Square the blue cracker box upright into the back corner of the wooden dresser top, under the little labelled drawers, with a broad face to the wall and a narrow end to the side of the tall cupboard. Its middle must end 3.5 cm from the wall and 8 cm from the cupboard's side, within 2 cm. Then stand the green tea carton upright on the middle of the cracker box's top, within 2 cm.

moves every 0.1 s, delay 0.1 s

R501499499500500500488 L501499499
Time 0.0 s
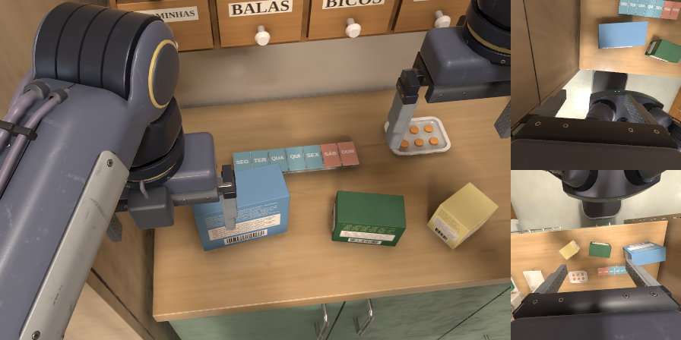C557 R549596324500600500401500489110e593558262 L476608303500600500599500511110e455563229

R499503499498502501500
R496509499495505503500
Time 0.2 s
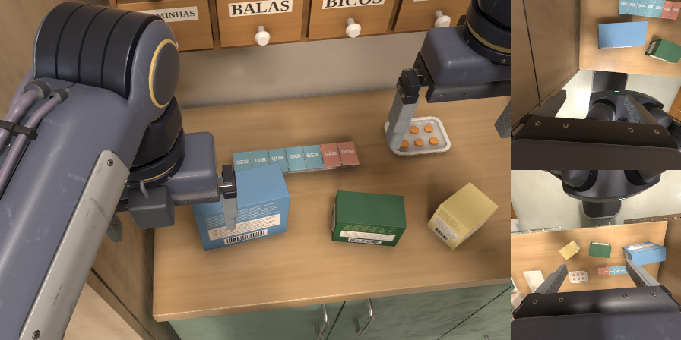C557 R549596324500600500401500490110e593558262 L476608303500600500599500511110e455563229

R491517498491510507500 L500500499
R487524498486515510500
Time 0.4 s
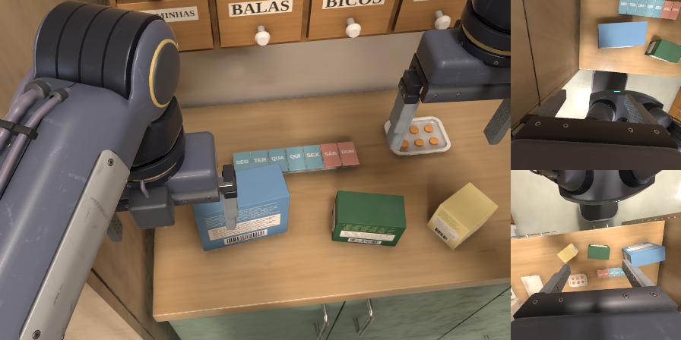C557 R548599324497600495400496495098e592558263 L476608303500600500599500511110e455563229

R484528498483517511500
R483530498482518512500
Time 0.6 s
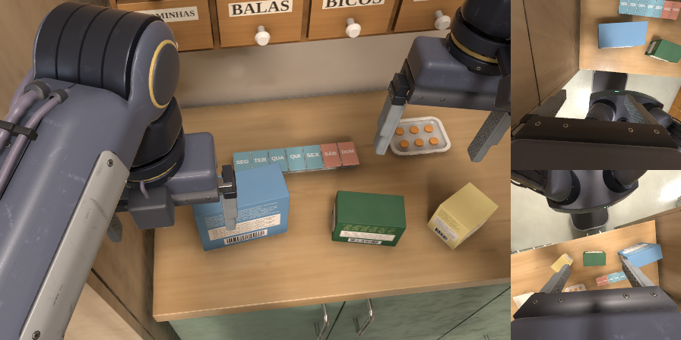C557 R545604324488598485401489508098e591558265 L476608303500600500599500511110e455563229

R483530498482519512500
R483529499483519512500
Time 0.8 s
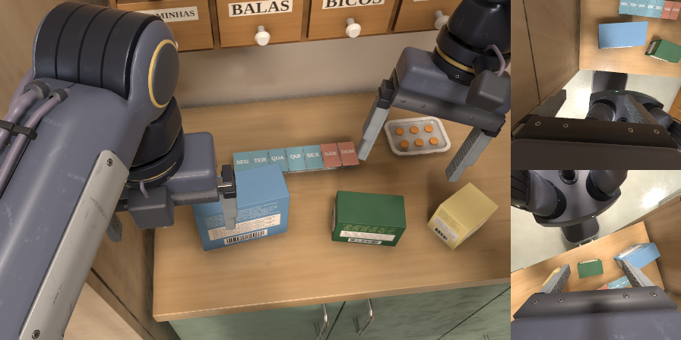C557 R541611324476594474404482523098e590559268 L475608303500600500599500511110e455563229

R482529500483518513500
R483528500483518513500
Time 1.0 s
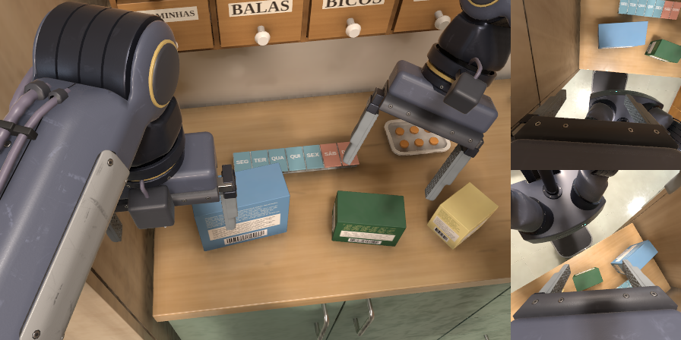C557 R537618324464587467411477539098e589559271 L476608303500600500599500511110e455563229

R483528501482518512500
R483527501482519512500
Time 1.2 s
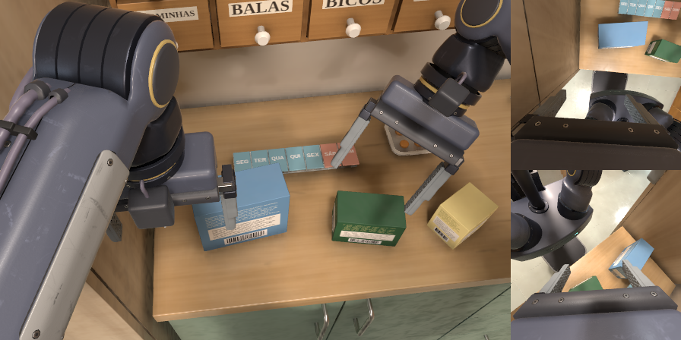C557 R533624324451578462419475553098e588560274 L476608303500600500599500511110e455563229

R483527504483519512500
R482528508483519512500
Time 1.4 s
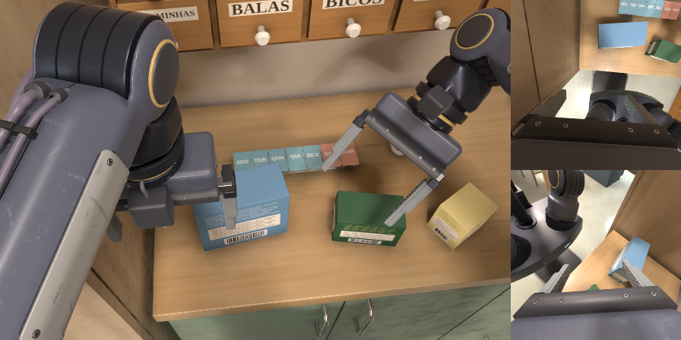C557 R529630325438568460430477567098e587561278 L475608303500600500599500511110e455563229

R481527516483518512500e484514531
R481527526482518512500
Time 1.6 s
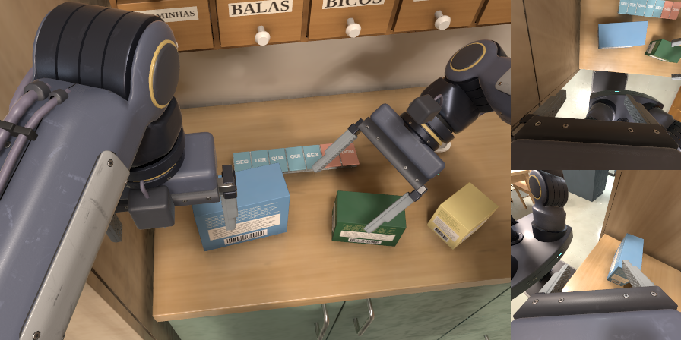C557 R525636328427556461442480579098e585563283 L476608303500600500599500511110e455563229

R481527532483518512500
R481527534483518512500
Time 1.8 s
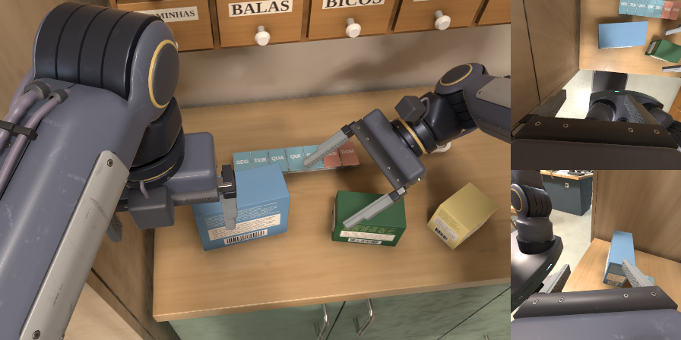C557 R521642334418544464455487588098e581567291 L475608303500600500599500511110e455563229

R484522529486515510500
R489516521490511507500
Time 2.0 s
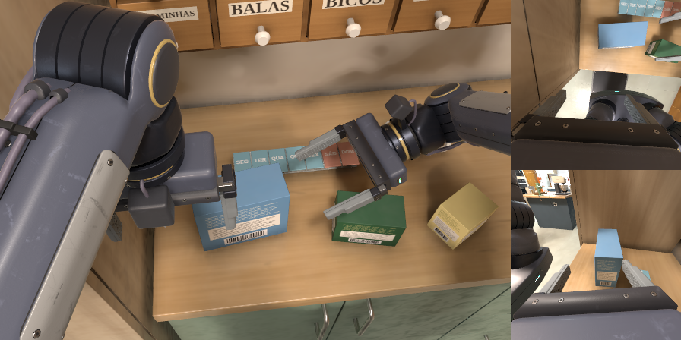C557 R517648342410533471467495594098e579573300 L476608303500600500599500511110e455563229

R494509512495507504500
R498502504498503502500
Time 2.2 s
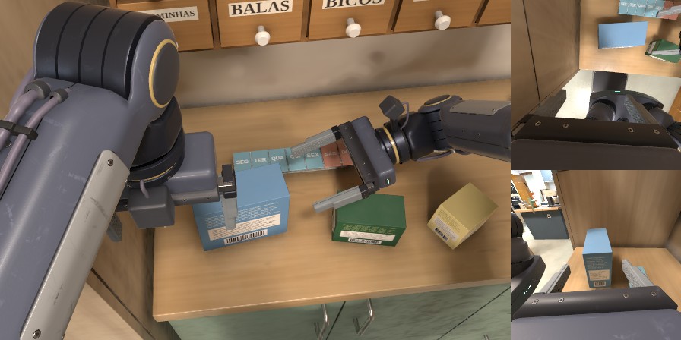C557 R515651346407527475474500597098e578578306 L476608303500600500599500511110e455563229

hold
hold
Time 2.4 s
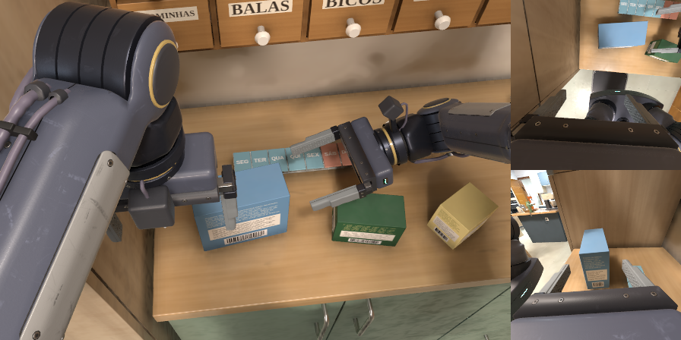C557 R515651347406526476476501597098e578579307 L476608303500600500599500511110e455563229

R500499499501500500500
R500499499501500500494
R496500497
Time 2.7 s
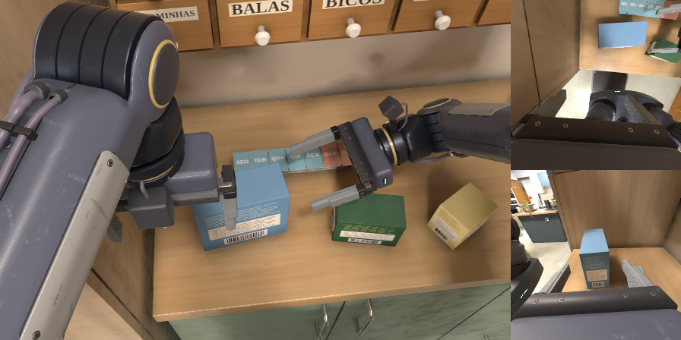C557 R515651347406526477476500597098e578579307 L476608303500600500599500511110e455563229

R489502496
R478505493
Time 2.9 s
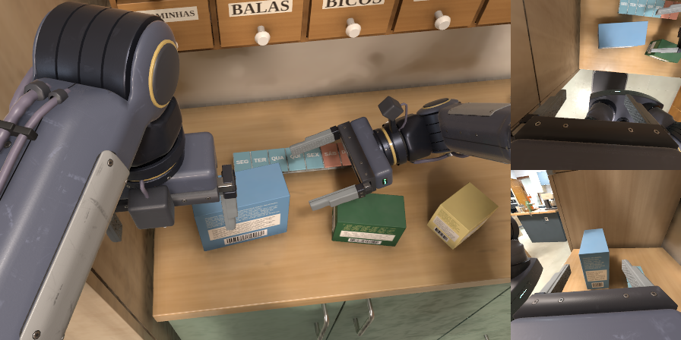C557 R514652346406526477476500597092e577579307 L476608303500600500599500511110e455563229

R469507491e481504501
R467506490
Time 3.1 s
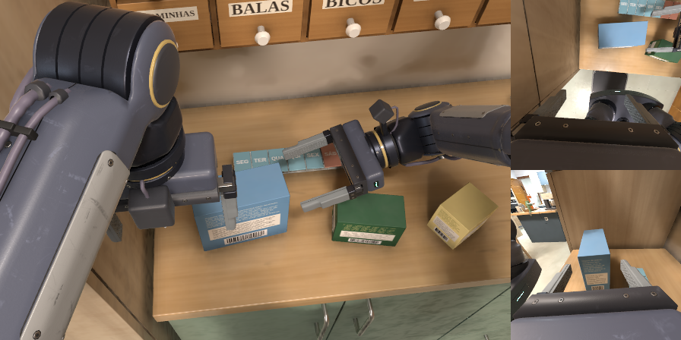C557 R510653345406526477476500597092e576579307 L476608303500600500599500511110e455563229

R470505491
R479502494500500500500
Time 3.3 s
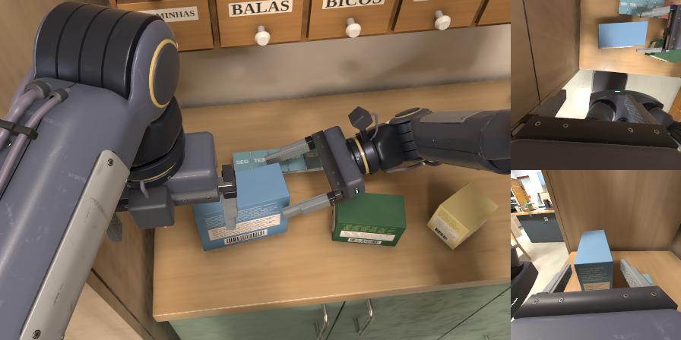C557 R502654343406526476475500597092e571580307 L475608303500600500599500511110e455563229

R486501495
R493500498
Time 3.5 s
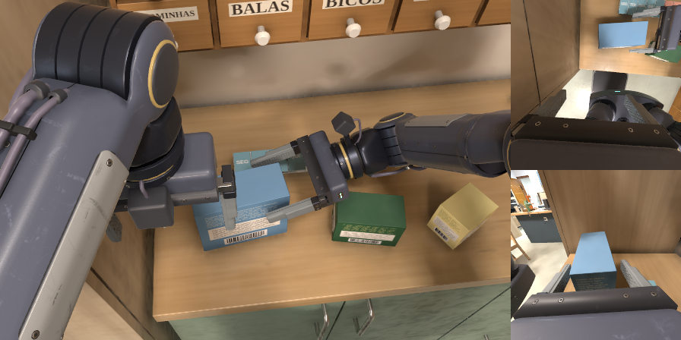C557 R497655342406526476475500597092e569581308 L475608303500600500599500511110e455563229

hold
R501499499
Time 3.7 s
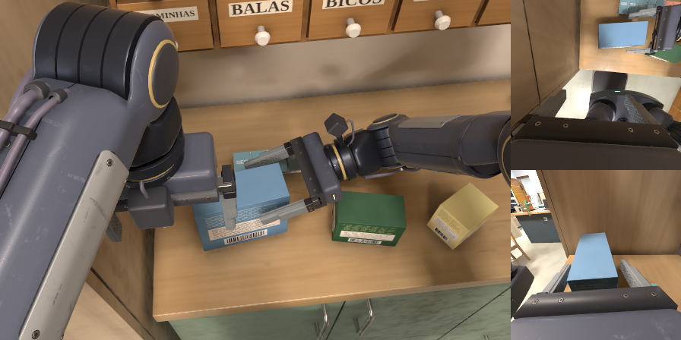C557 R495655342406526476475500597092e568581308 L475608303500600500599500511110e455563229

R501499499500500500492
R501499499
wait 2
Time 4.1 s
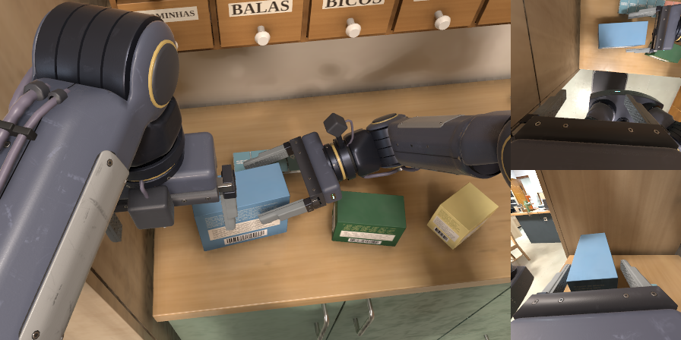C557 R495655342406526476475500597092e568581307 L475608303500600500599500511110e455563229

hold
R501499499500500500492
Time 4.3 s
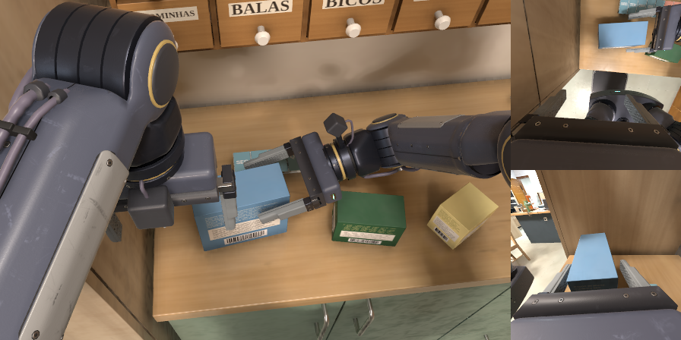C557 R495655342406526476475500597084e568581307 L475608303500600500599500511110e455563229

hold
R501500499500500500492
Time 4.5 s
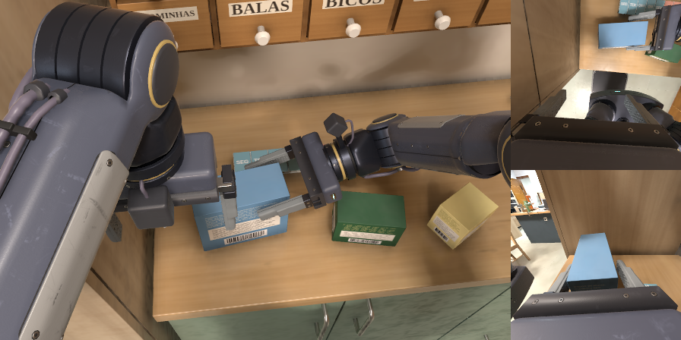C557 R495655342406526476475500597076e568581307 L475608303500600500599500511110e455563229

hold
R500500499500500500492
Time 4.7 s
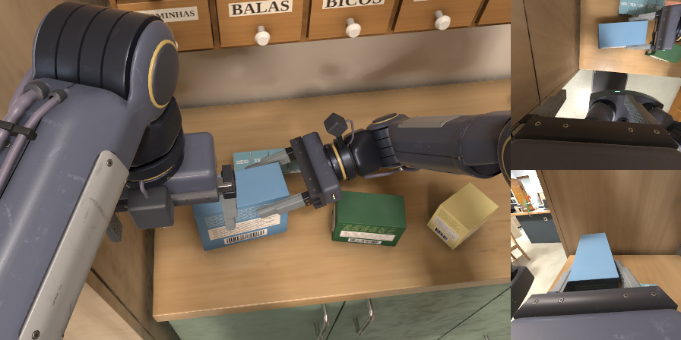C557 R495655342406526476475500597068e568581307 L475608303500600500599500511110e455563229

R500499499
R501499499500500500492
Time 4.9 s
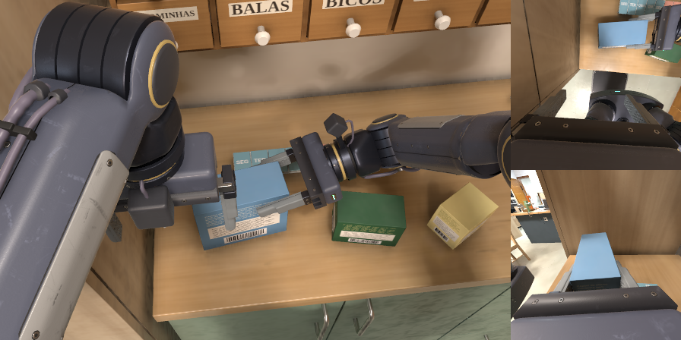C557 R495655342406526476475500597064e568581307 L475608303500600500599500511110e455563229

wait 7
R502498499
hold
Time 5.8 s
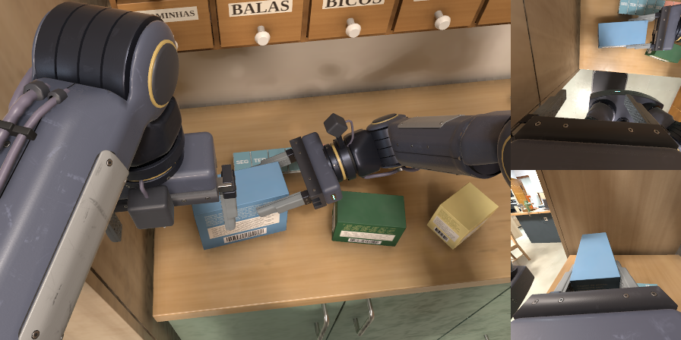C557 R495655342406526476475500597064e568581307 L475608303500600500599500511110e455563229

hold
hold
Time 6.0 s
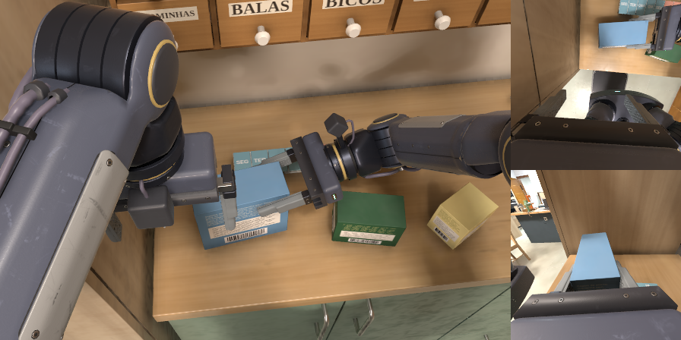C557 R495655342406526476475500597064e568581307 L475608303500600500599500511110e455563229

R500494499
R500489499
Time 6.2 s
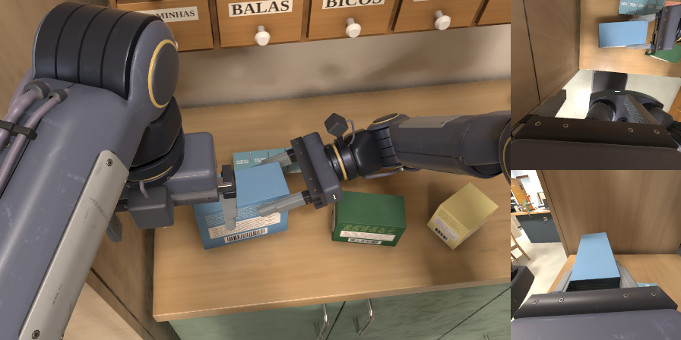C557 R495655342407526476475500597064e568580307 L475608303500600500599500511110e455563229

R501482499
R501478499
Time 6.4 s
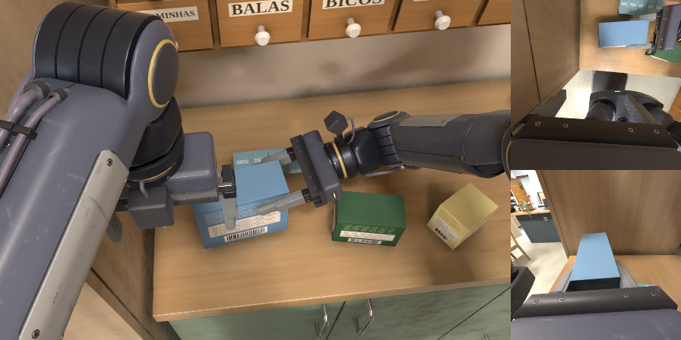C557 R495653342407527476475501597064e569579306 L475608303500600500599500511110e455563229

R501480499
R501486499
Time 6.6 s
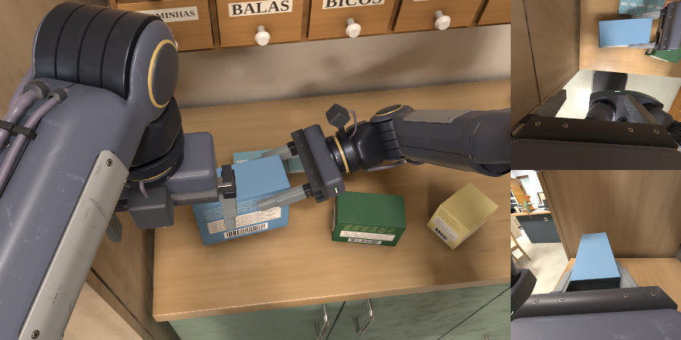C557 R495649342407527476475501597064e570577304 L475608303500600500599500511110e455563229

R501492499500500502500
hold
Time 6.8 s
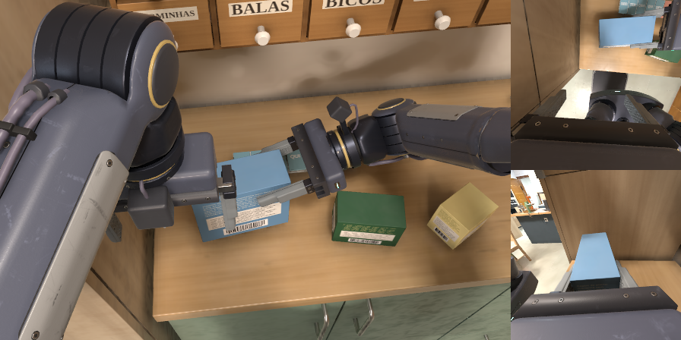C557 R495646342407527476475500597064e571576303 L475608303500600500599500511110e455563229

hold
R496499508500501501500
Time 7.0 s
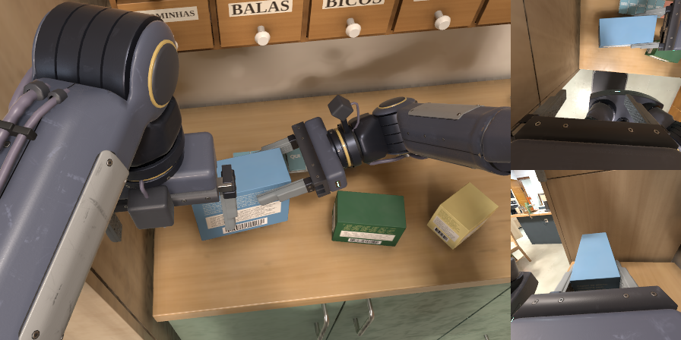C557 R495646342406526476475500597064e571576303 L475608303500600500599500511110e455563229

R490499518500503500500e489508506
R482499532500506500500
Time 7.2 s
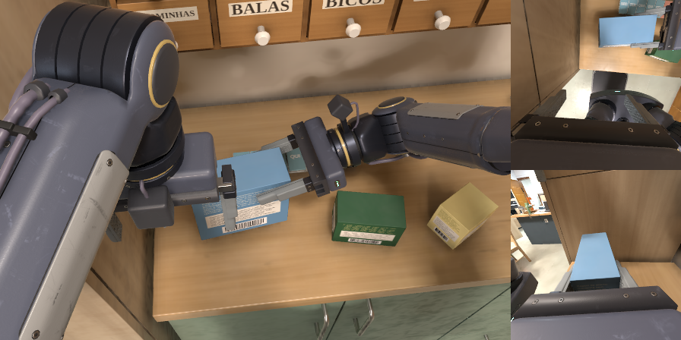C557 R495646343406526477476500597064e570577303 L476608303500600500599500511110e455563229

R477499541500507501500
R474498547500508501500
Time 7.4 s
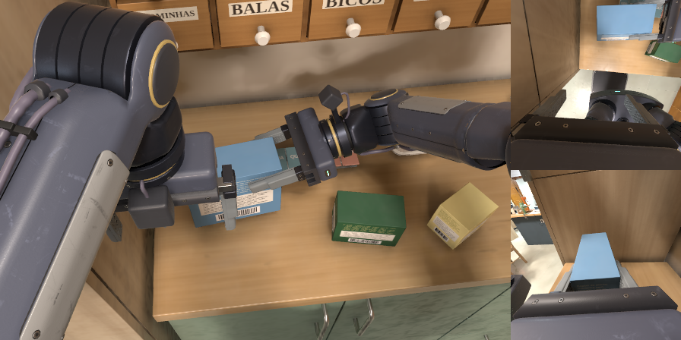C557 R491646350406526480480500598064e567579305 L475608303500600500599500511110e455563229

R474498549500509501500
R473498550500509501500e480527517
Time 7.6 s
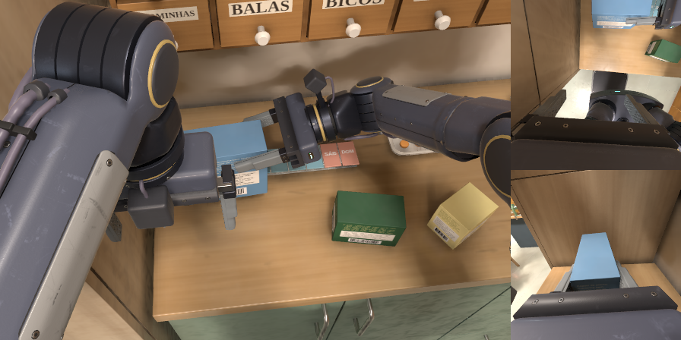C557 R486646360405526485485500599064e564584309 L475608303500600500599500511110e455563229

R473498550500509501500
R473499549500509501500
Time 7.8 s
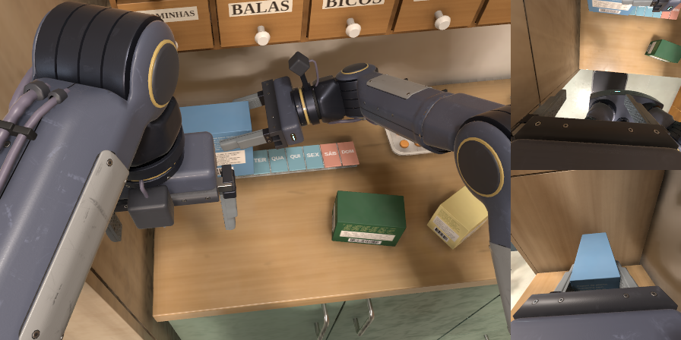C557 R480646371404526491491501600064e560589313 L475608303500600500599500511110e455563229

R476500547500509501500
R480505541501506501500
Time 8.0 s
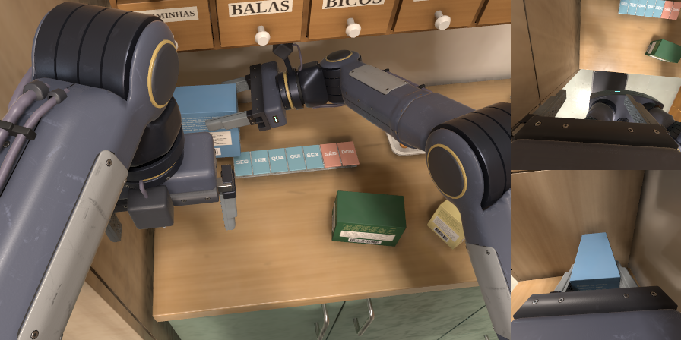C557 R474646381404526497497501600064e556596317 L475608303500600500599500511110e455563229

R485510532501504501500
R492515522
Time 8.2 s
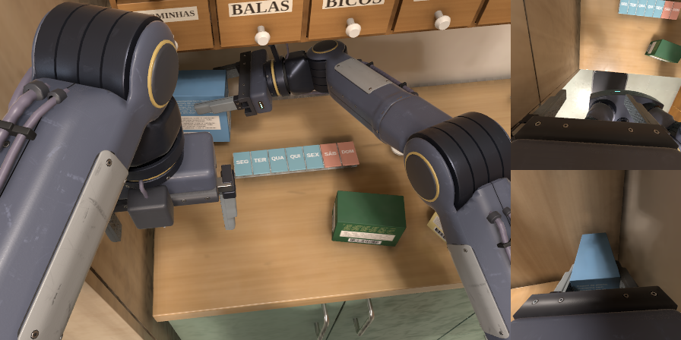C557 R470647390404526501501500600064e553605321 L475608303500600500599500511110e455563229

R496515513
R500512506
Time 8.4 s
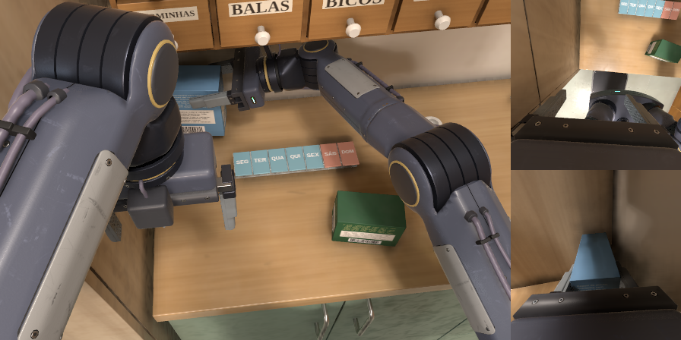C557 R467651396404526503503500600064e552613324 L475608303500600500599500511110e455563229

R501506501
R502502500
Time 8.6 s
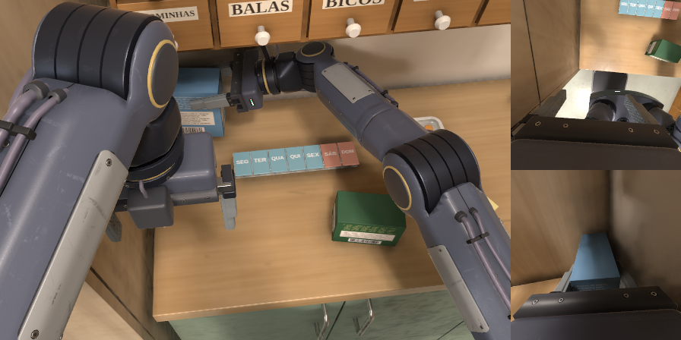C557 R467654397404526503503500600064e552617325 L475608303500600500599500511110e455563229

hold
R501498499
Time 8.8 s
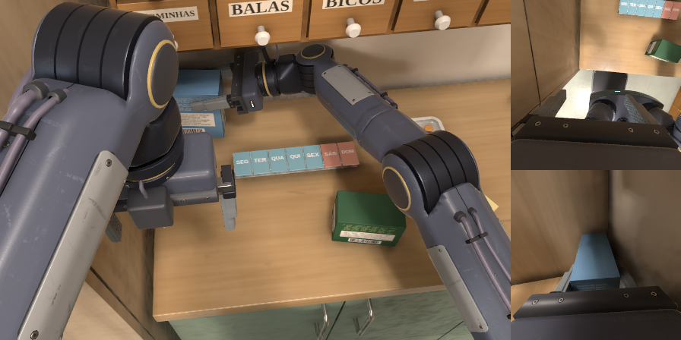C557 R467655398404526503503500600064e552618325 L475608303500600500599500511110e455563229

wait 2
R501498499
R501499499500500500514
hold
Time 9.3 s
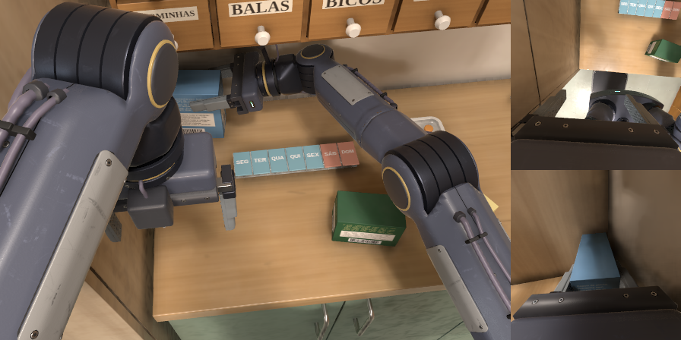C557 R467655398404526503503500600064e552618325 L475608303500600500599500511110e455563229

hold
R502499499500500501500
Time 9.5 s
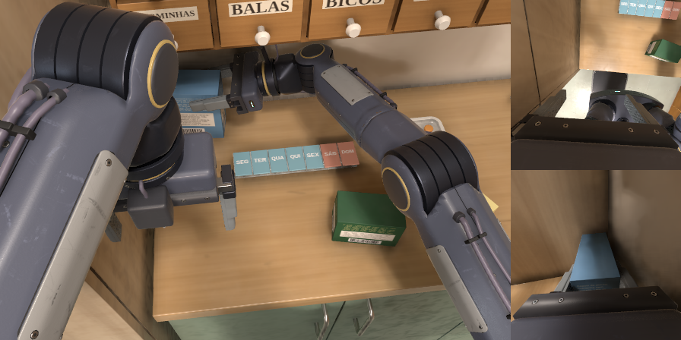C557 R467655398404527503503500600064e551618325 L475608303500600500599500511110e455563229

hold
hold
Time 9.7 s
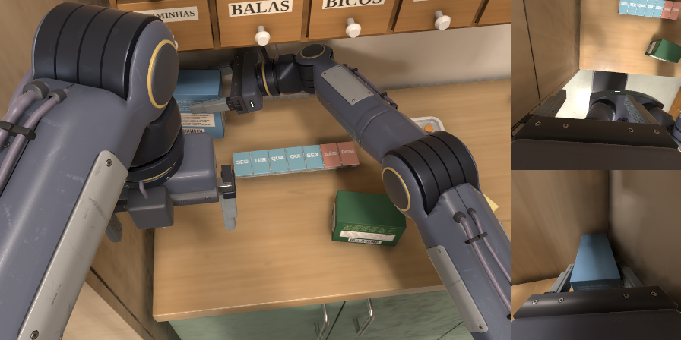C557 R467655398403526503503500600078e552618325 L475608303500600500599500511110e455563229

R504500499
R511499498
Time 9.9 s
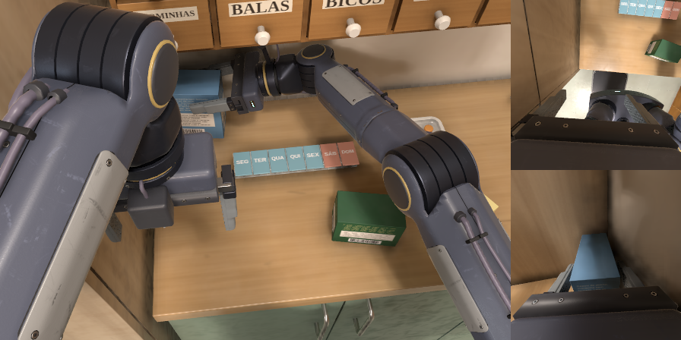C557 R467655398403526503503500600078e552618325 L475608303500600500599500511110e455563229

R523499498
R534499498e513483500
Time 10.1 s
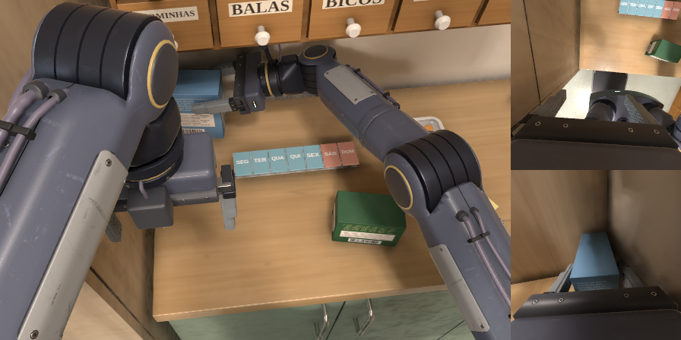C557 R469655398403526503504500600078e553617325 L475608303500600500599500511110e455563229

R538500495500501499460
R532502487500503498460
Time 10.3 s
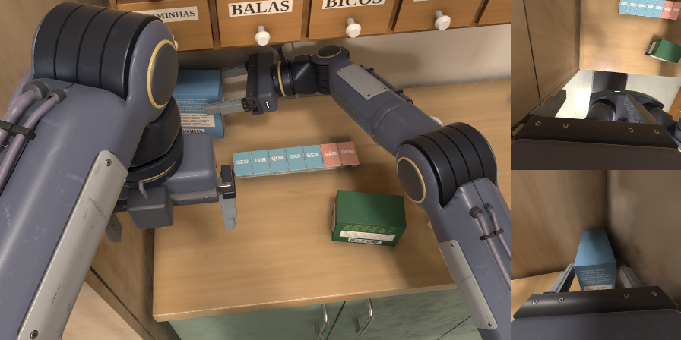C557 R476655397403526503504500600078e556613325 L475608303500600500599500511110e455563229

R521505476499507496460
R510508464499510494500
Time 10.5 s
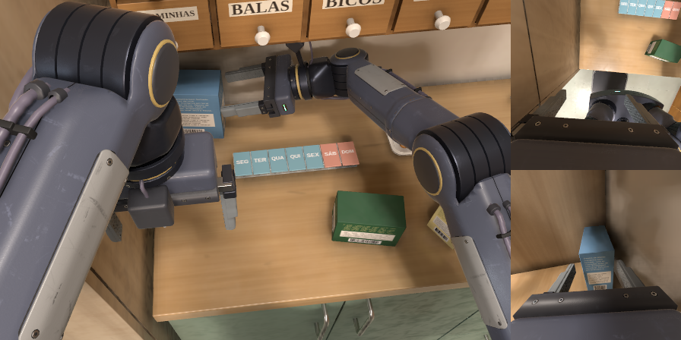C557 R483656395404527506506500600078e559606323 L475608303500600500599500511110e455562229

R500510457499513492500e497455467
R494513460498514491460e491464467
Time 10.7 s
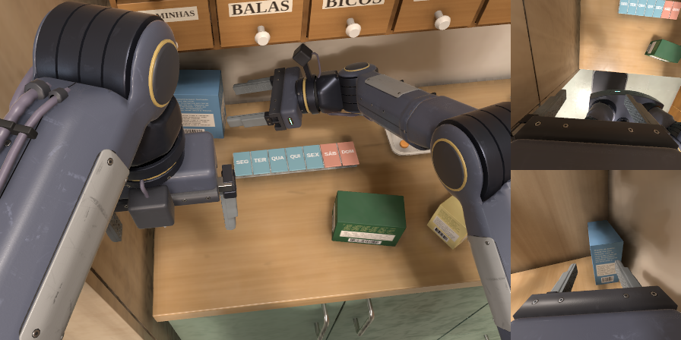C557 R485657388406530513514500599063e560596318 L475608303500600500599500511110e455562229

R486516472498514490460
R473518491497515490462
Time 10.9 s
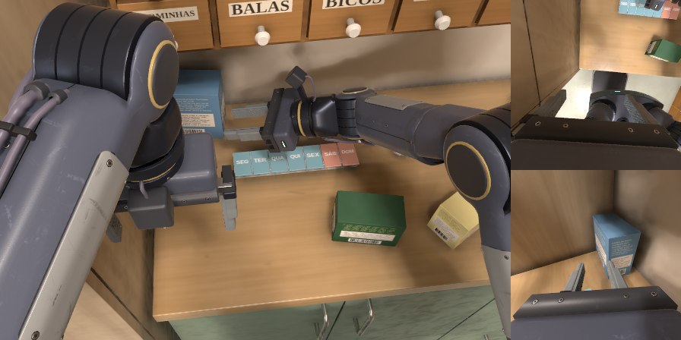C557 R483660379410536522524500597038e558587311 L475608303500600500599500511110e455563229

R465519505496514490500
R465517513496513491500
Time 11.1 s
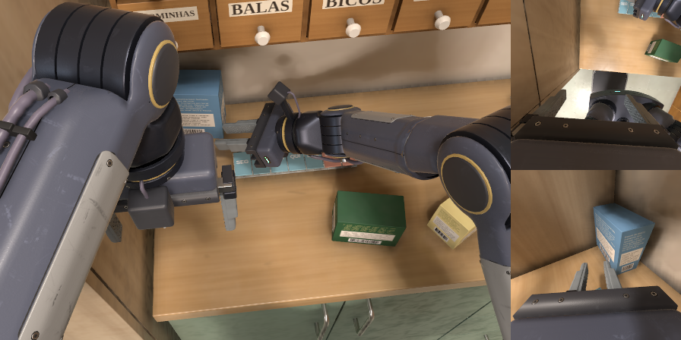C557 R478664377415543531535500594022e553586307 L476608303500600500599500511110e455563229

R473513516498510493500
R483508517499506496500
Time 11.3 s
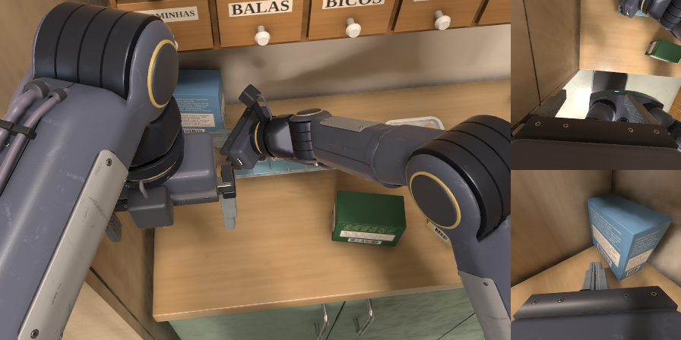C557 R470668380422550537543501590000e547589305 L475608303500600500599500511110e455563229

R493503517
R498501516500501500500
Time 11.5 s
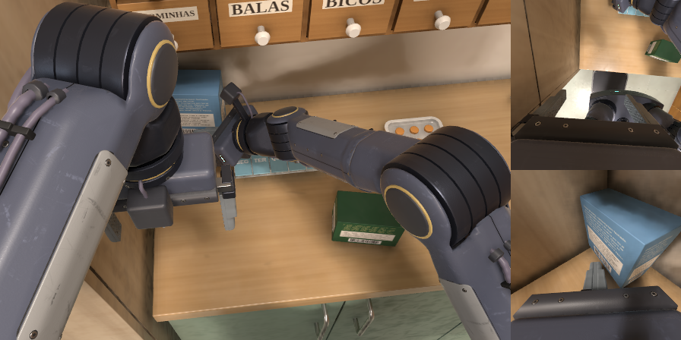C557 R466670384425553540548500588000e542592306 L475608303500600500599500511110e455563229

R499501514
R500500511
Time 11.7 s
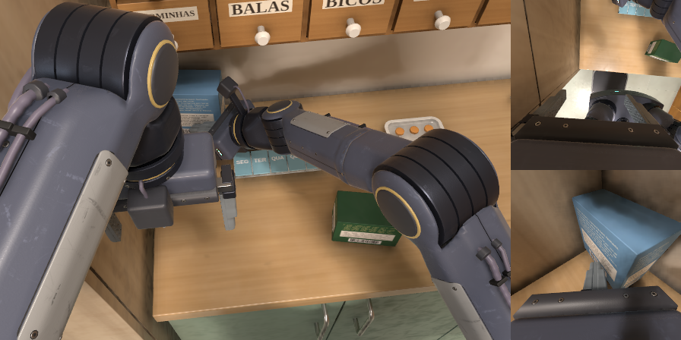C557 R465671387426553541548500588000e541595307 L475608303500600500599500511110e455563229

R500500507e496507501
Re496504499
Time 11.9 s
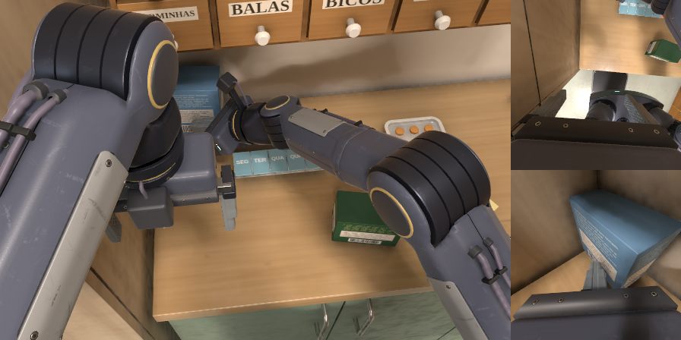C557 R465671390426553541548500588000e541597308 L475608303500600500599500511110e455563229

hold
hold
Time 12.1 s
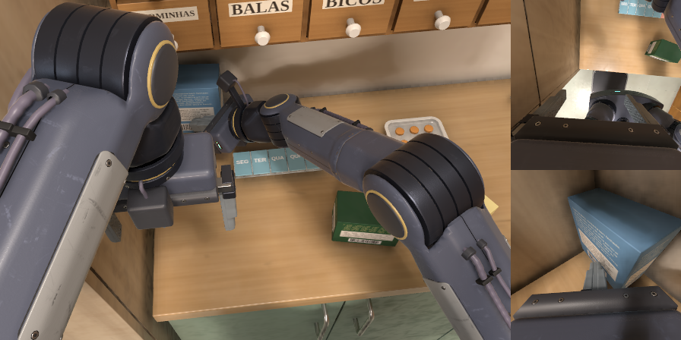C557 R465671391426553541548500588000e540598308 L475608303500600500599500511110e455563229

R501498500
R501498502
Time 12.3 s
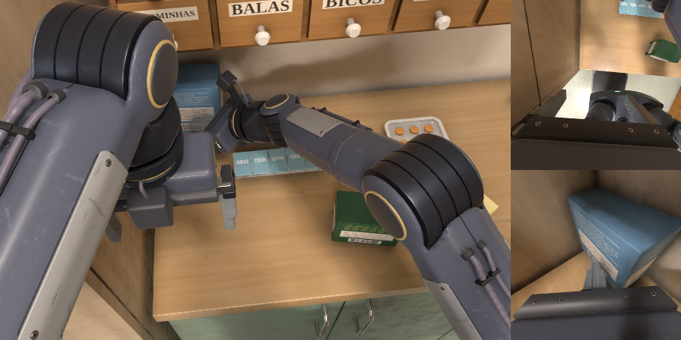C557 R465671391426553541548500588000e540598308 L475608303500600500599500511110e455563229

R501499505
R500499506
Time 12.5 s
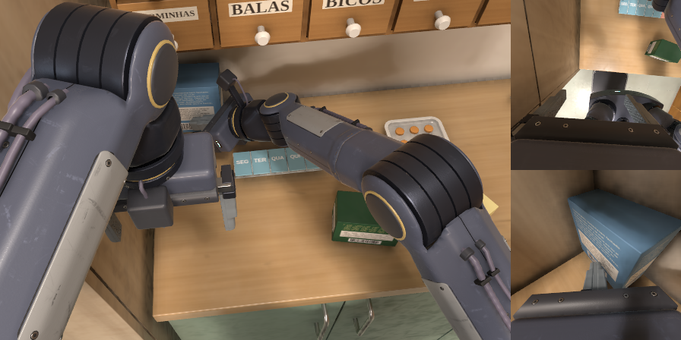C557 R465671391426553541548500588000e540598308 L475608303500600500599500511110e455563229

R500499505
R500499505
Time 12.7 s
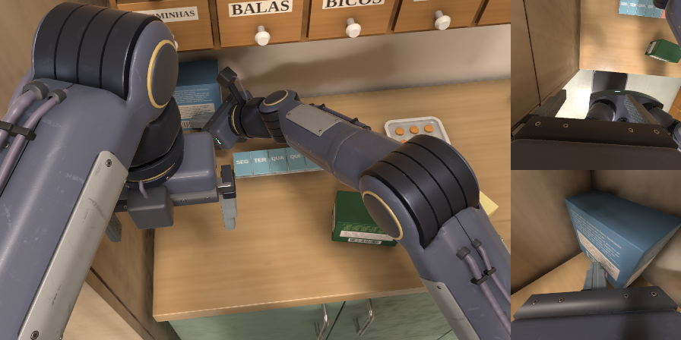C557 R465671393426553541548500588000e539599309 L475608303500600500599500511110e455563229

R500499505
R500499506
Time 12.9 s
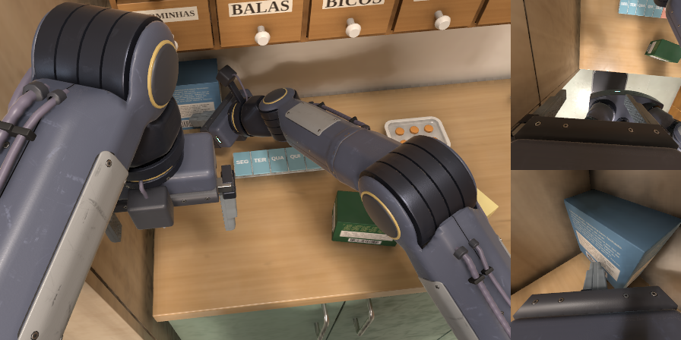C557 R465671393426553540548500588000e539600309 L475608303500600500599500511110e455563229

R501499499
hold
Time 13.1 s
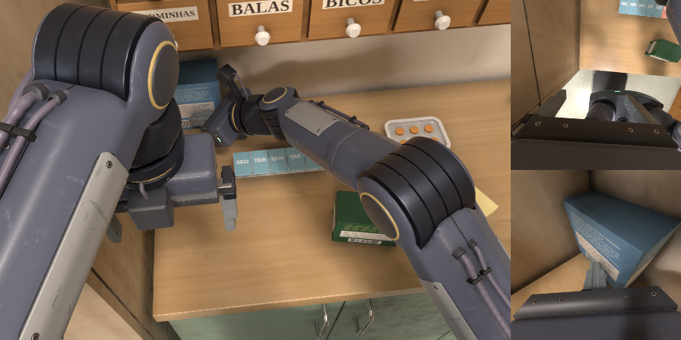C557 R465671394426553540548500588000e539600309 L475608303500600500599500511110e455563229

hold
hold
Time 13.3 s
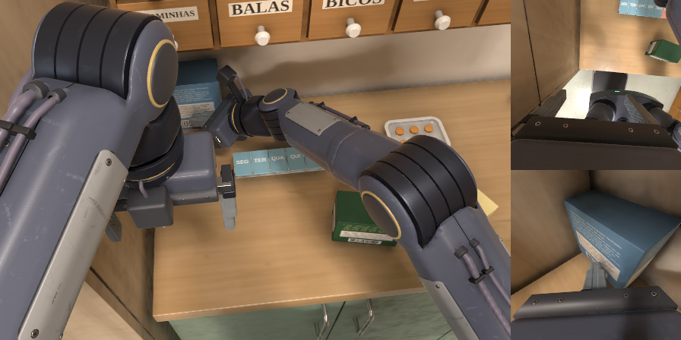C557 R465671393426553541548500588000e539600309 L475608303500600500599500511110e455563229

hold
hold
R504496495 L501499499500500500478
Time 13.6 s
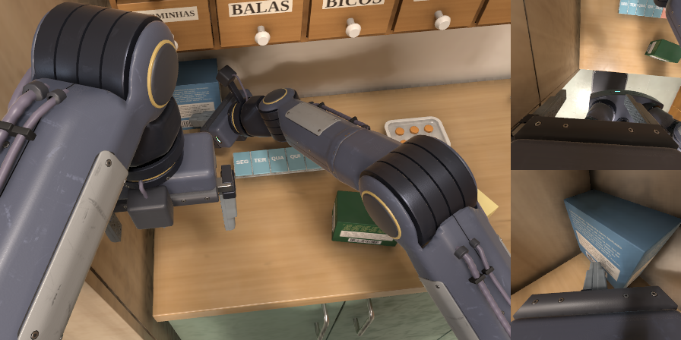C557 R465671393426553541548500588000e539600309 L475608303500600500599500511110e455563229

R509492490500500501540
R518485484501498504540
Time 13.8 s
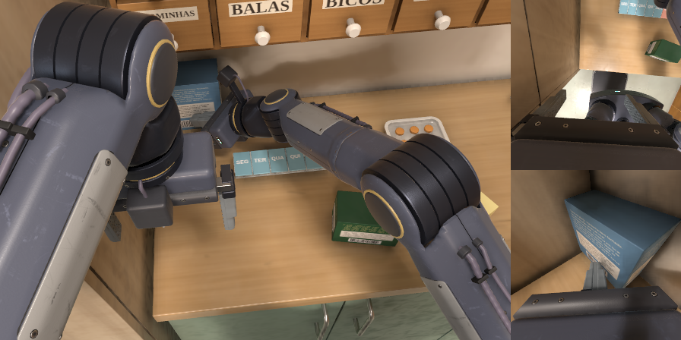C557 R466670392426553541548500588000e540599309 L475608303500600500599500511110e455563229

R528479481502495506540
R536474483503491510540
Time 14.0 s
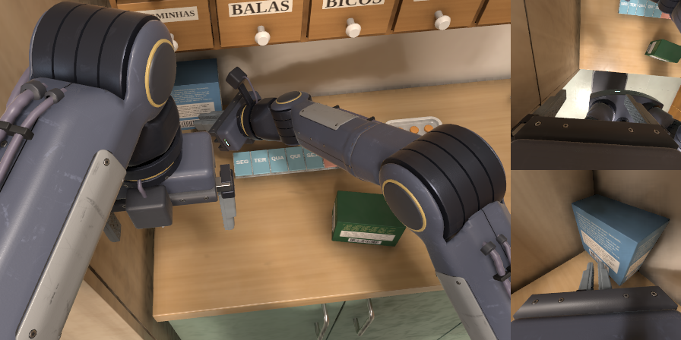C557 R470666389423550540547501589015e544594308 L475608303500600500599500511106e455563229

R539473487504489513540e539484508
R543471489504488515540e540489509
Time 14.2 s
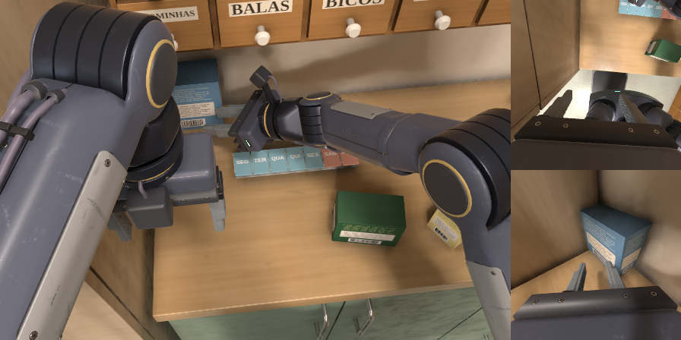C557 R477661385417543536540502591044e552589309 L475608303500600500599500511088e455563229

R544470489504488516534e539493509
R544470489504488516500e537497509
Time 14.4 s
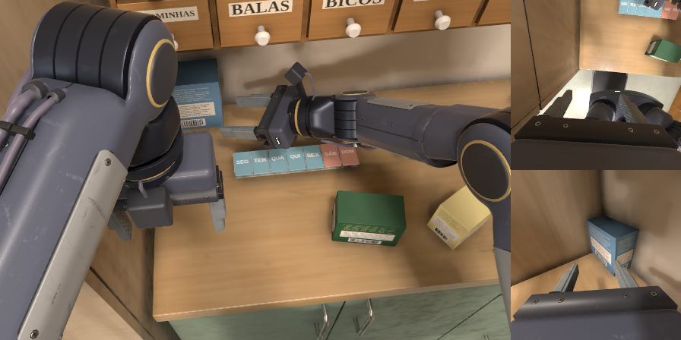C557 R486655383410532530532503595072e561586310 L475608303500600500599500511088e455563229

R544470489504487516500e535499509
R543471488504487515500
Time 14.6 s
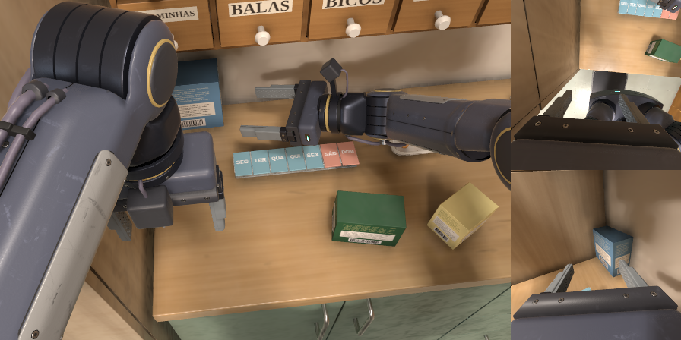C557 R496649381405521523524502597085e569584311 L475608303500600500599500511088e455563229

R542473489504488514500
R533479491503490511500
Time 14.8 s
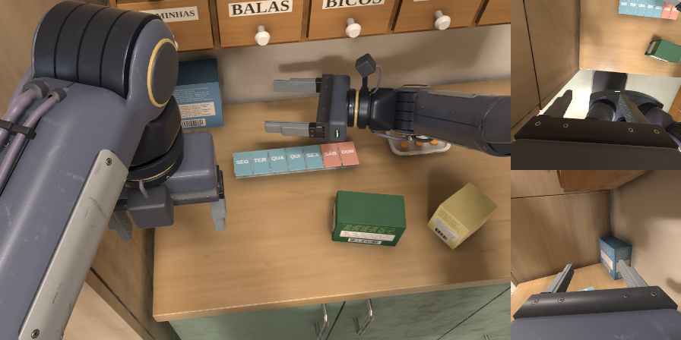C557 R505643378402510515515501599085e576584313 L475608303500600500599500511088e455563229

R522485494502493508500
R511492496
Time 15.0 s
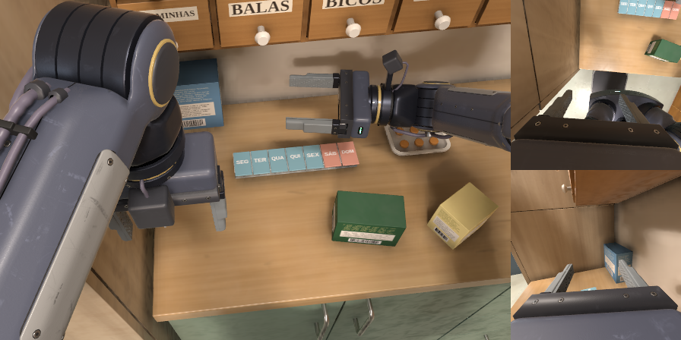C557 R511639377400502509509500600085e581585314 L476608303500600500599500511088e455563229

hold
hold
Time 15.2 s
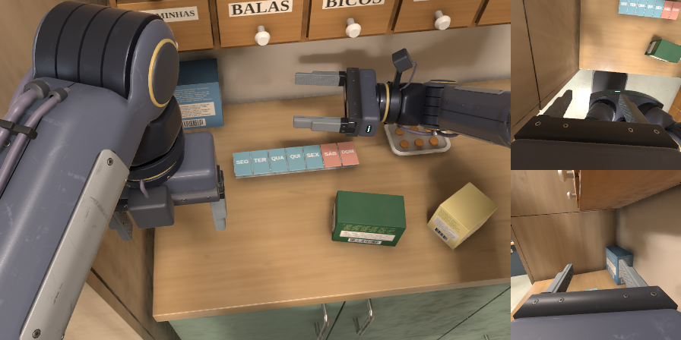C557 R513637376400500507507500600085e583585314 L476608303500600500599500511088e455563229

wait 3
L501499498
R500500499
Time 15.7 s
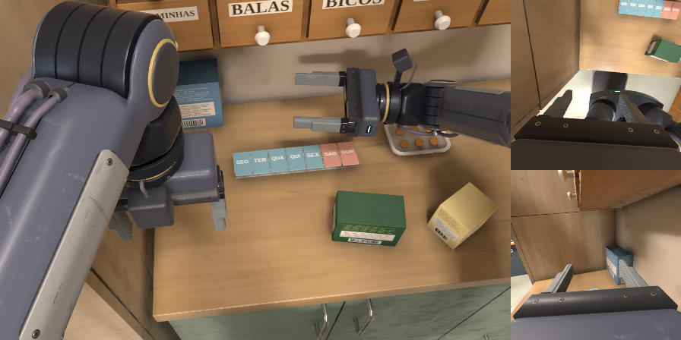C557 R513638376400500507507500600085e583585314 L475608303500600500599500511088e455563229

hold
R500499499
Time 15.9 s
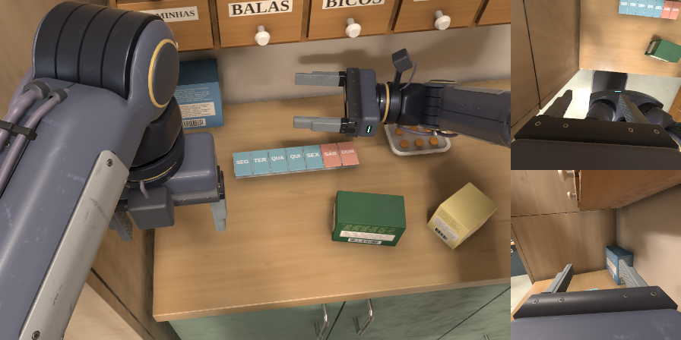C557 R513638376400500507507500600085e583585314 L476608303500600500599500511088e455563229

hold
hold
L502500500500499500500
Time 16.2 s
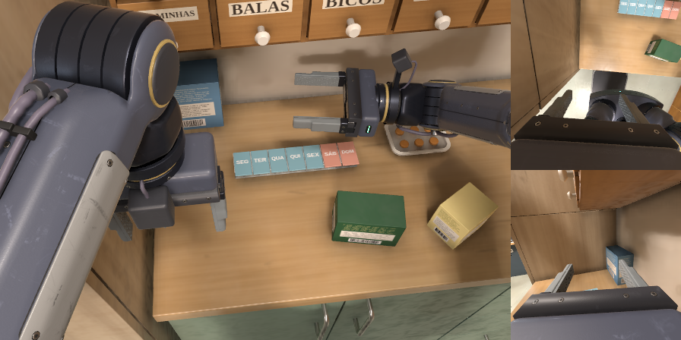C557 R512638376400500507507500600085e583585314 L476608303500600500599500511088e455563229

L505503504500497499500
L508506511500493499500
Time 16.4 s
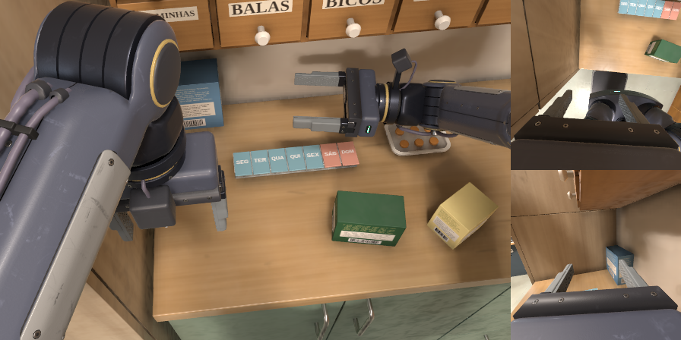C557 R512638376400500507507500600085e583585314 L476608304500600500599500512088e455563229

L512509517500490498500
L518512522499486498500
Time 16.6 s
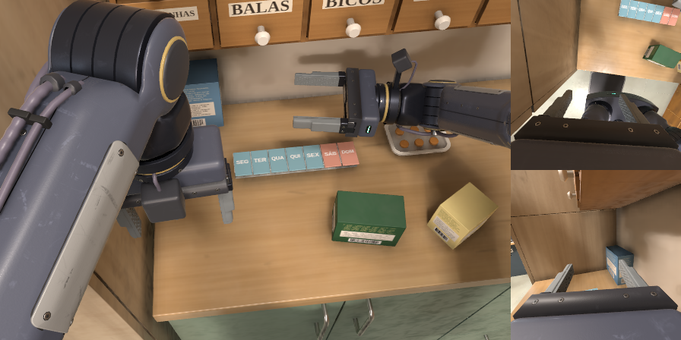C557 R512638376400500507507500600085e583585314 L478609307501600500598499518088e455562231

L524515525499483497500
L529519528499480497500e505498535
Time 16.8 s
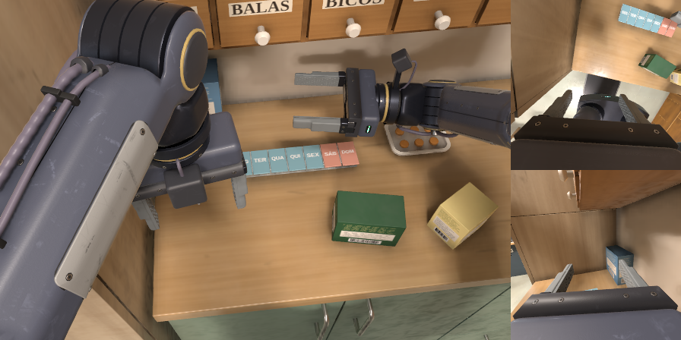C557 R512638376400500507507500600085e583585314 L482612312503600499596497529088e455562237

L534523530499478498500e510498538
L539526530498476499500e515499541
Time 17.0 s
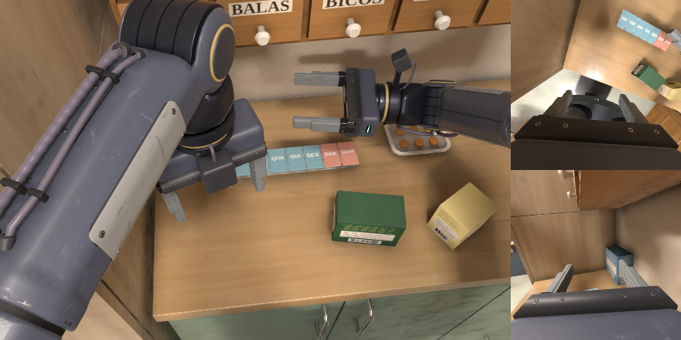C557 R512638376400500507507500600085e583585314 L489617318505600499590496543088e456562244

L541529529498474499500e519501542
L544532527498472500500e524502541
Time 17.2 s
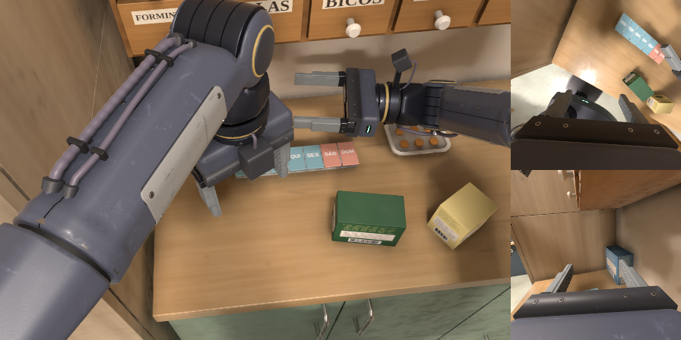C557 R512638376400500507507500600085e583585314 L497623324506600497581496559088e459561252

L545534523498472501500e529503538
L546535520499473502500e532505536
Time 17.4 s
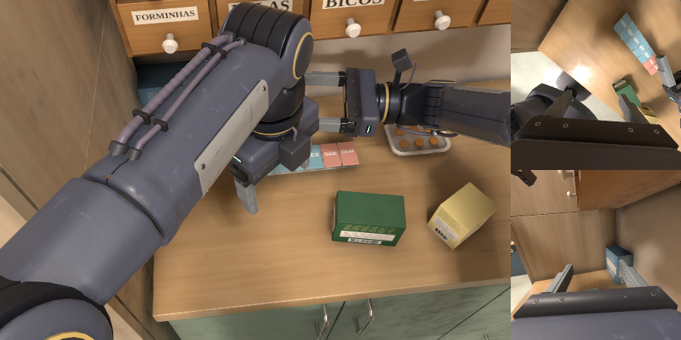C557 R512638376400500507507500600085e583585314 L507630330506600497567498574088e465562261

L545535516500474502500e534506532
L541533513500476502500e534507526
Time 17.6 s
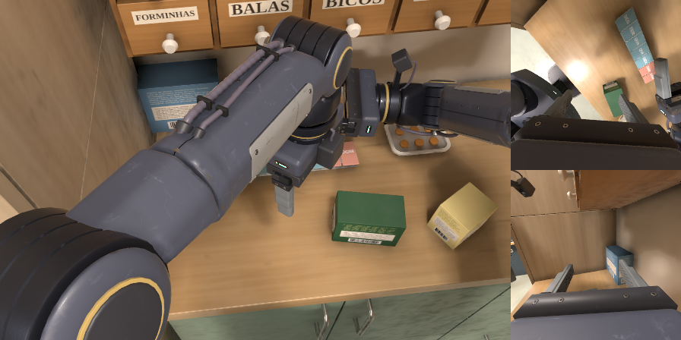C557 R513638376400500507507500600085e583585314 L517638334505600497551500586088e472563269

L537531510501478503500
L531527507501481503500
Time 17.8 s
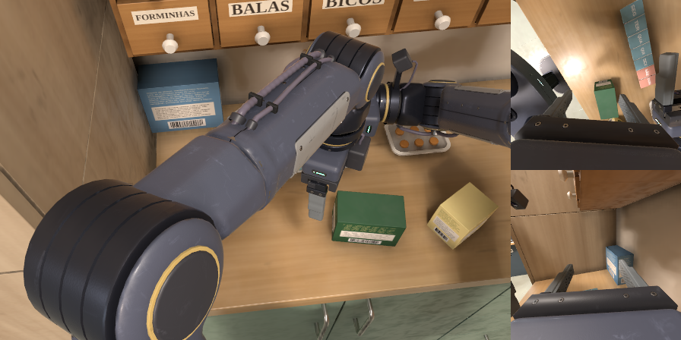C557 R513638376400500507507500600085e583585314 L525645337503600497535502594088e479564274

L526523504502484502500
L520518502502487502500
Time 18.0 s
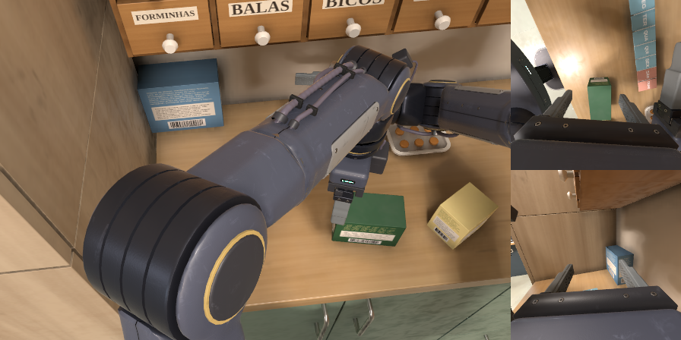C557 R513638376400500507507500600085e583585314 L532650338501600498522502598088e486566278

L514513501502491501500
L507507500501495500500
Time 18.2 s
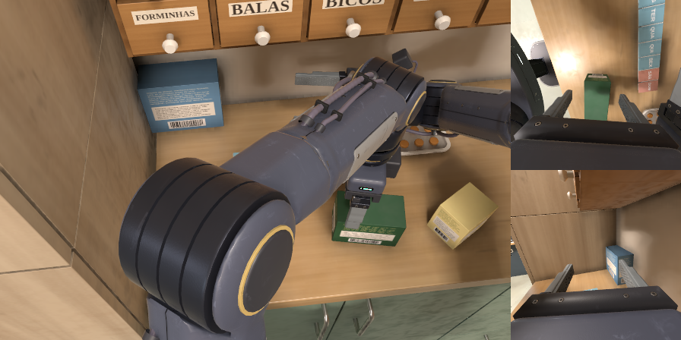C557 R513638376400500507507500600085e583585314 L536654338500600499513501599088e491567280

hold
hold
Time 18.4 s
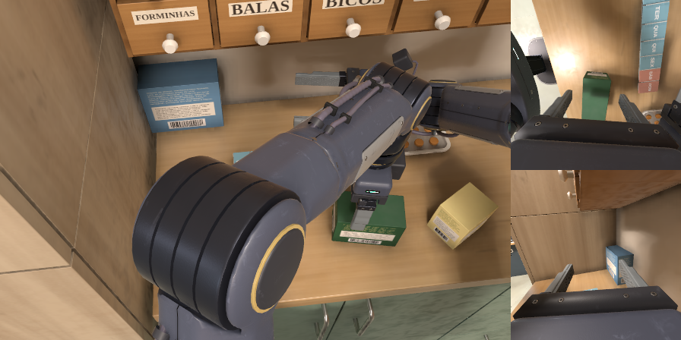C557 R513638376400500507507500600085e583585314 L537656339500600500510500599088e493568281

L500499499
hold
L500501499500500500497
L499507499500500500496
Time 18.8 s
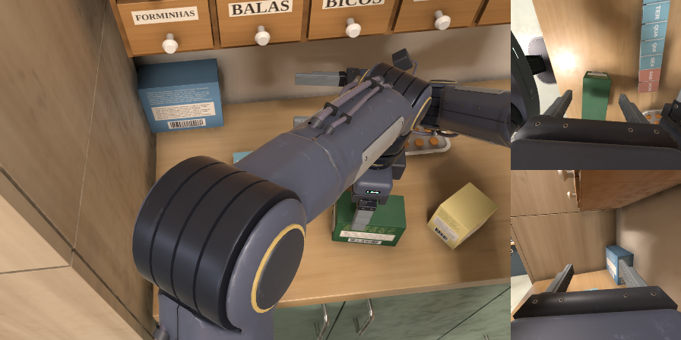C557 R513638376400500507507500600085e583585314 L537656339500600500510500599088e493568281

L499516499
L500526499
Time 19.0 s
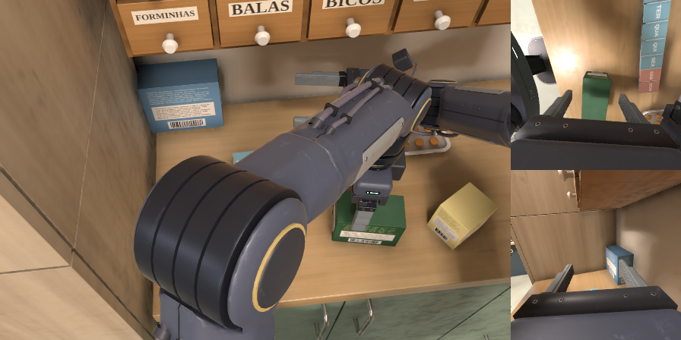C557 R513638376400500507507500600085e583585314 L537657339500600500510500599088e493568281

L500531499
L500526499500500500497
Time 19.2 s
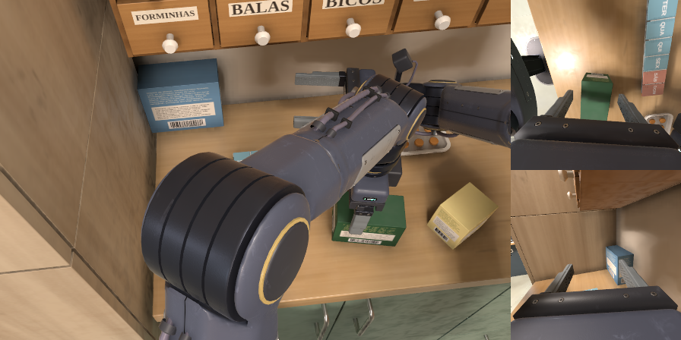C557 R513638376400500507507500600085e583585314 L537662339500600500510500599084e494569283

L499517499
L499507499
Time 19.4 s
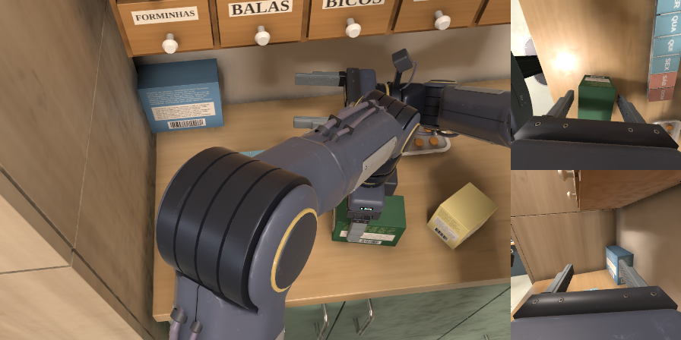C557 R513638376400500507507500600085e583585314 L537668339500600499510501599081e496571285

hold
hold
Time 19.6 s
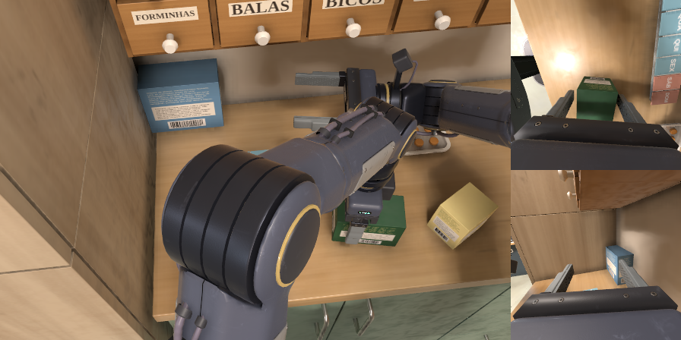C557 R513638376400500507507500600085e583585314 L537670339500600499510501599081e496571286

L500499499501500500497
L500500499501500500496
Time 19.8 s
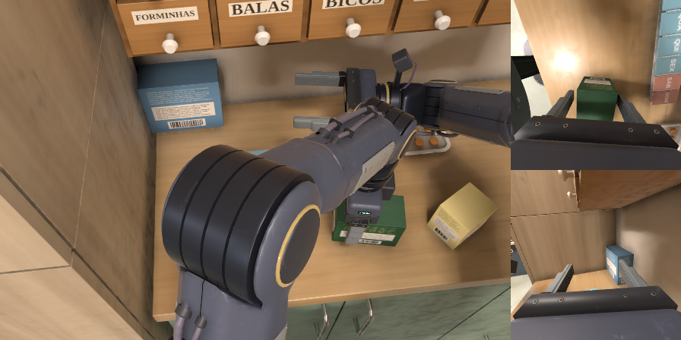C557 R513638376400500507507500600085e583585314 L537670339500600499510501599081e496571286

L500500499500500500500
L499499499500500500497
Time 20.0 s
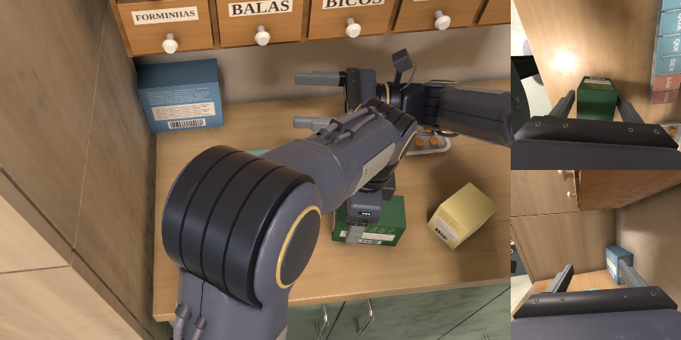C557 R513638376400500507507500600085e583585314 L537670339500600500510500599077e496571286

hold
L500499499500500500497
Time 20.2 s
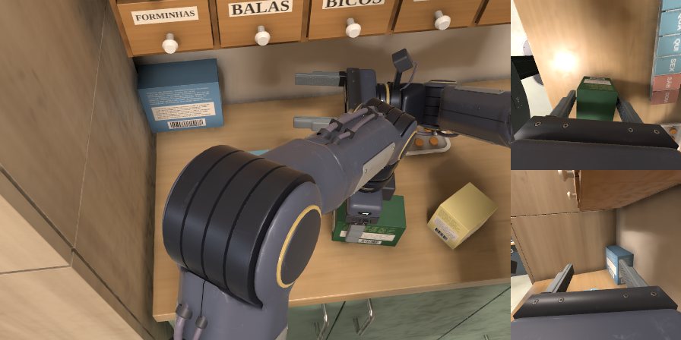C557 R513638376400500507507500600085e583585314 L537670339500600500510500599074e496571286

hold
L500500499500500500497
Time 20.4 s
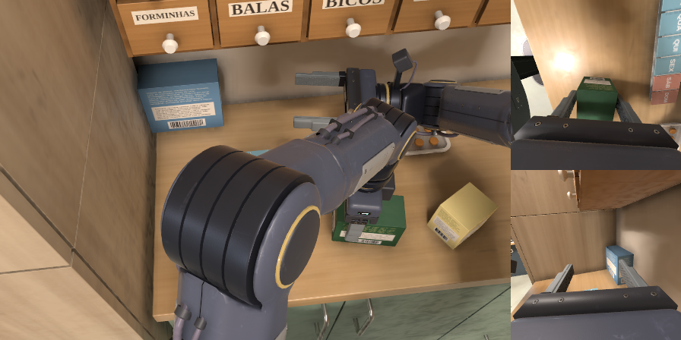C557 R513638376400500507507500600085e583585314 L537670339500600500510500599071e496571286

hold
L499499499500500500497
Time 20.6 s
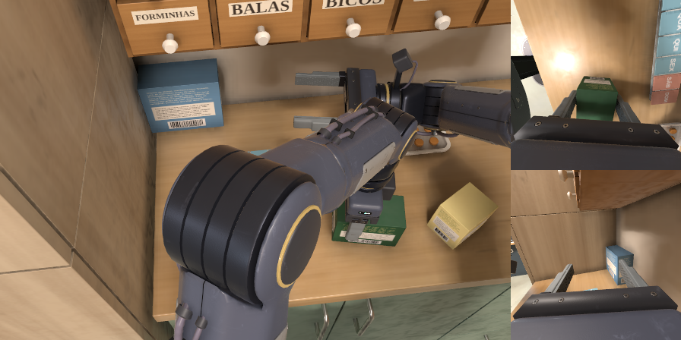C557 R513638376400500507507500600085e583585314 L537670339500600500510500599068e496571286

hold
L500499499500500500497
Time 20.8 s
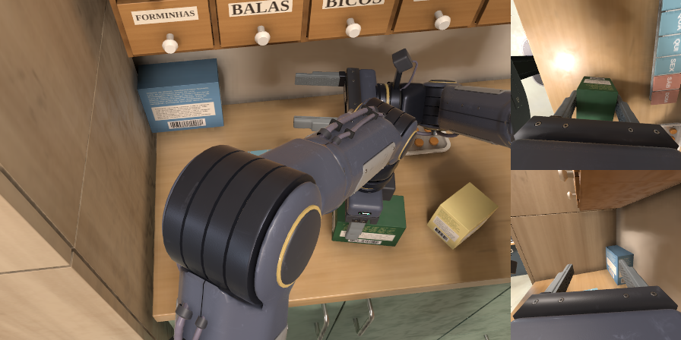C557 R513638376400500507507500600085e583585314 L537670339500600500510500599065e496571286

hold
L500500499500500500497
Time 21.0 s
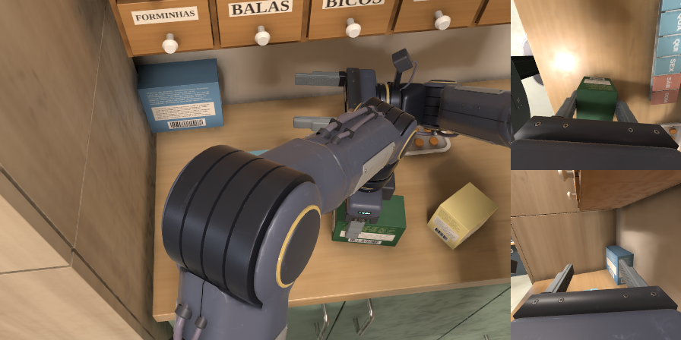C557 R513638376400500507507500600085e583585314 L537670339500600500510500599062e496571286

hold
L499500499500500500497
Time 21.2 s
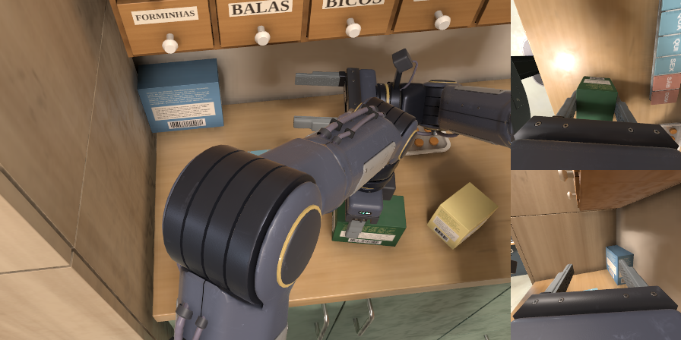C557 R513638376400500507507500600085e583585314 L537670339500600500510500599060e496571286

hold
hold
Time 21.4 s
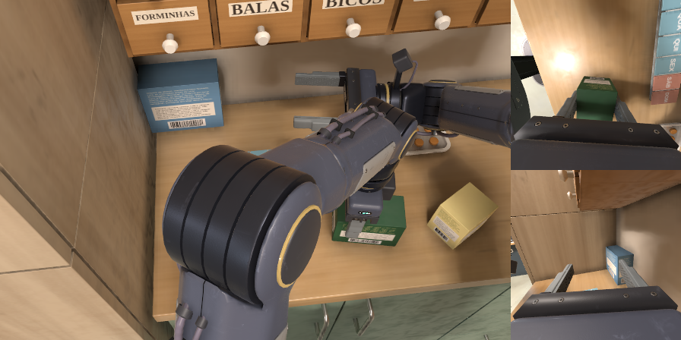C557 R513638376400500507507500600085e583585314 L537670339500600500511500599059e496571286

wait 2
L500490499
L499480499
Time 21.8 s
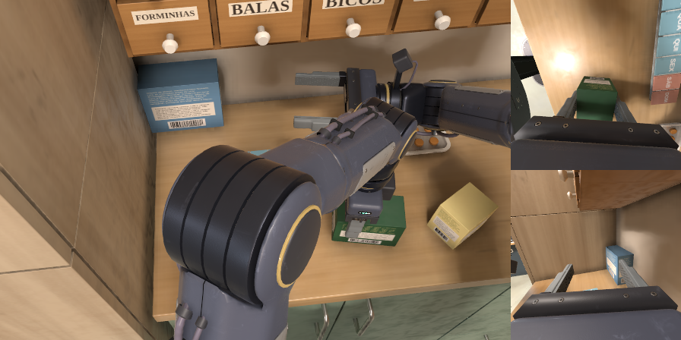C557 R513638376400500507507500600085e583585314 L537670339500600500511500599059e496571286

L496467499
L489459499500499500500
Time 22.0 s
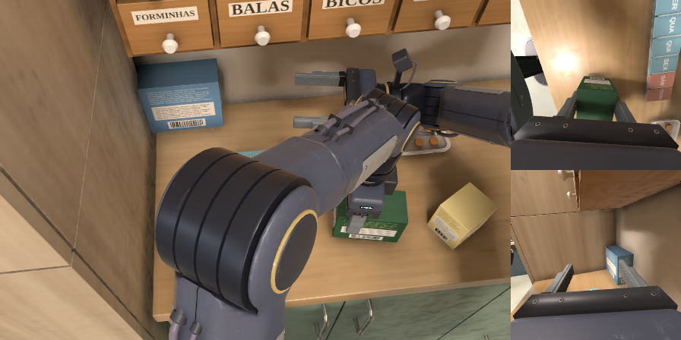C557 R513638376400500507507500600085e583585314 L537665339500600500510500599059e495570284

L475462500500497500500
L462470502500496500500
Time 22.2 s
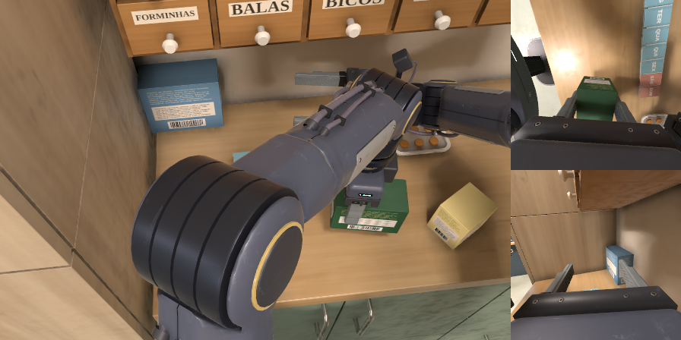C557 R513638376400500507507500600085e583585314 L534656339500600500509500600059e492568281

L453475503500495500500
L451477502500495500500
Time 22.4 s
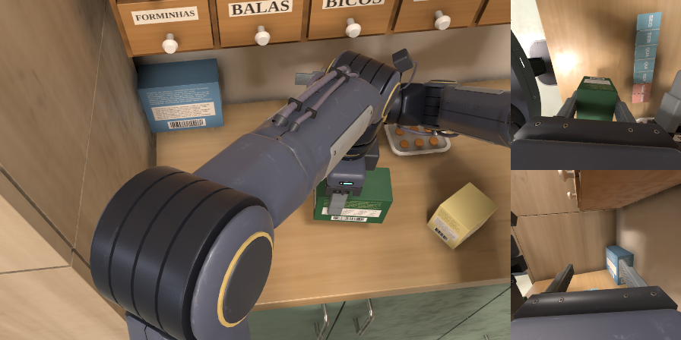C557 R513638376400500507507500600085e583585314 L525650340500600500506500600059e487566278

L451478502500495500500
L451478502500495500500
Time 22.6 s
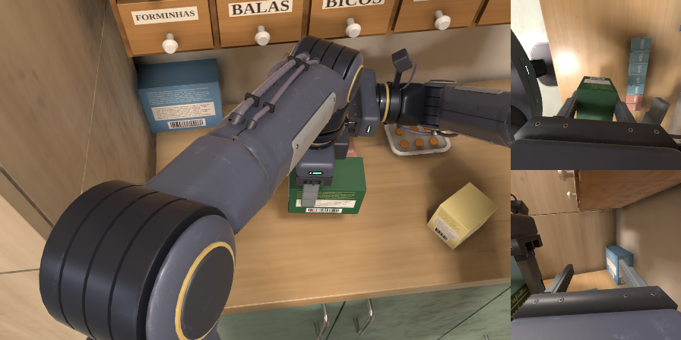C557 R513638376400500507507500600085e583585314 L514645341500600500502500600059e481564274

L450478503500495500500
R500499497 L454480503500495500500
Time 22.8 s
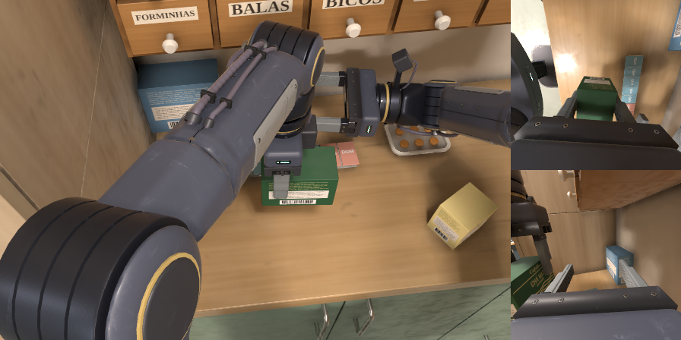C557 R513638376400500507507500600085e583585314 L503641342501600500498500600059e476563271

R501499489500498500500 L463483502500496501500
R502498479500496500500 L476489500500497501500
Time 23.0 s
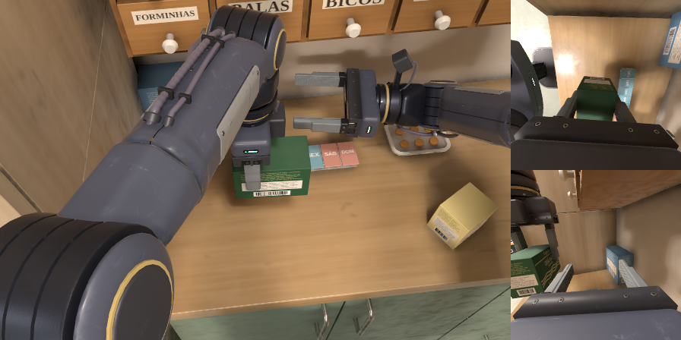C557 R513638376400500507507500600085e583585314 L494637343501600500495500600059e473563269

R504497463500493501500e503489489 L488494500
R505495452500492501500e504485485
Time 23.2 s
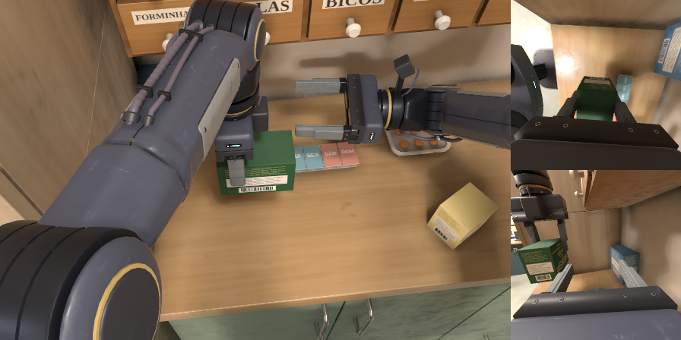C557 R513637370400500503503500600085e584584313 L489635343500600500493500600059e471563268

R505495447500492500500e506482482 L500499499
R504495451500494500500
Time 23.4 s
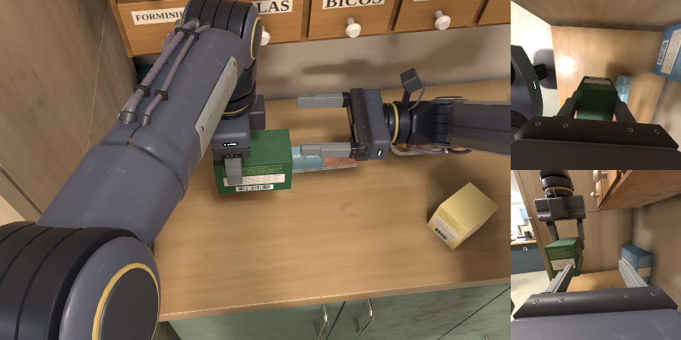C557 R514636359400500497497500600085e585580309 L489635343500600500493500600059e471563268

R502497462
R501498475
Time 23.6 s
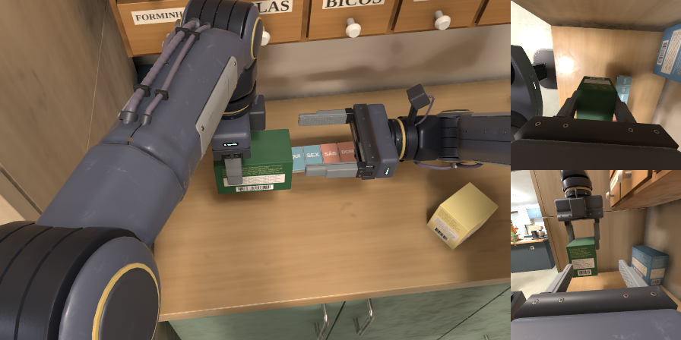C557 R514636349400500494494500600085e586577305 L489635343500600500493500600059e471563268

R500499488
hold
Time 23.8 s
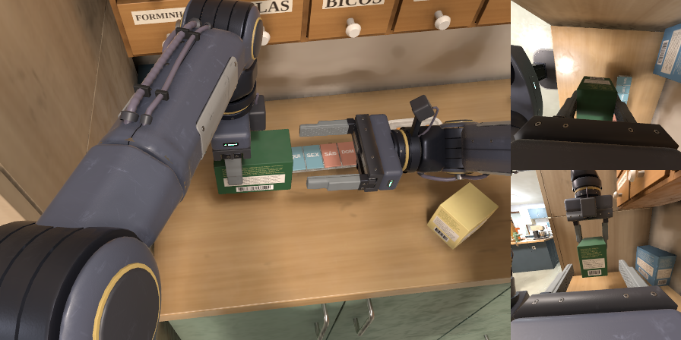C557 R514635346400500494494500600085e588575303 L489635343500600500493500600059e471563268

hold
hold
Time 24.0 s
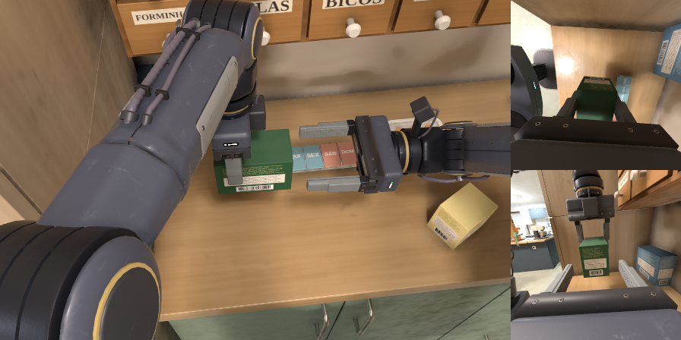C557 R514635345400500494494500600085e588574302 L489635343500600500493500600059e471563268

R492500498500499500497
R483500497500499500496
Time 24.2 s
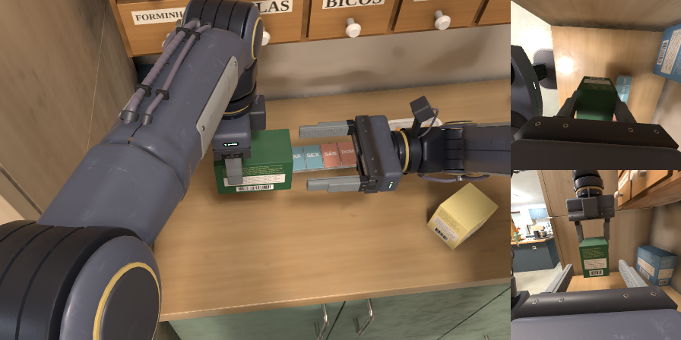C557 R514636345400500493493500600085e588574302 L489635343500600500493500600059e471563268

R473499496
R468499496
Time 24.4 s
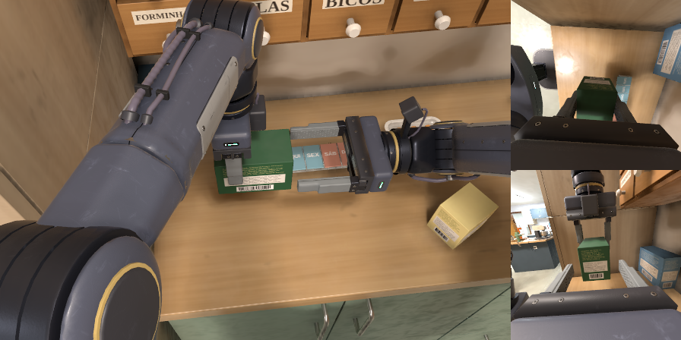C557 R509636345400500492492500600083e586575303 L489635343500600500493500600059e471563268

R472499496500501500497
R482500498
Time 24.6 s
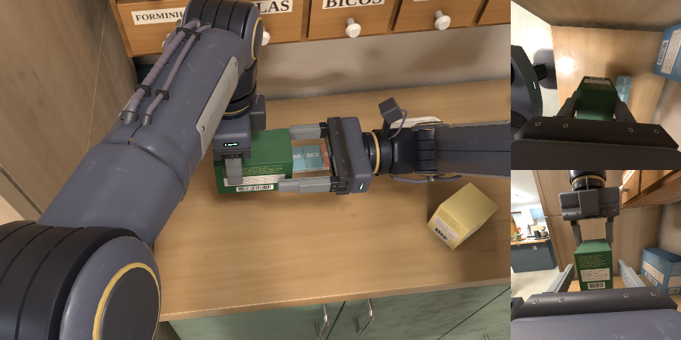C557 R502636344400500492492500600078e583575304 L489635343500600500493500600059e471563268

R492499498
hold
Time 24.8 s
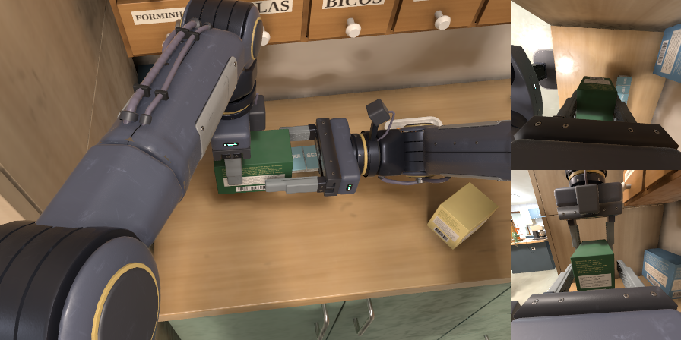C557 R499636344400500493493500600078e581575304 L489635343500600500493500600059e471563268

hold
R501500499501500500497
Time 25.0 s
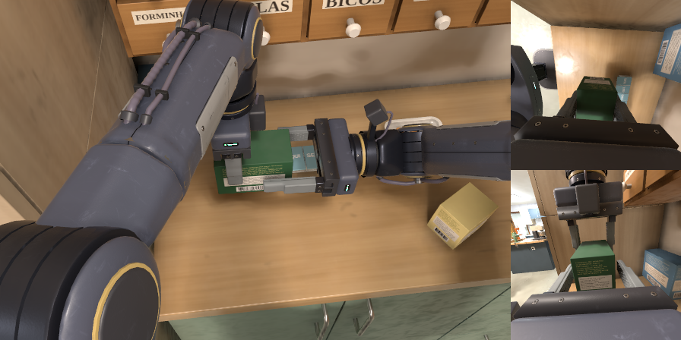C557 R499636344400500493493500600078e581575304 L489635343500600500493500600059e471563268

R500500499500500500496
R500499499500500500500
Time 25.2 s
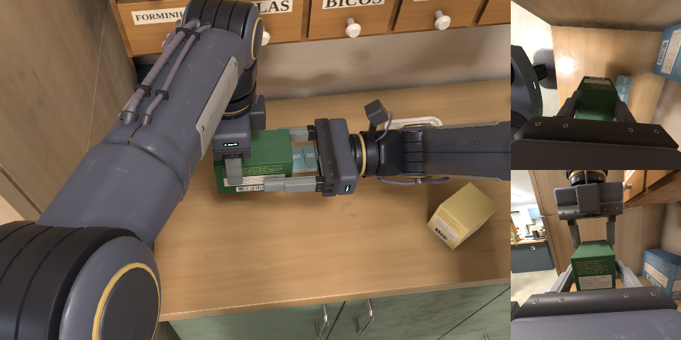C557 R499636344400500493493500600074e581575304 L489635343500600500493500600059e471563268

R500499499500500500497e496500499
hold
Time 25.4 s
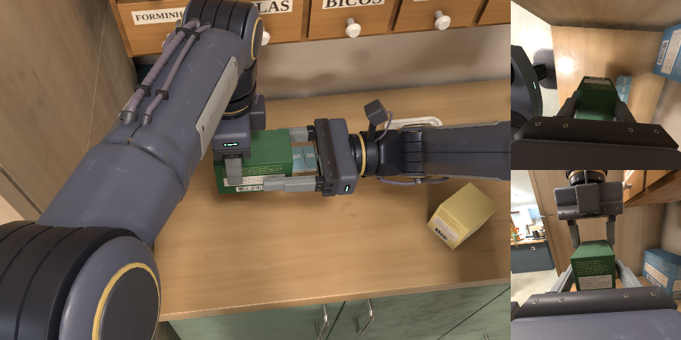C557 R499636344400500493493500600071e581575304 L489635343500600500493500600059e471563268

R500499499500500500497
hold
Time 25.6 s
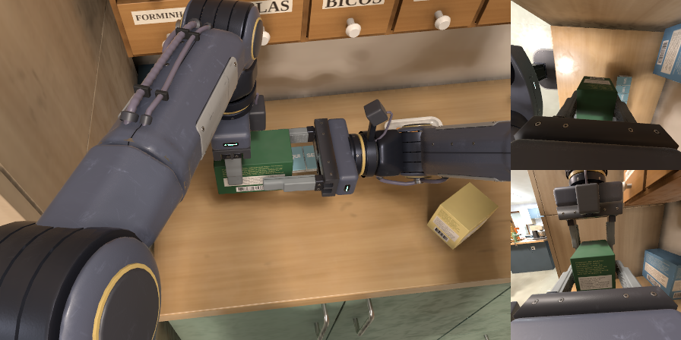C557 R499636344400500493493500600068e580575303 L489635343500600500493500600059e471563268

R501500499500500500497
hold
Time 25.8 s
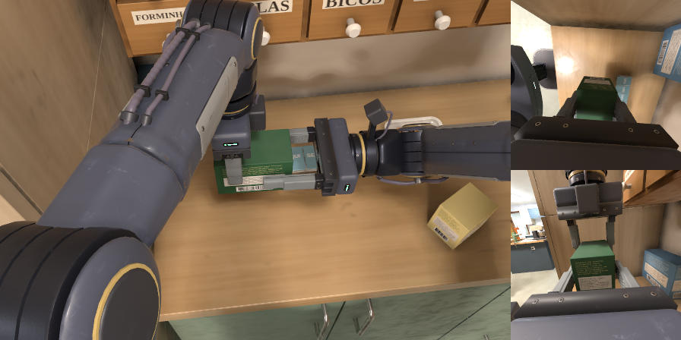C557 R499635344400500493493500600065e580575303 L489635343500600500493500600059e471563268

R500499499500500500497
R500499499
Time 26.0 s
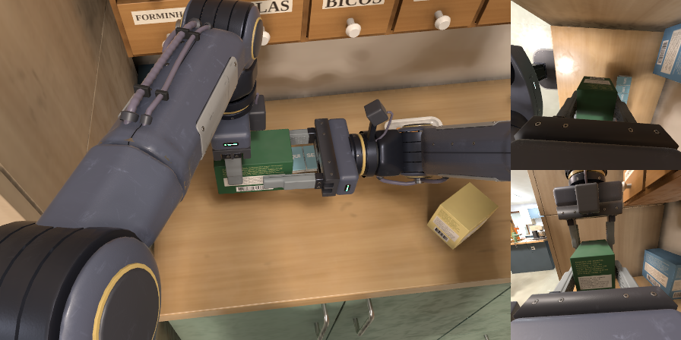C557 R499636344400500493493500600062e580575303 L489635343500600500493500600059e471563268

R500499499500500500497
hold
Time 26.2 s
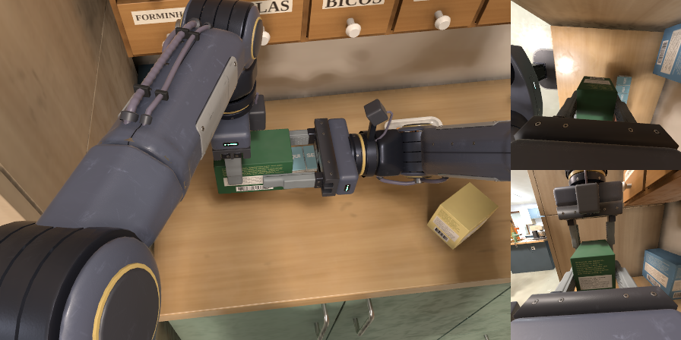C557 R499636344400500493493500600059e580575303 L489635343500600500493500600059e471563268

R501499500500500500497
hold
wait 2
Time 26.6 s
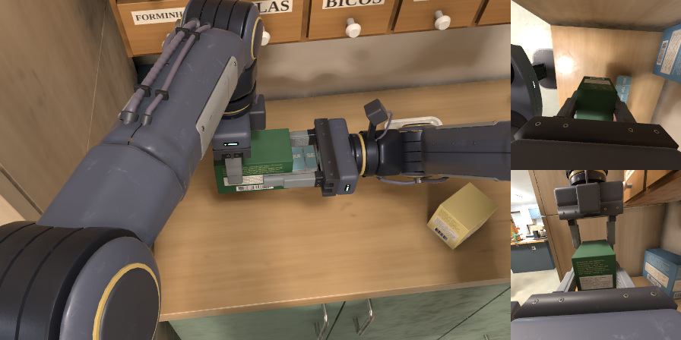C557 R499636344400500493493500600059e580575303 L489635343500600500492500600059e471563268

hold
L500500498500501500536
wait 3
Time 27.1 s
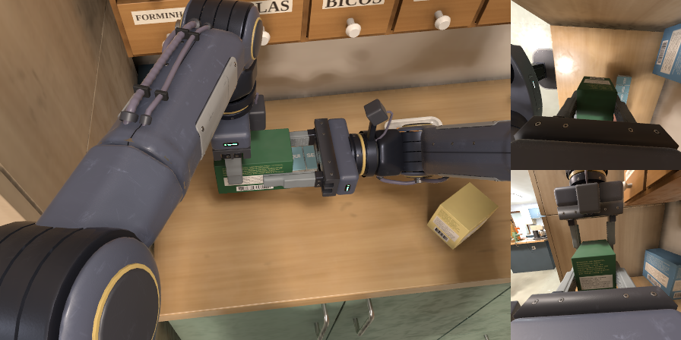C557 R499636344400500493493500600059e580575303 L489635343500600500493500600063e471563268

R500499499500500500496 L500499499500500500500
R500499499500500500508
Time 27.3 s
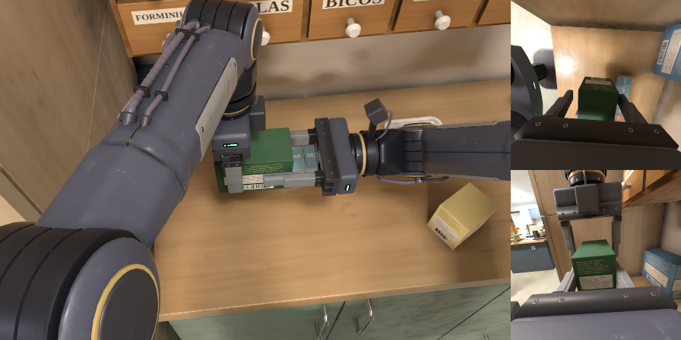C557 R499636344400500493493500600059e580575303 L489635343500600500493500600092e471563268

L500495499
L501488499
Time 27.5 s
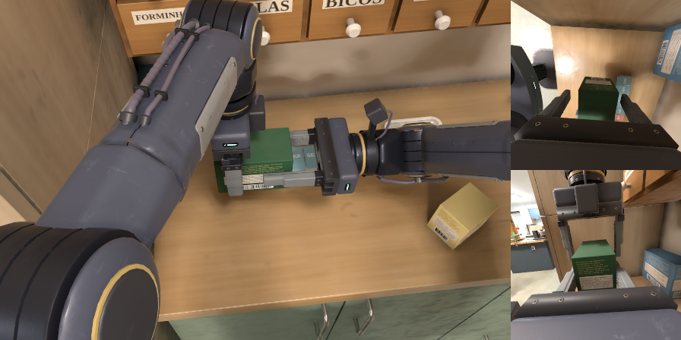C557 R499636344400500493493501600059e580575303 L489635343500600500493500600095e471563268

L501477498
L501466497
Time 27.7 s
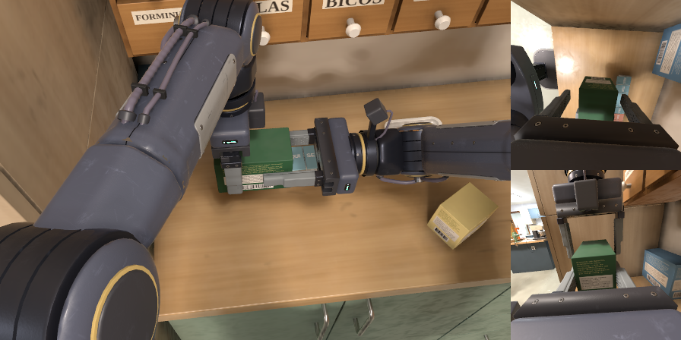C557 R499636344400500493493501600059e580575303 L489633343500600500493500600095e471563268

R496500502 L501463491
R490500509501501500500 L503467480
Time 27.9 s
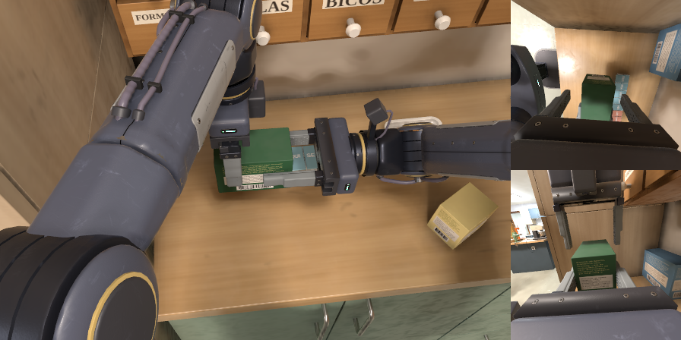C557 R499636344400500493493500600059e580575303 L489626343500600500493500600095e471562266

R479499520501502500500 L504476469
R469498531500504500500 L505484461
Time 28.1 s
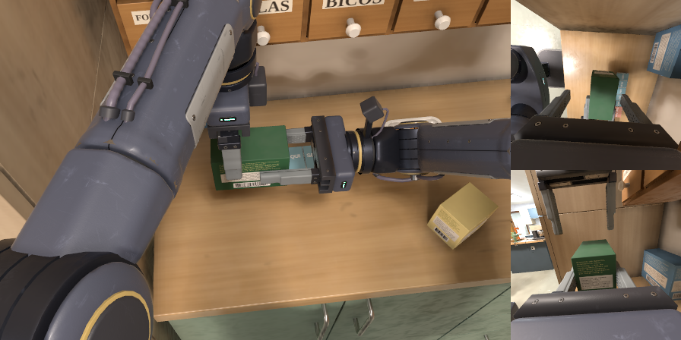C557 R497636346400500493493500600059e579576304 L489619339500600500493500600095e470561263

R463499538500505500500 L505490463
R460500541500506500500 L504494472
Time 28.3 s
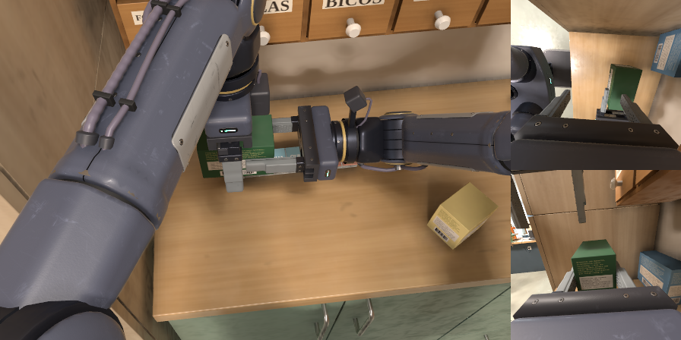C557 R491635353400500495495500600059e575579307 L490615331500600500493500600095e467560256

R460499541500506500500e471524515 L502497483
R461499541500505500500e470526514
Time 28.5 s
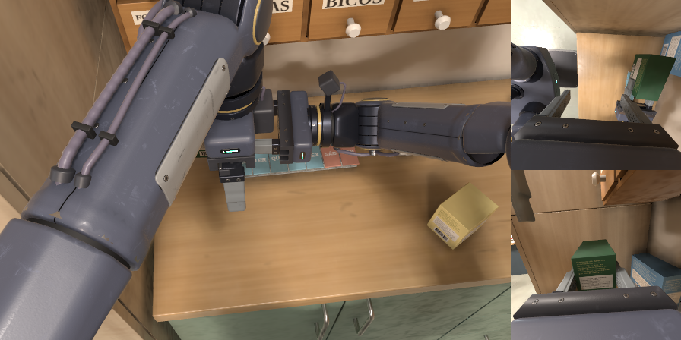C557 R482636362400500499499500600059e570584311 L491614325500600501493499600095e464560251

R464499537500505500500e473527513
R471499530500505500500e479523510
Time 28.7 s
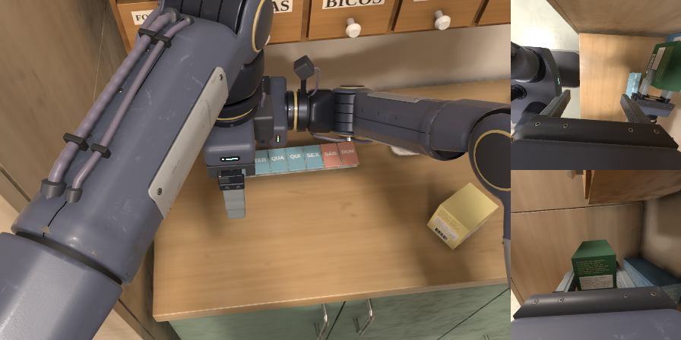C557 R474636371400500502502500600059e564589314 L491613323500600500493500600095e463560250

R481499519
R492498508
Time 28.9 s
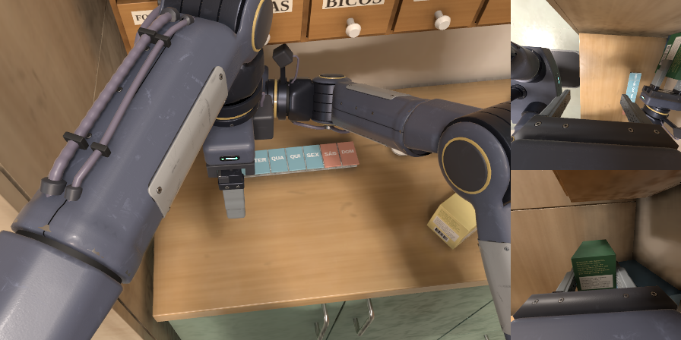C557 R467636378400501505505500600059e559594316 L491614323500600500493500600095e464560250

hold
hold
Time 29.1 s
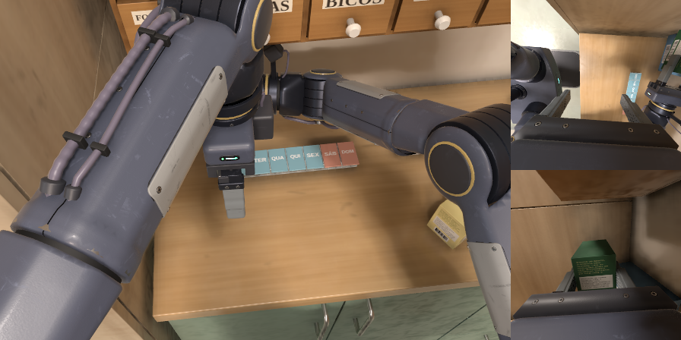C557 R465636380400501506506500600059e558596317 L491614323500600500493500600095e464560250

hold
L501499499
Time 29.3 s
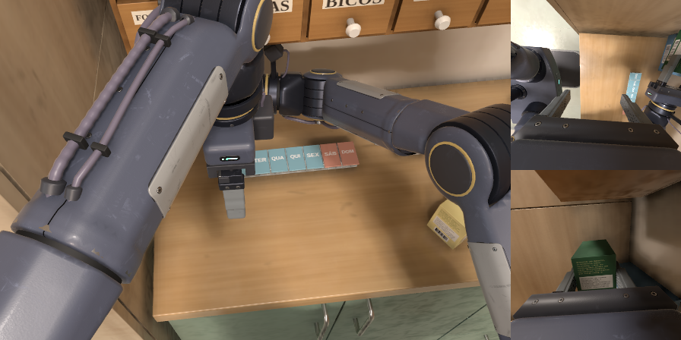C557 R465636380400501507507500600059e558596317 L491614323500600500493500600095e464560250

hold
R502499499
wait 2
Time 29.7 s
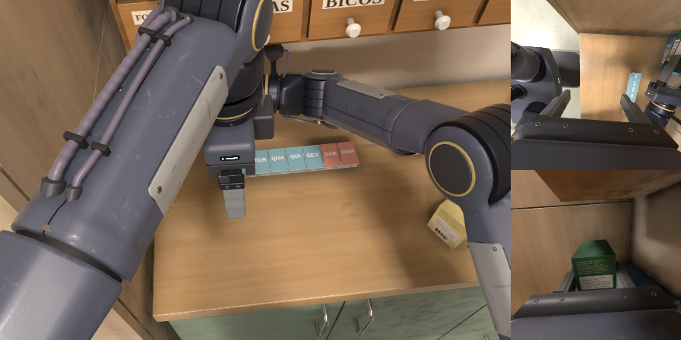C557 R465636380400501507507500600059e558596317 L491613323500600500493500600095e464560250

hold
R500499505
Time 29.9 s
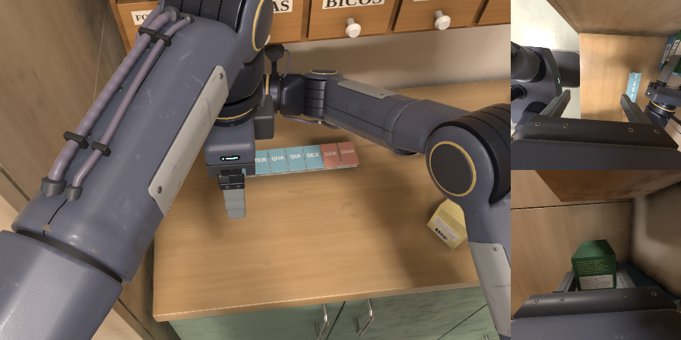C557 R465636380400501507507500600059e558596317 L491613323500600500493500600095e464560250

R499499512
R498499522
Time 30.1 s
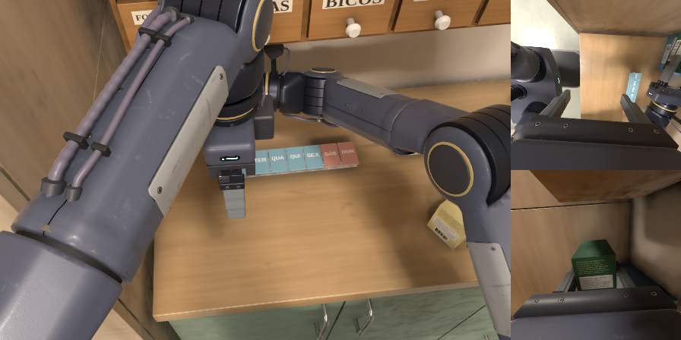C557 R465635382400501506506500600059e558597318 L491613323500600500493500600095e464560250

R497499530
R497501532
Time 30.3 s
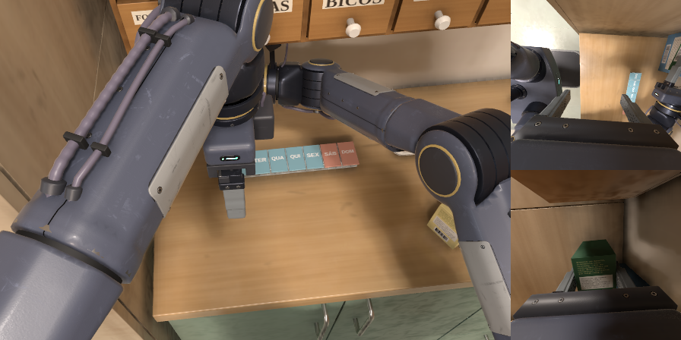C557 R464635388400501506506500600059e557601320 L491613323500600500493500600095e464560250

R497502530
R498504522500501501500
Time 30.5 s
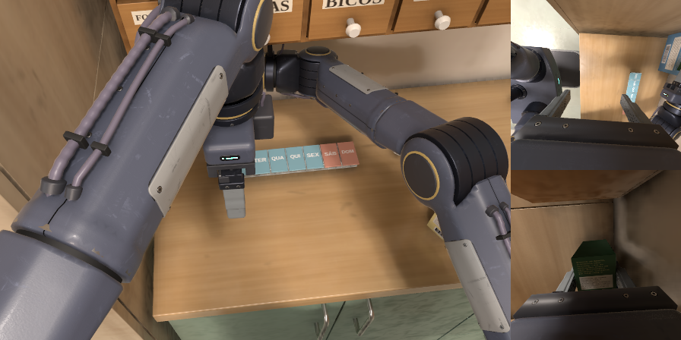C557 R464636395400501506506500600059e555608323 L491613323500600500493500600095e464560250

R499505514
R500504506
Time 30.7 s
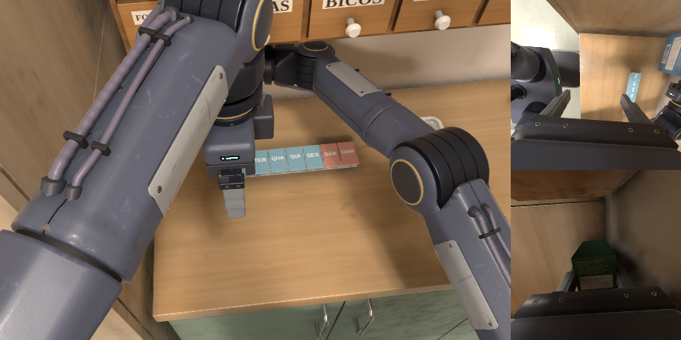C557 R463637399400501506506500600059e554616326 L491613323500600500493500600095e464560250

R501503502
R501501500
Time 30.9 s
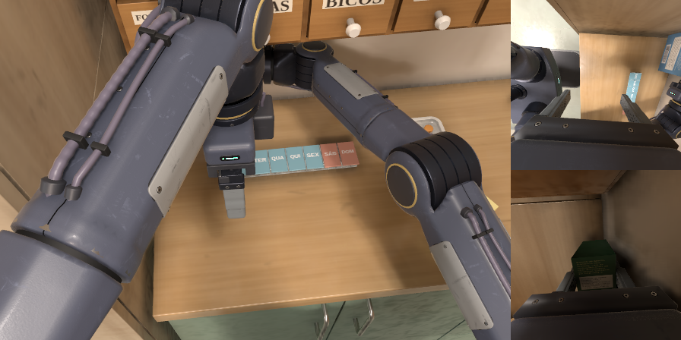C557 R463638400400500507507500600059e553620326 L491613323500600500493500600095e464560250

hold
hold
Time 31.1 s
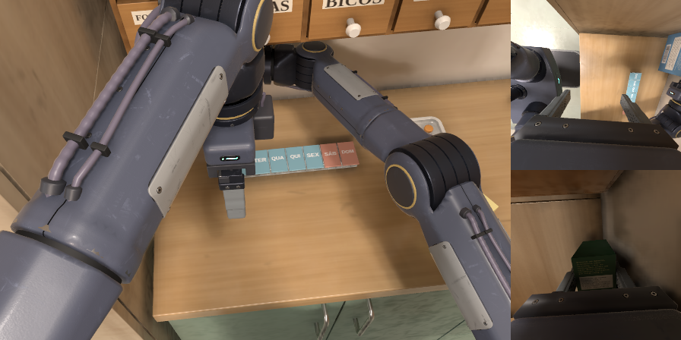C557 R463639401400500507507500600059e553620327 L491613323500600500493500600095e464560250

R501499498
hold
R501499498500500500510
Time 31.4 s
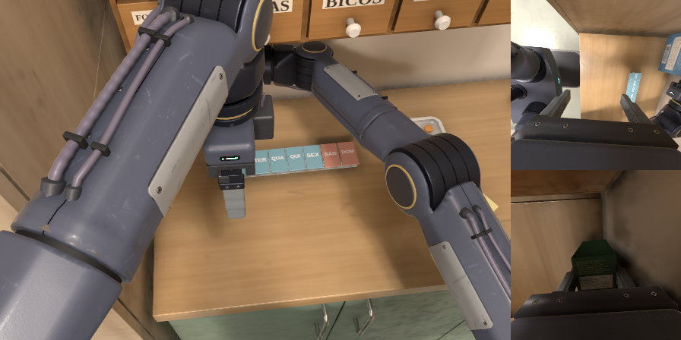C557 R463639401400500507507500600059e553620327 L491613323500600500493500600095e464560250

hold
hold
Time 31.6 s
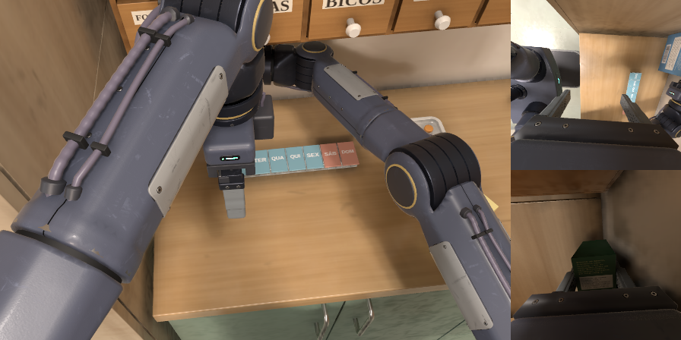C557 R463639400400500507507500600059e553620327 L491613323500600500493500600095e464560250

hold
R502499499
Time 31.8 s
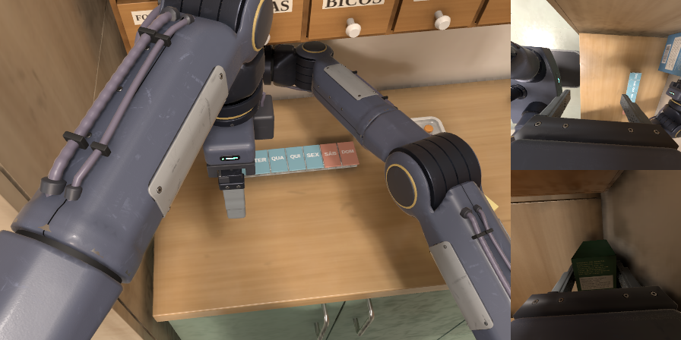C557 R463639400400500507507500600069e553620327 L491613323500600500493500600095e464560250

R508499499
R516499498
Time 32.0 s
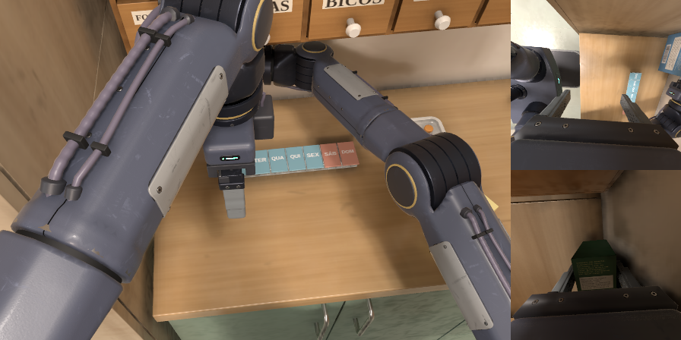C557 R463639400400500507507500600069e553620327 L491613323500600500493500600095e464560250

R527499497
R535499496500500500516e517479499
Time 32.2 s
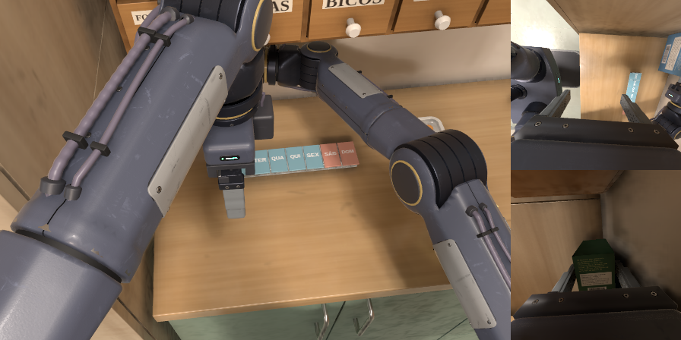C557 R466639400400500507507500600069e555617327 L491614323500600500493500600095e464560250

R540498492e519475497
R541498486
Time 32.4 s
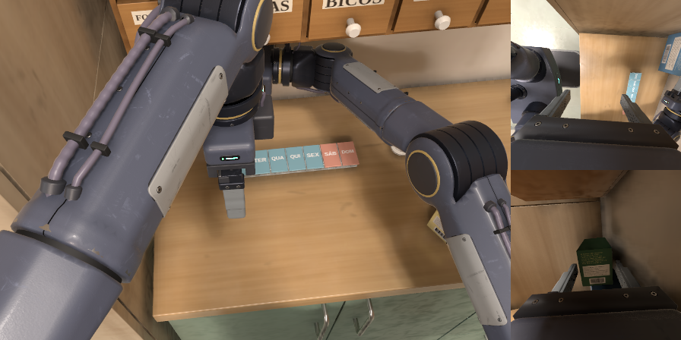C557 R473639400400500507507500600069e559612326 L491614323500600500493500600095e464560250

R541497477
R539496470
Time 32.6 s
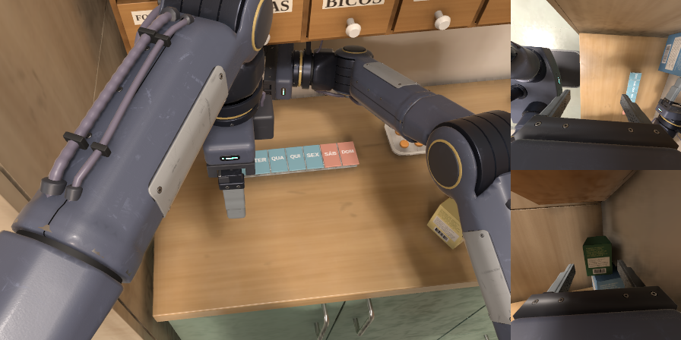C557 R482639397400500507507500600085e564606325 L491613323500600500493500600095e464560250

R531496473
R521497481
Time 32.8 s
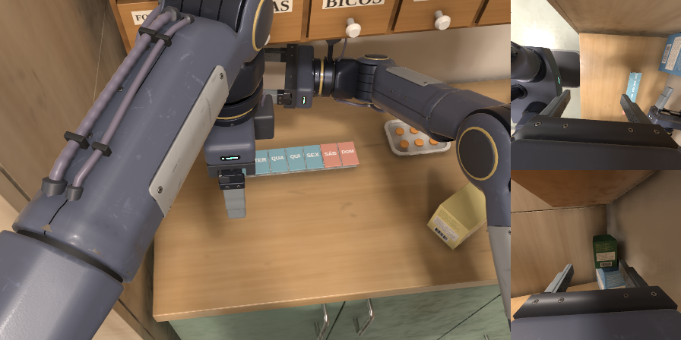C557 R490638391400500508508500600085e570598322 L491613323500600500493500600095e464560250

R510499490
hold
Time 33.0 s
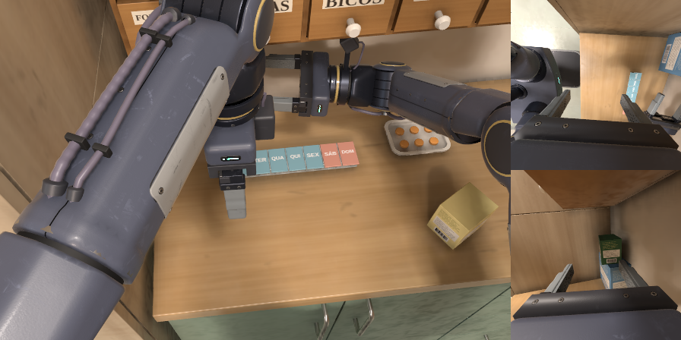C557 R495637386400500508508500600085e573594320 L491613323500600500493500600095e464560250

hold
hold
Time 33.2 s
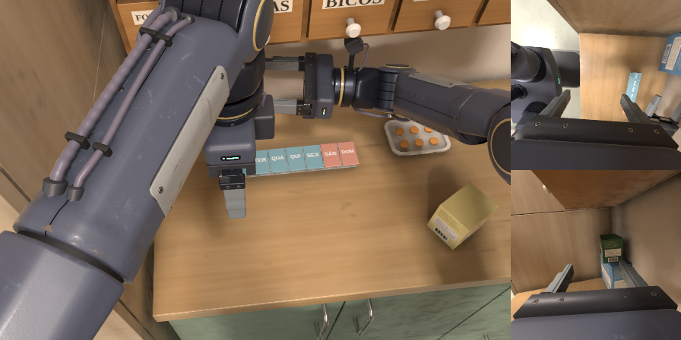C557 R496637386400500507507500600085e574593319 L491613323500600500493500600095e464560250

hold
hold
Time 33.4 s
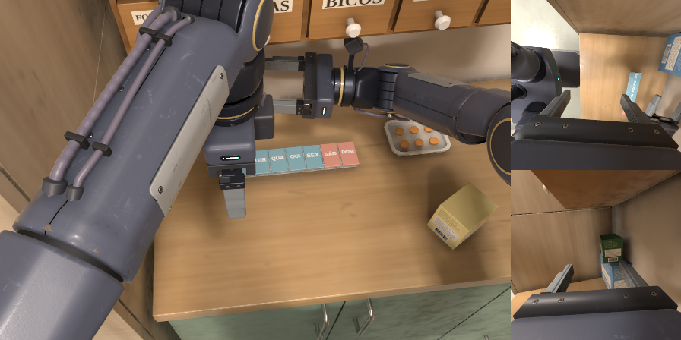C557 R496637386400500507507500600085e574593319 L491613323500600500493500600095e464560250

hold
hold
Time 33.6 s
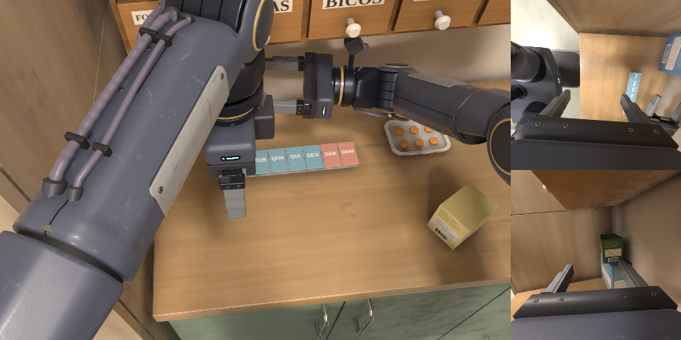C557 R496637386400500507507500600085e574593319 L491613323500600500493500600095e464560250

hold
hold
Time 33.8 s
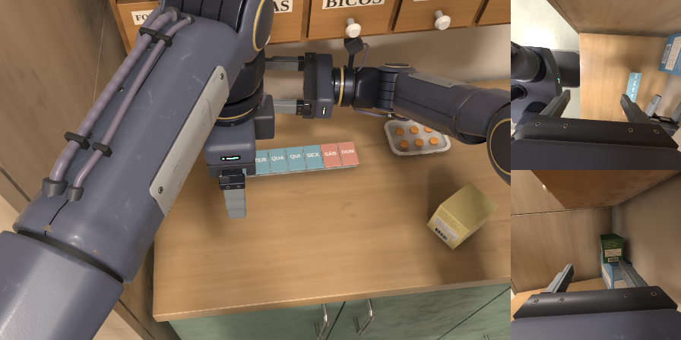C557 R496637386400500507507500600085e574593319 L491613323500600500493500600095e464560250

hold
hold
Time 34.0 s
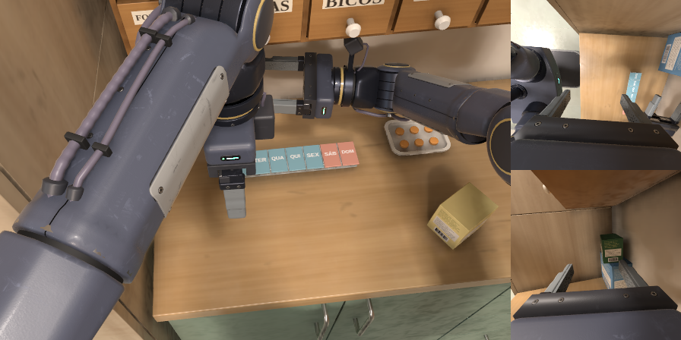C557 R496637386400500507507500600085e574593319 L491613323500600500493500600095e464560250

done
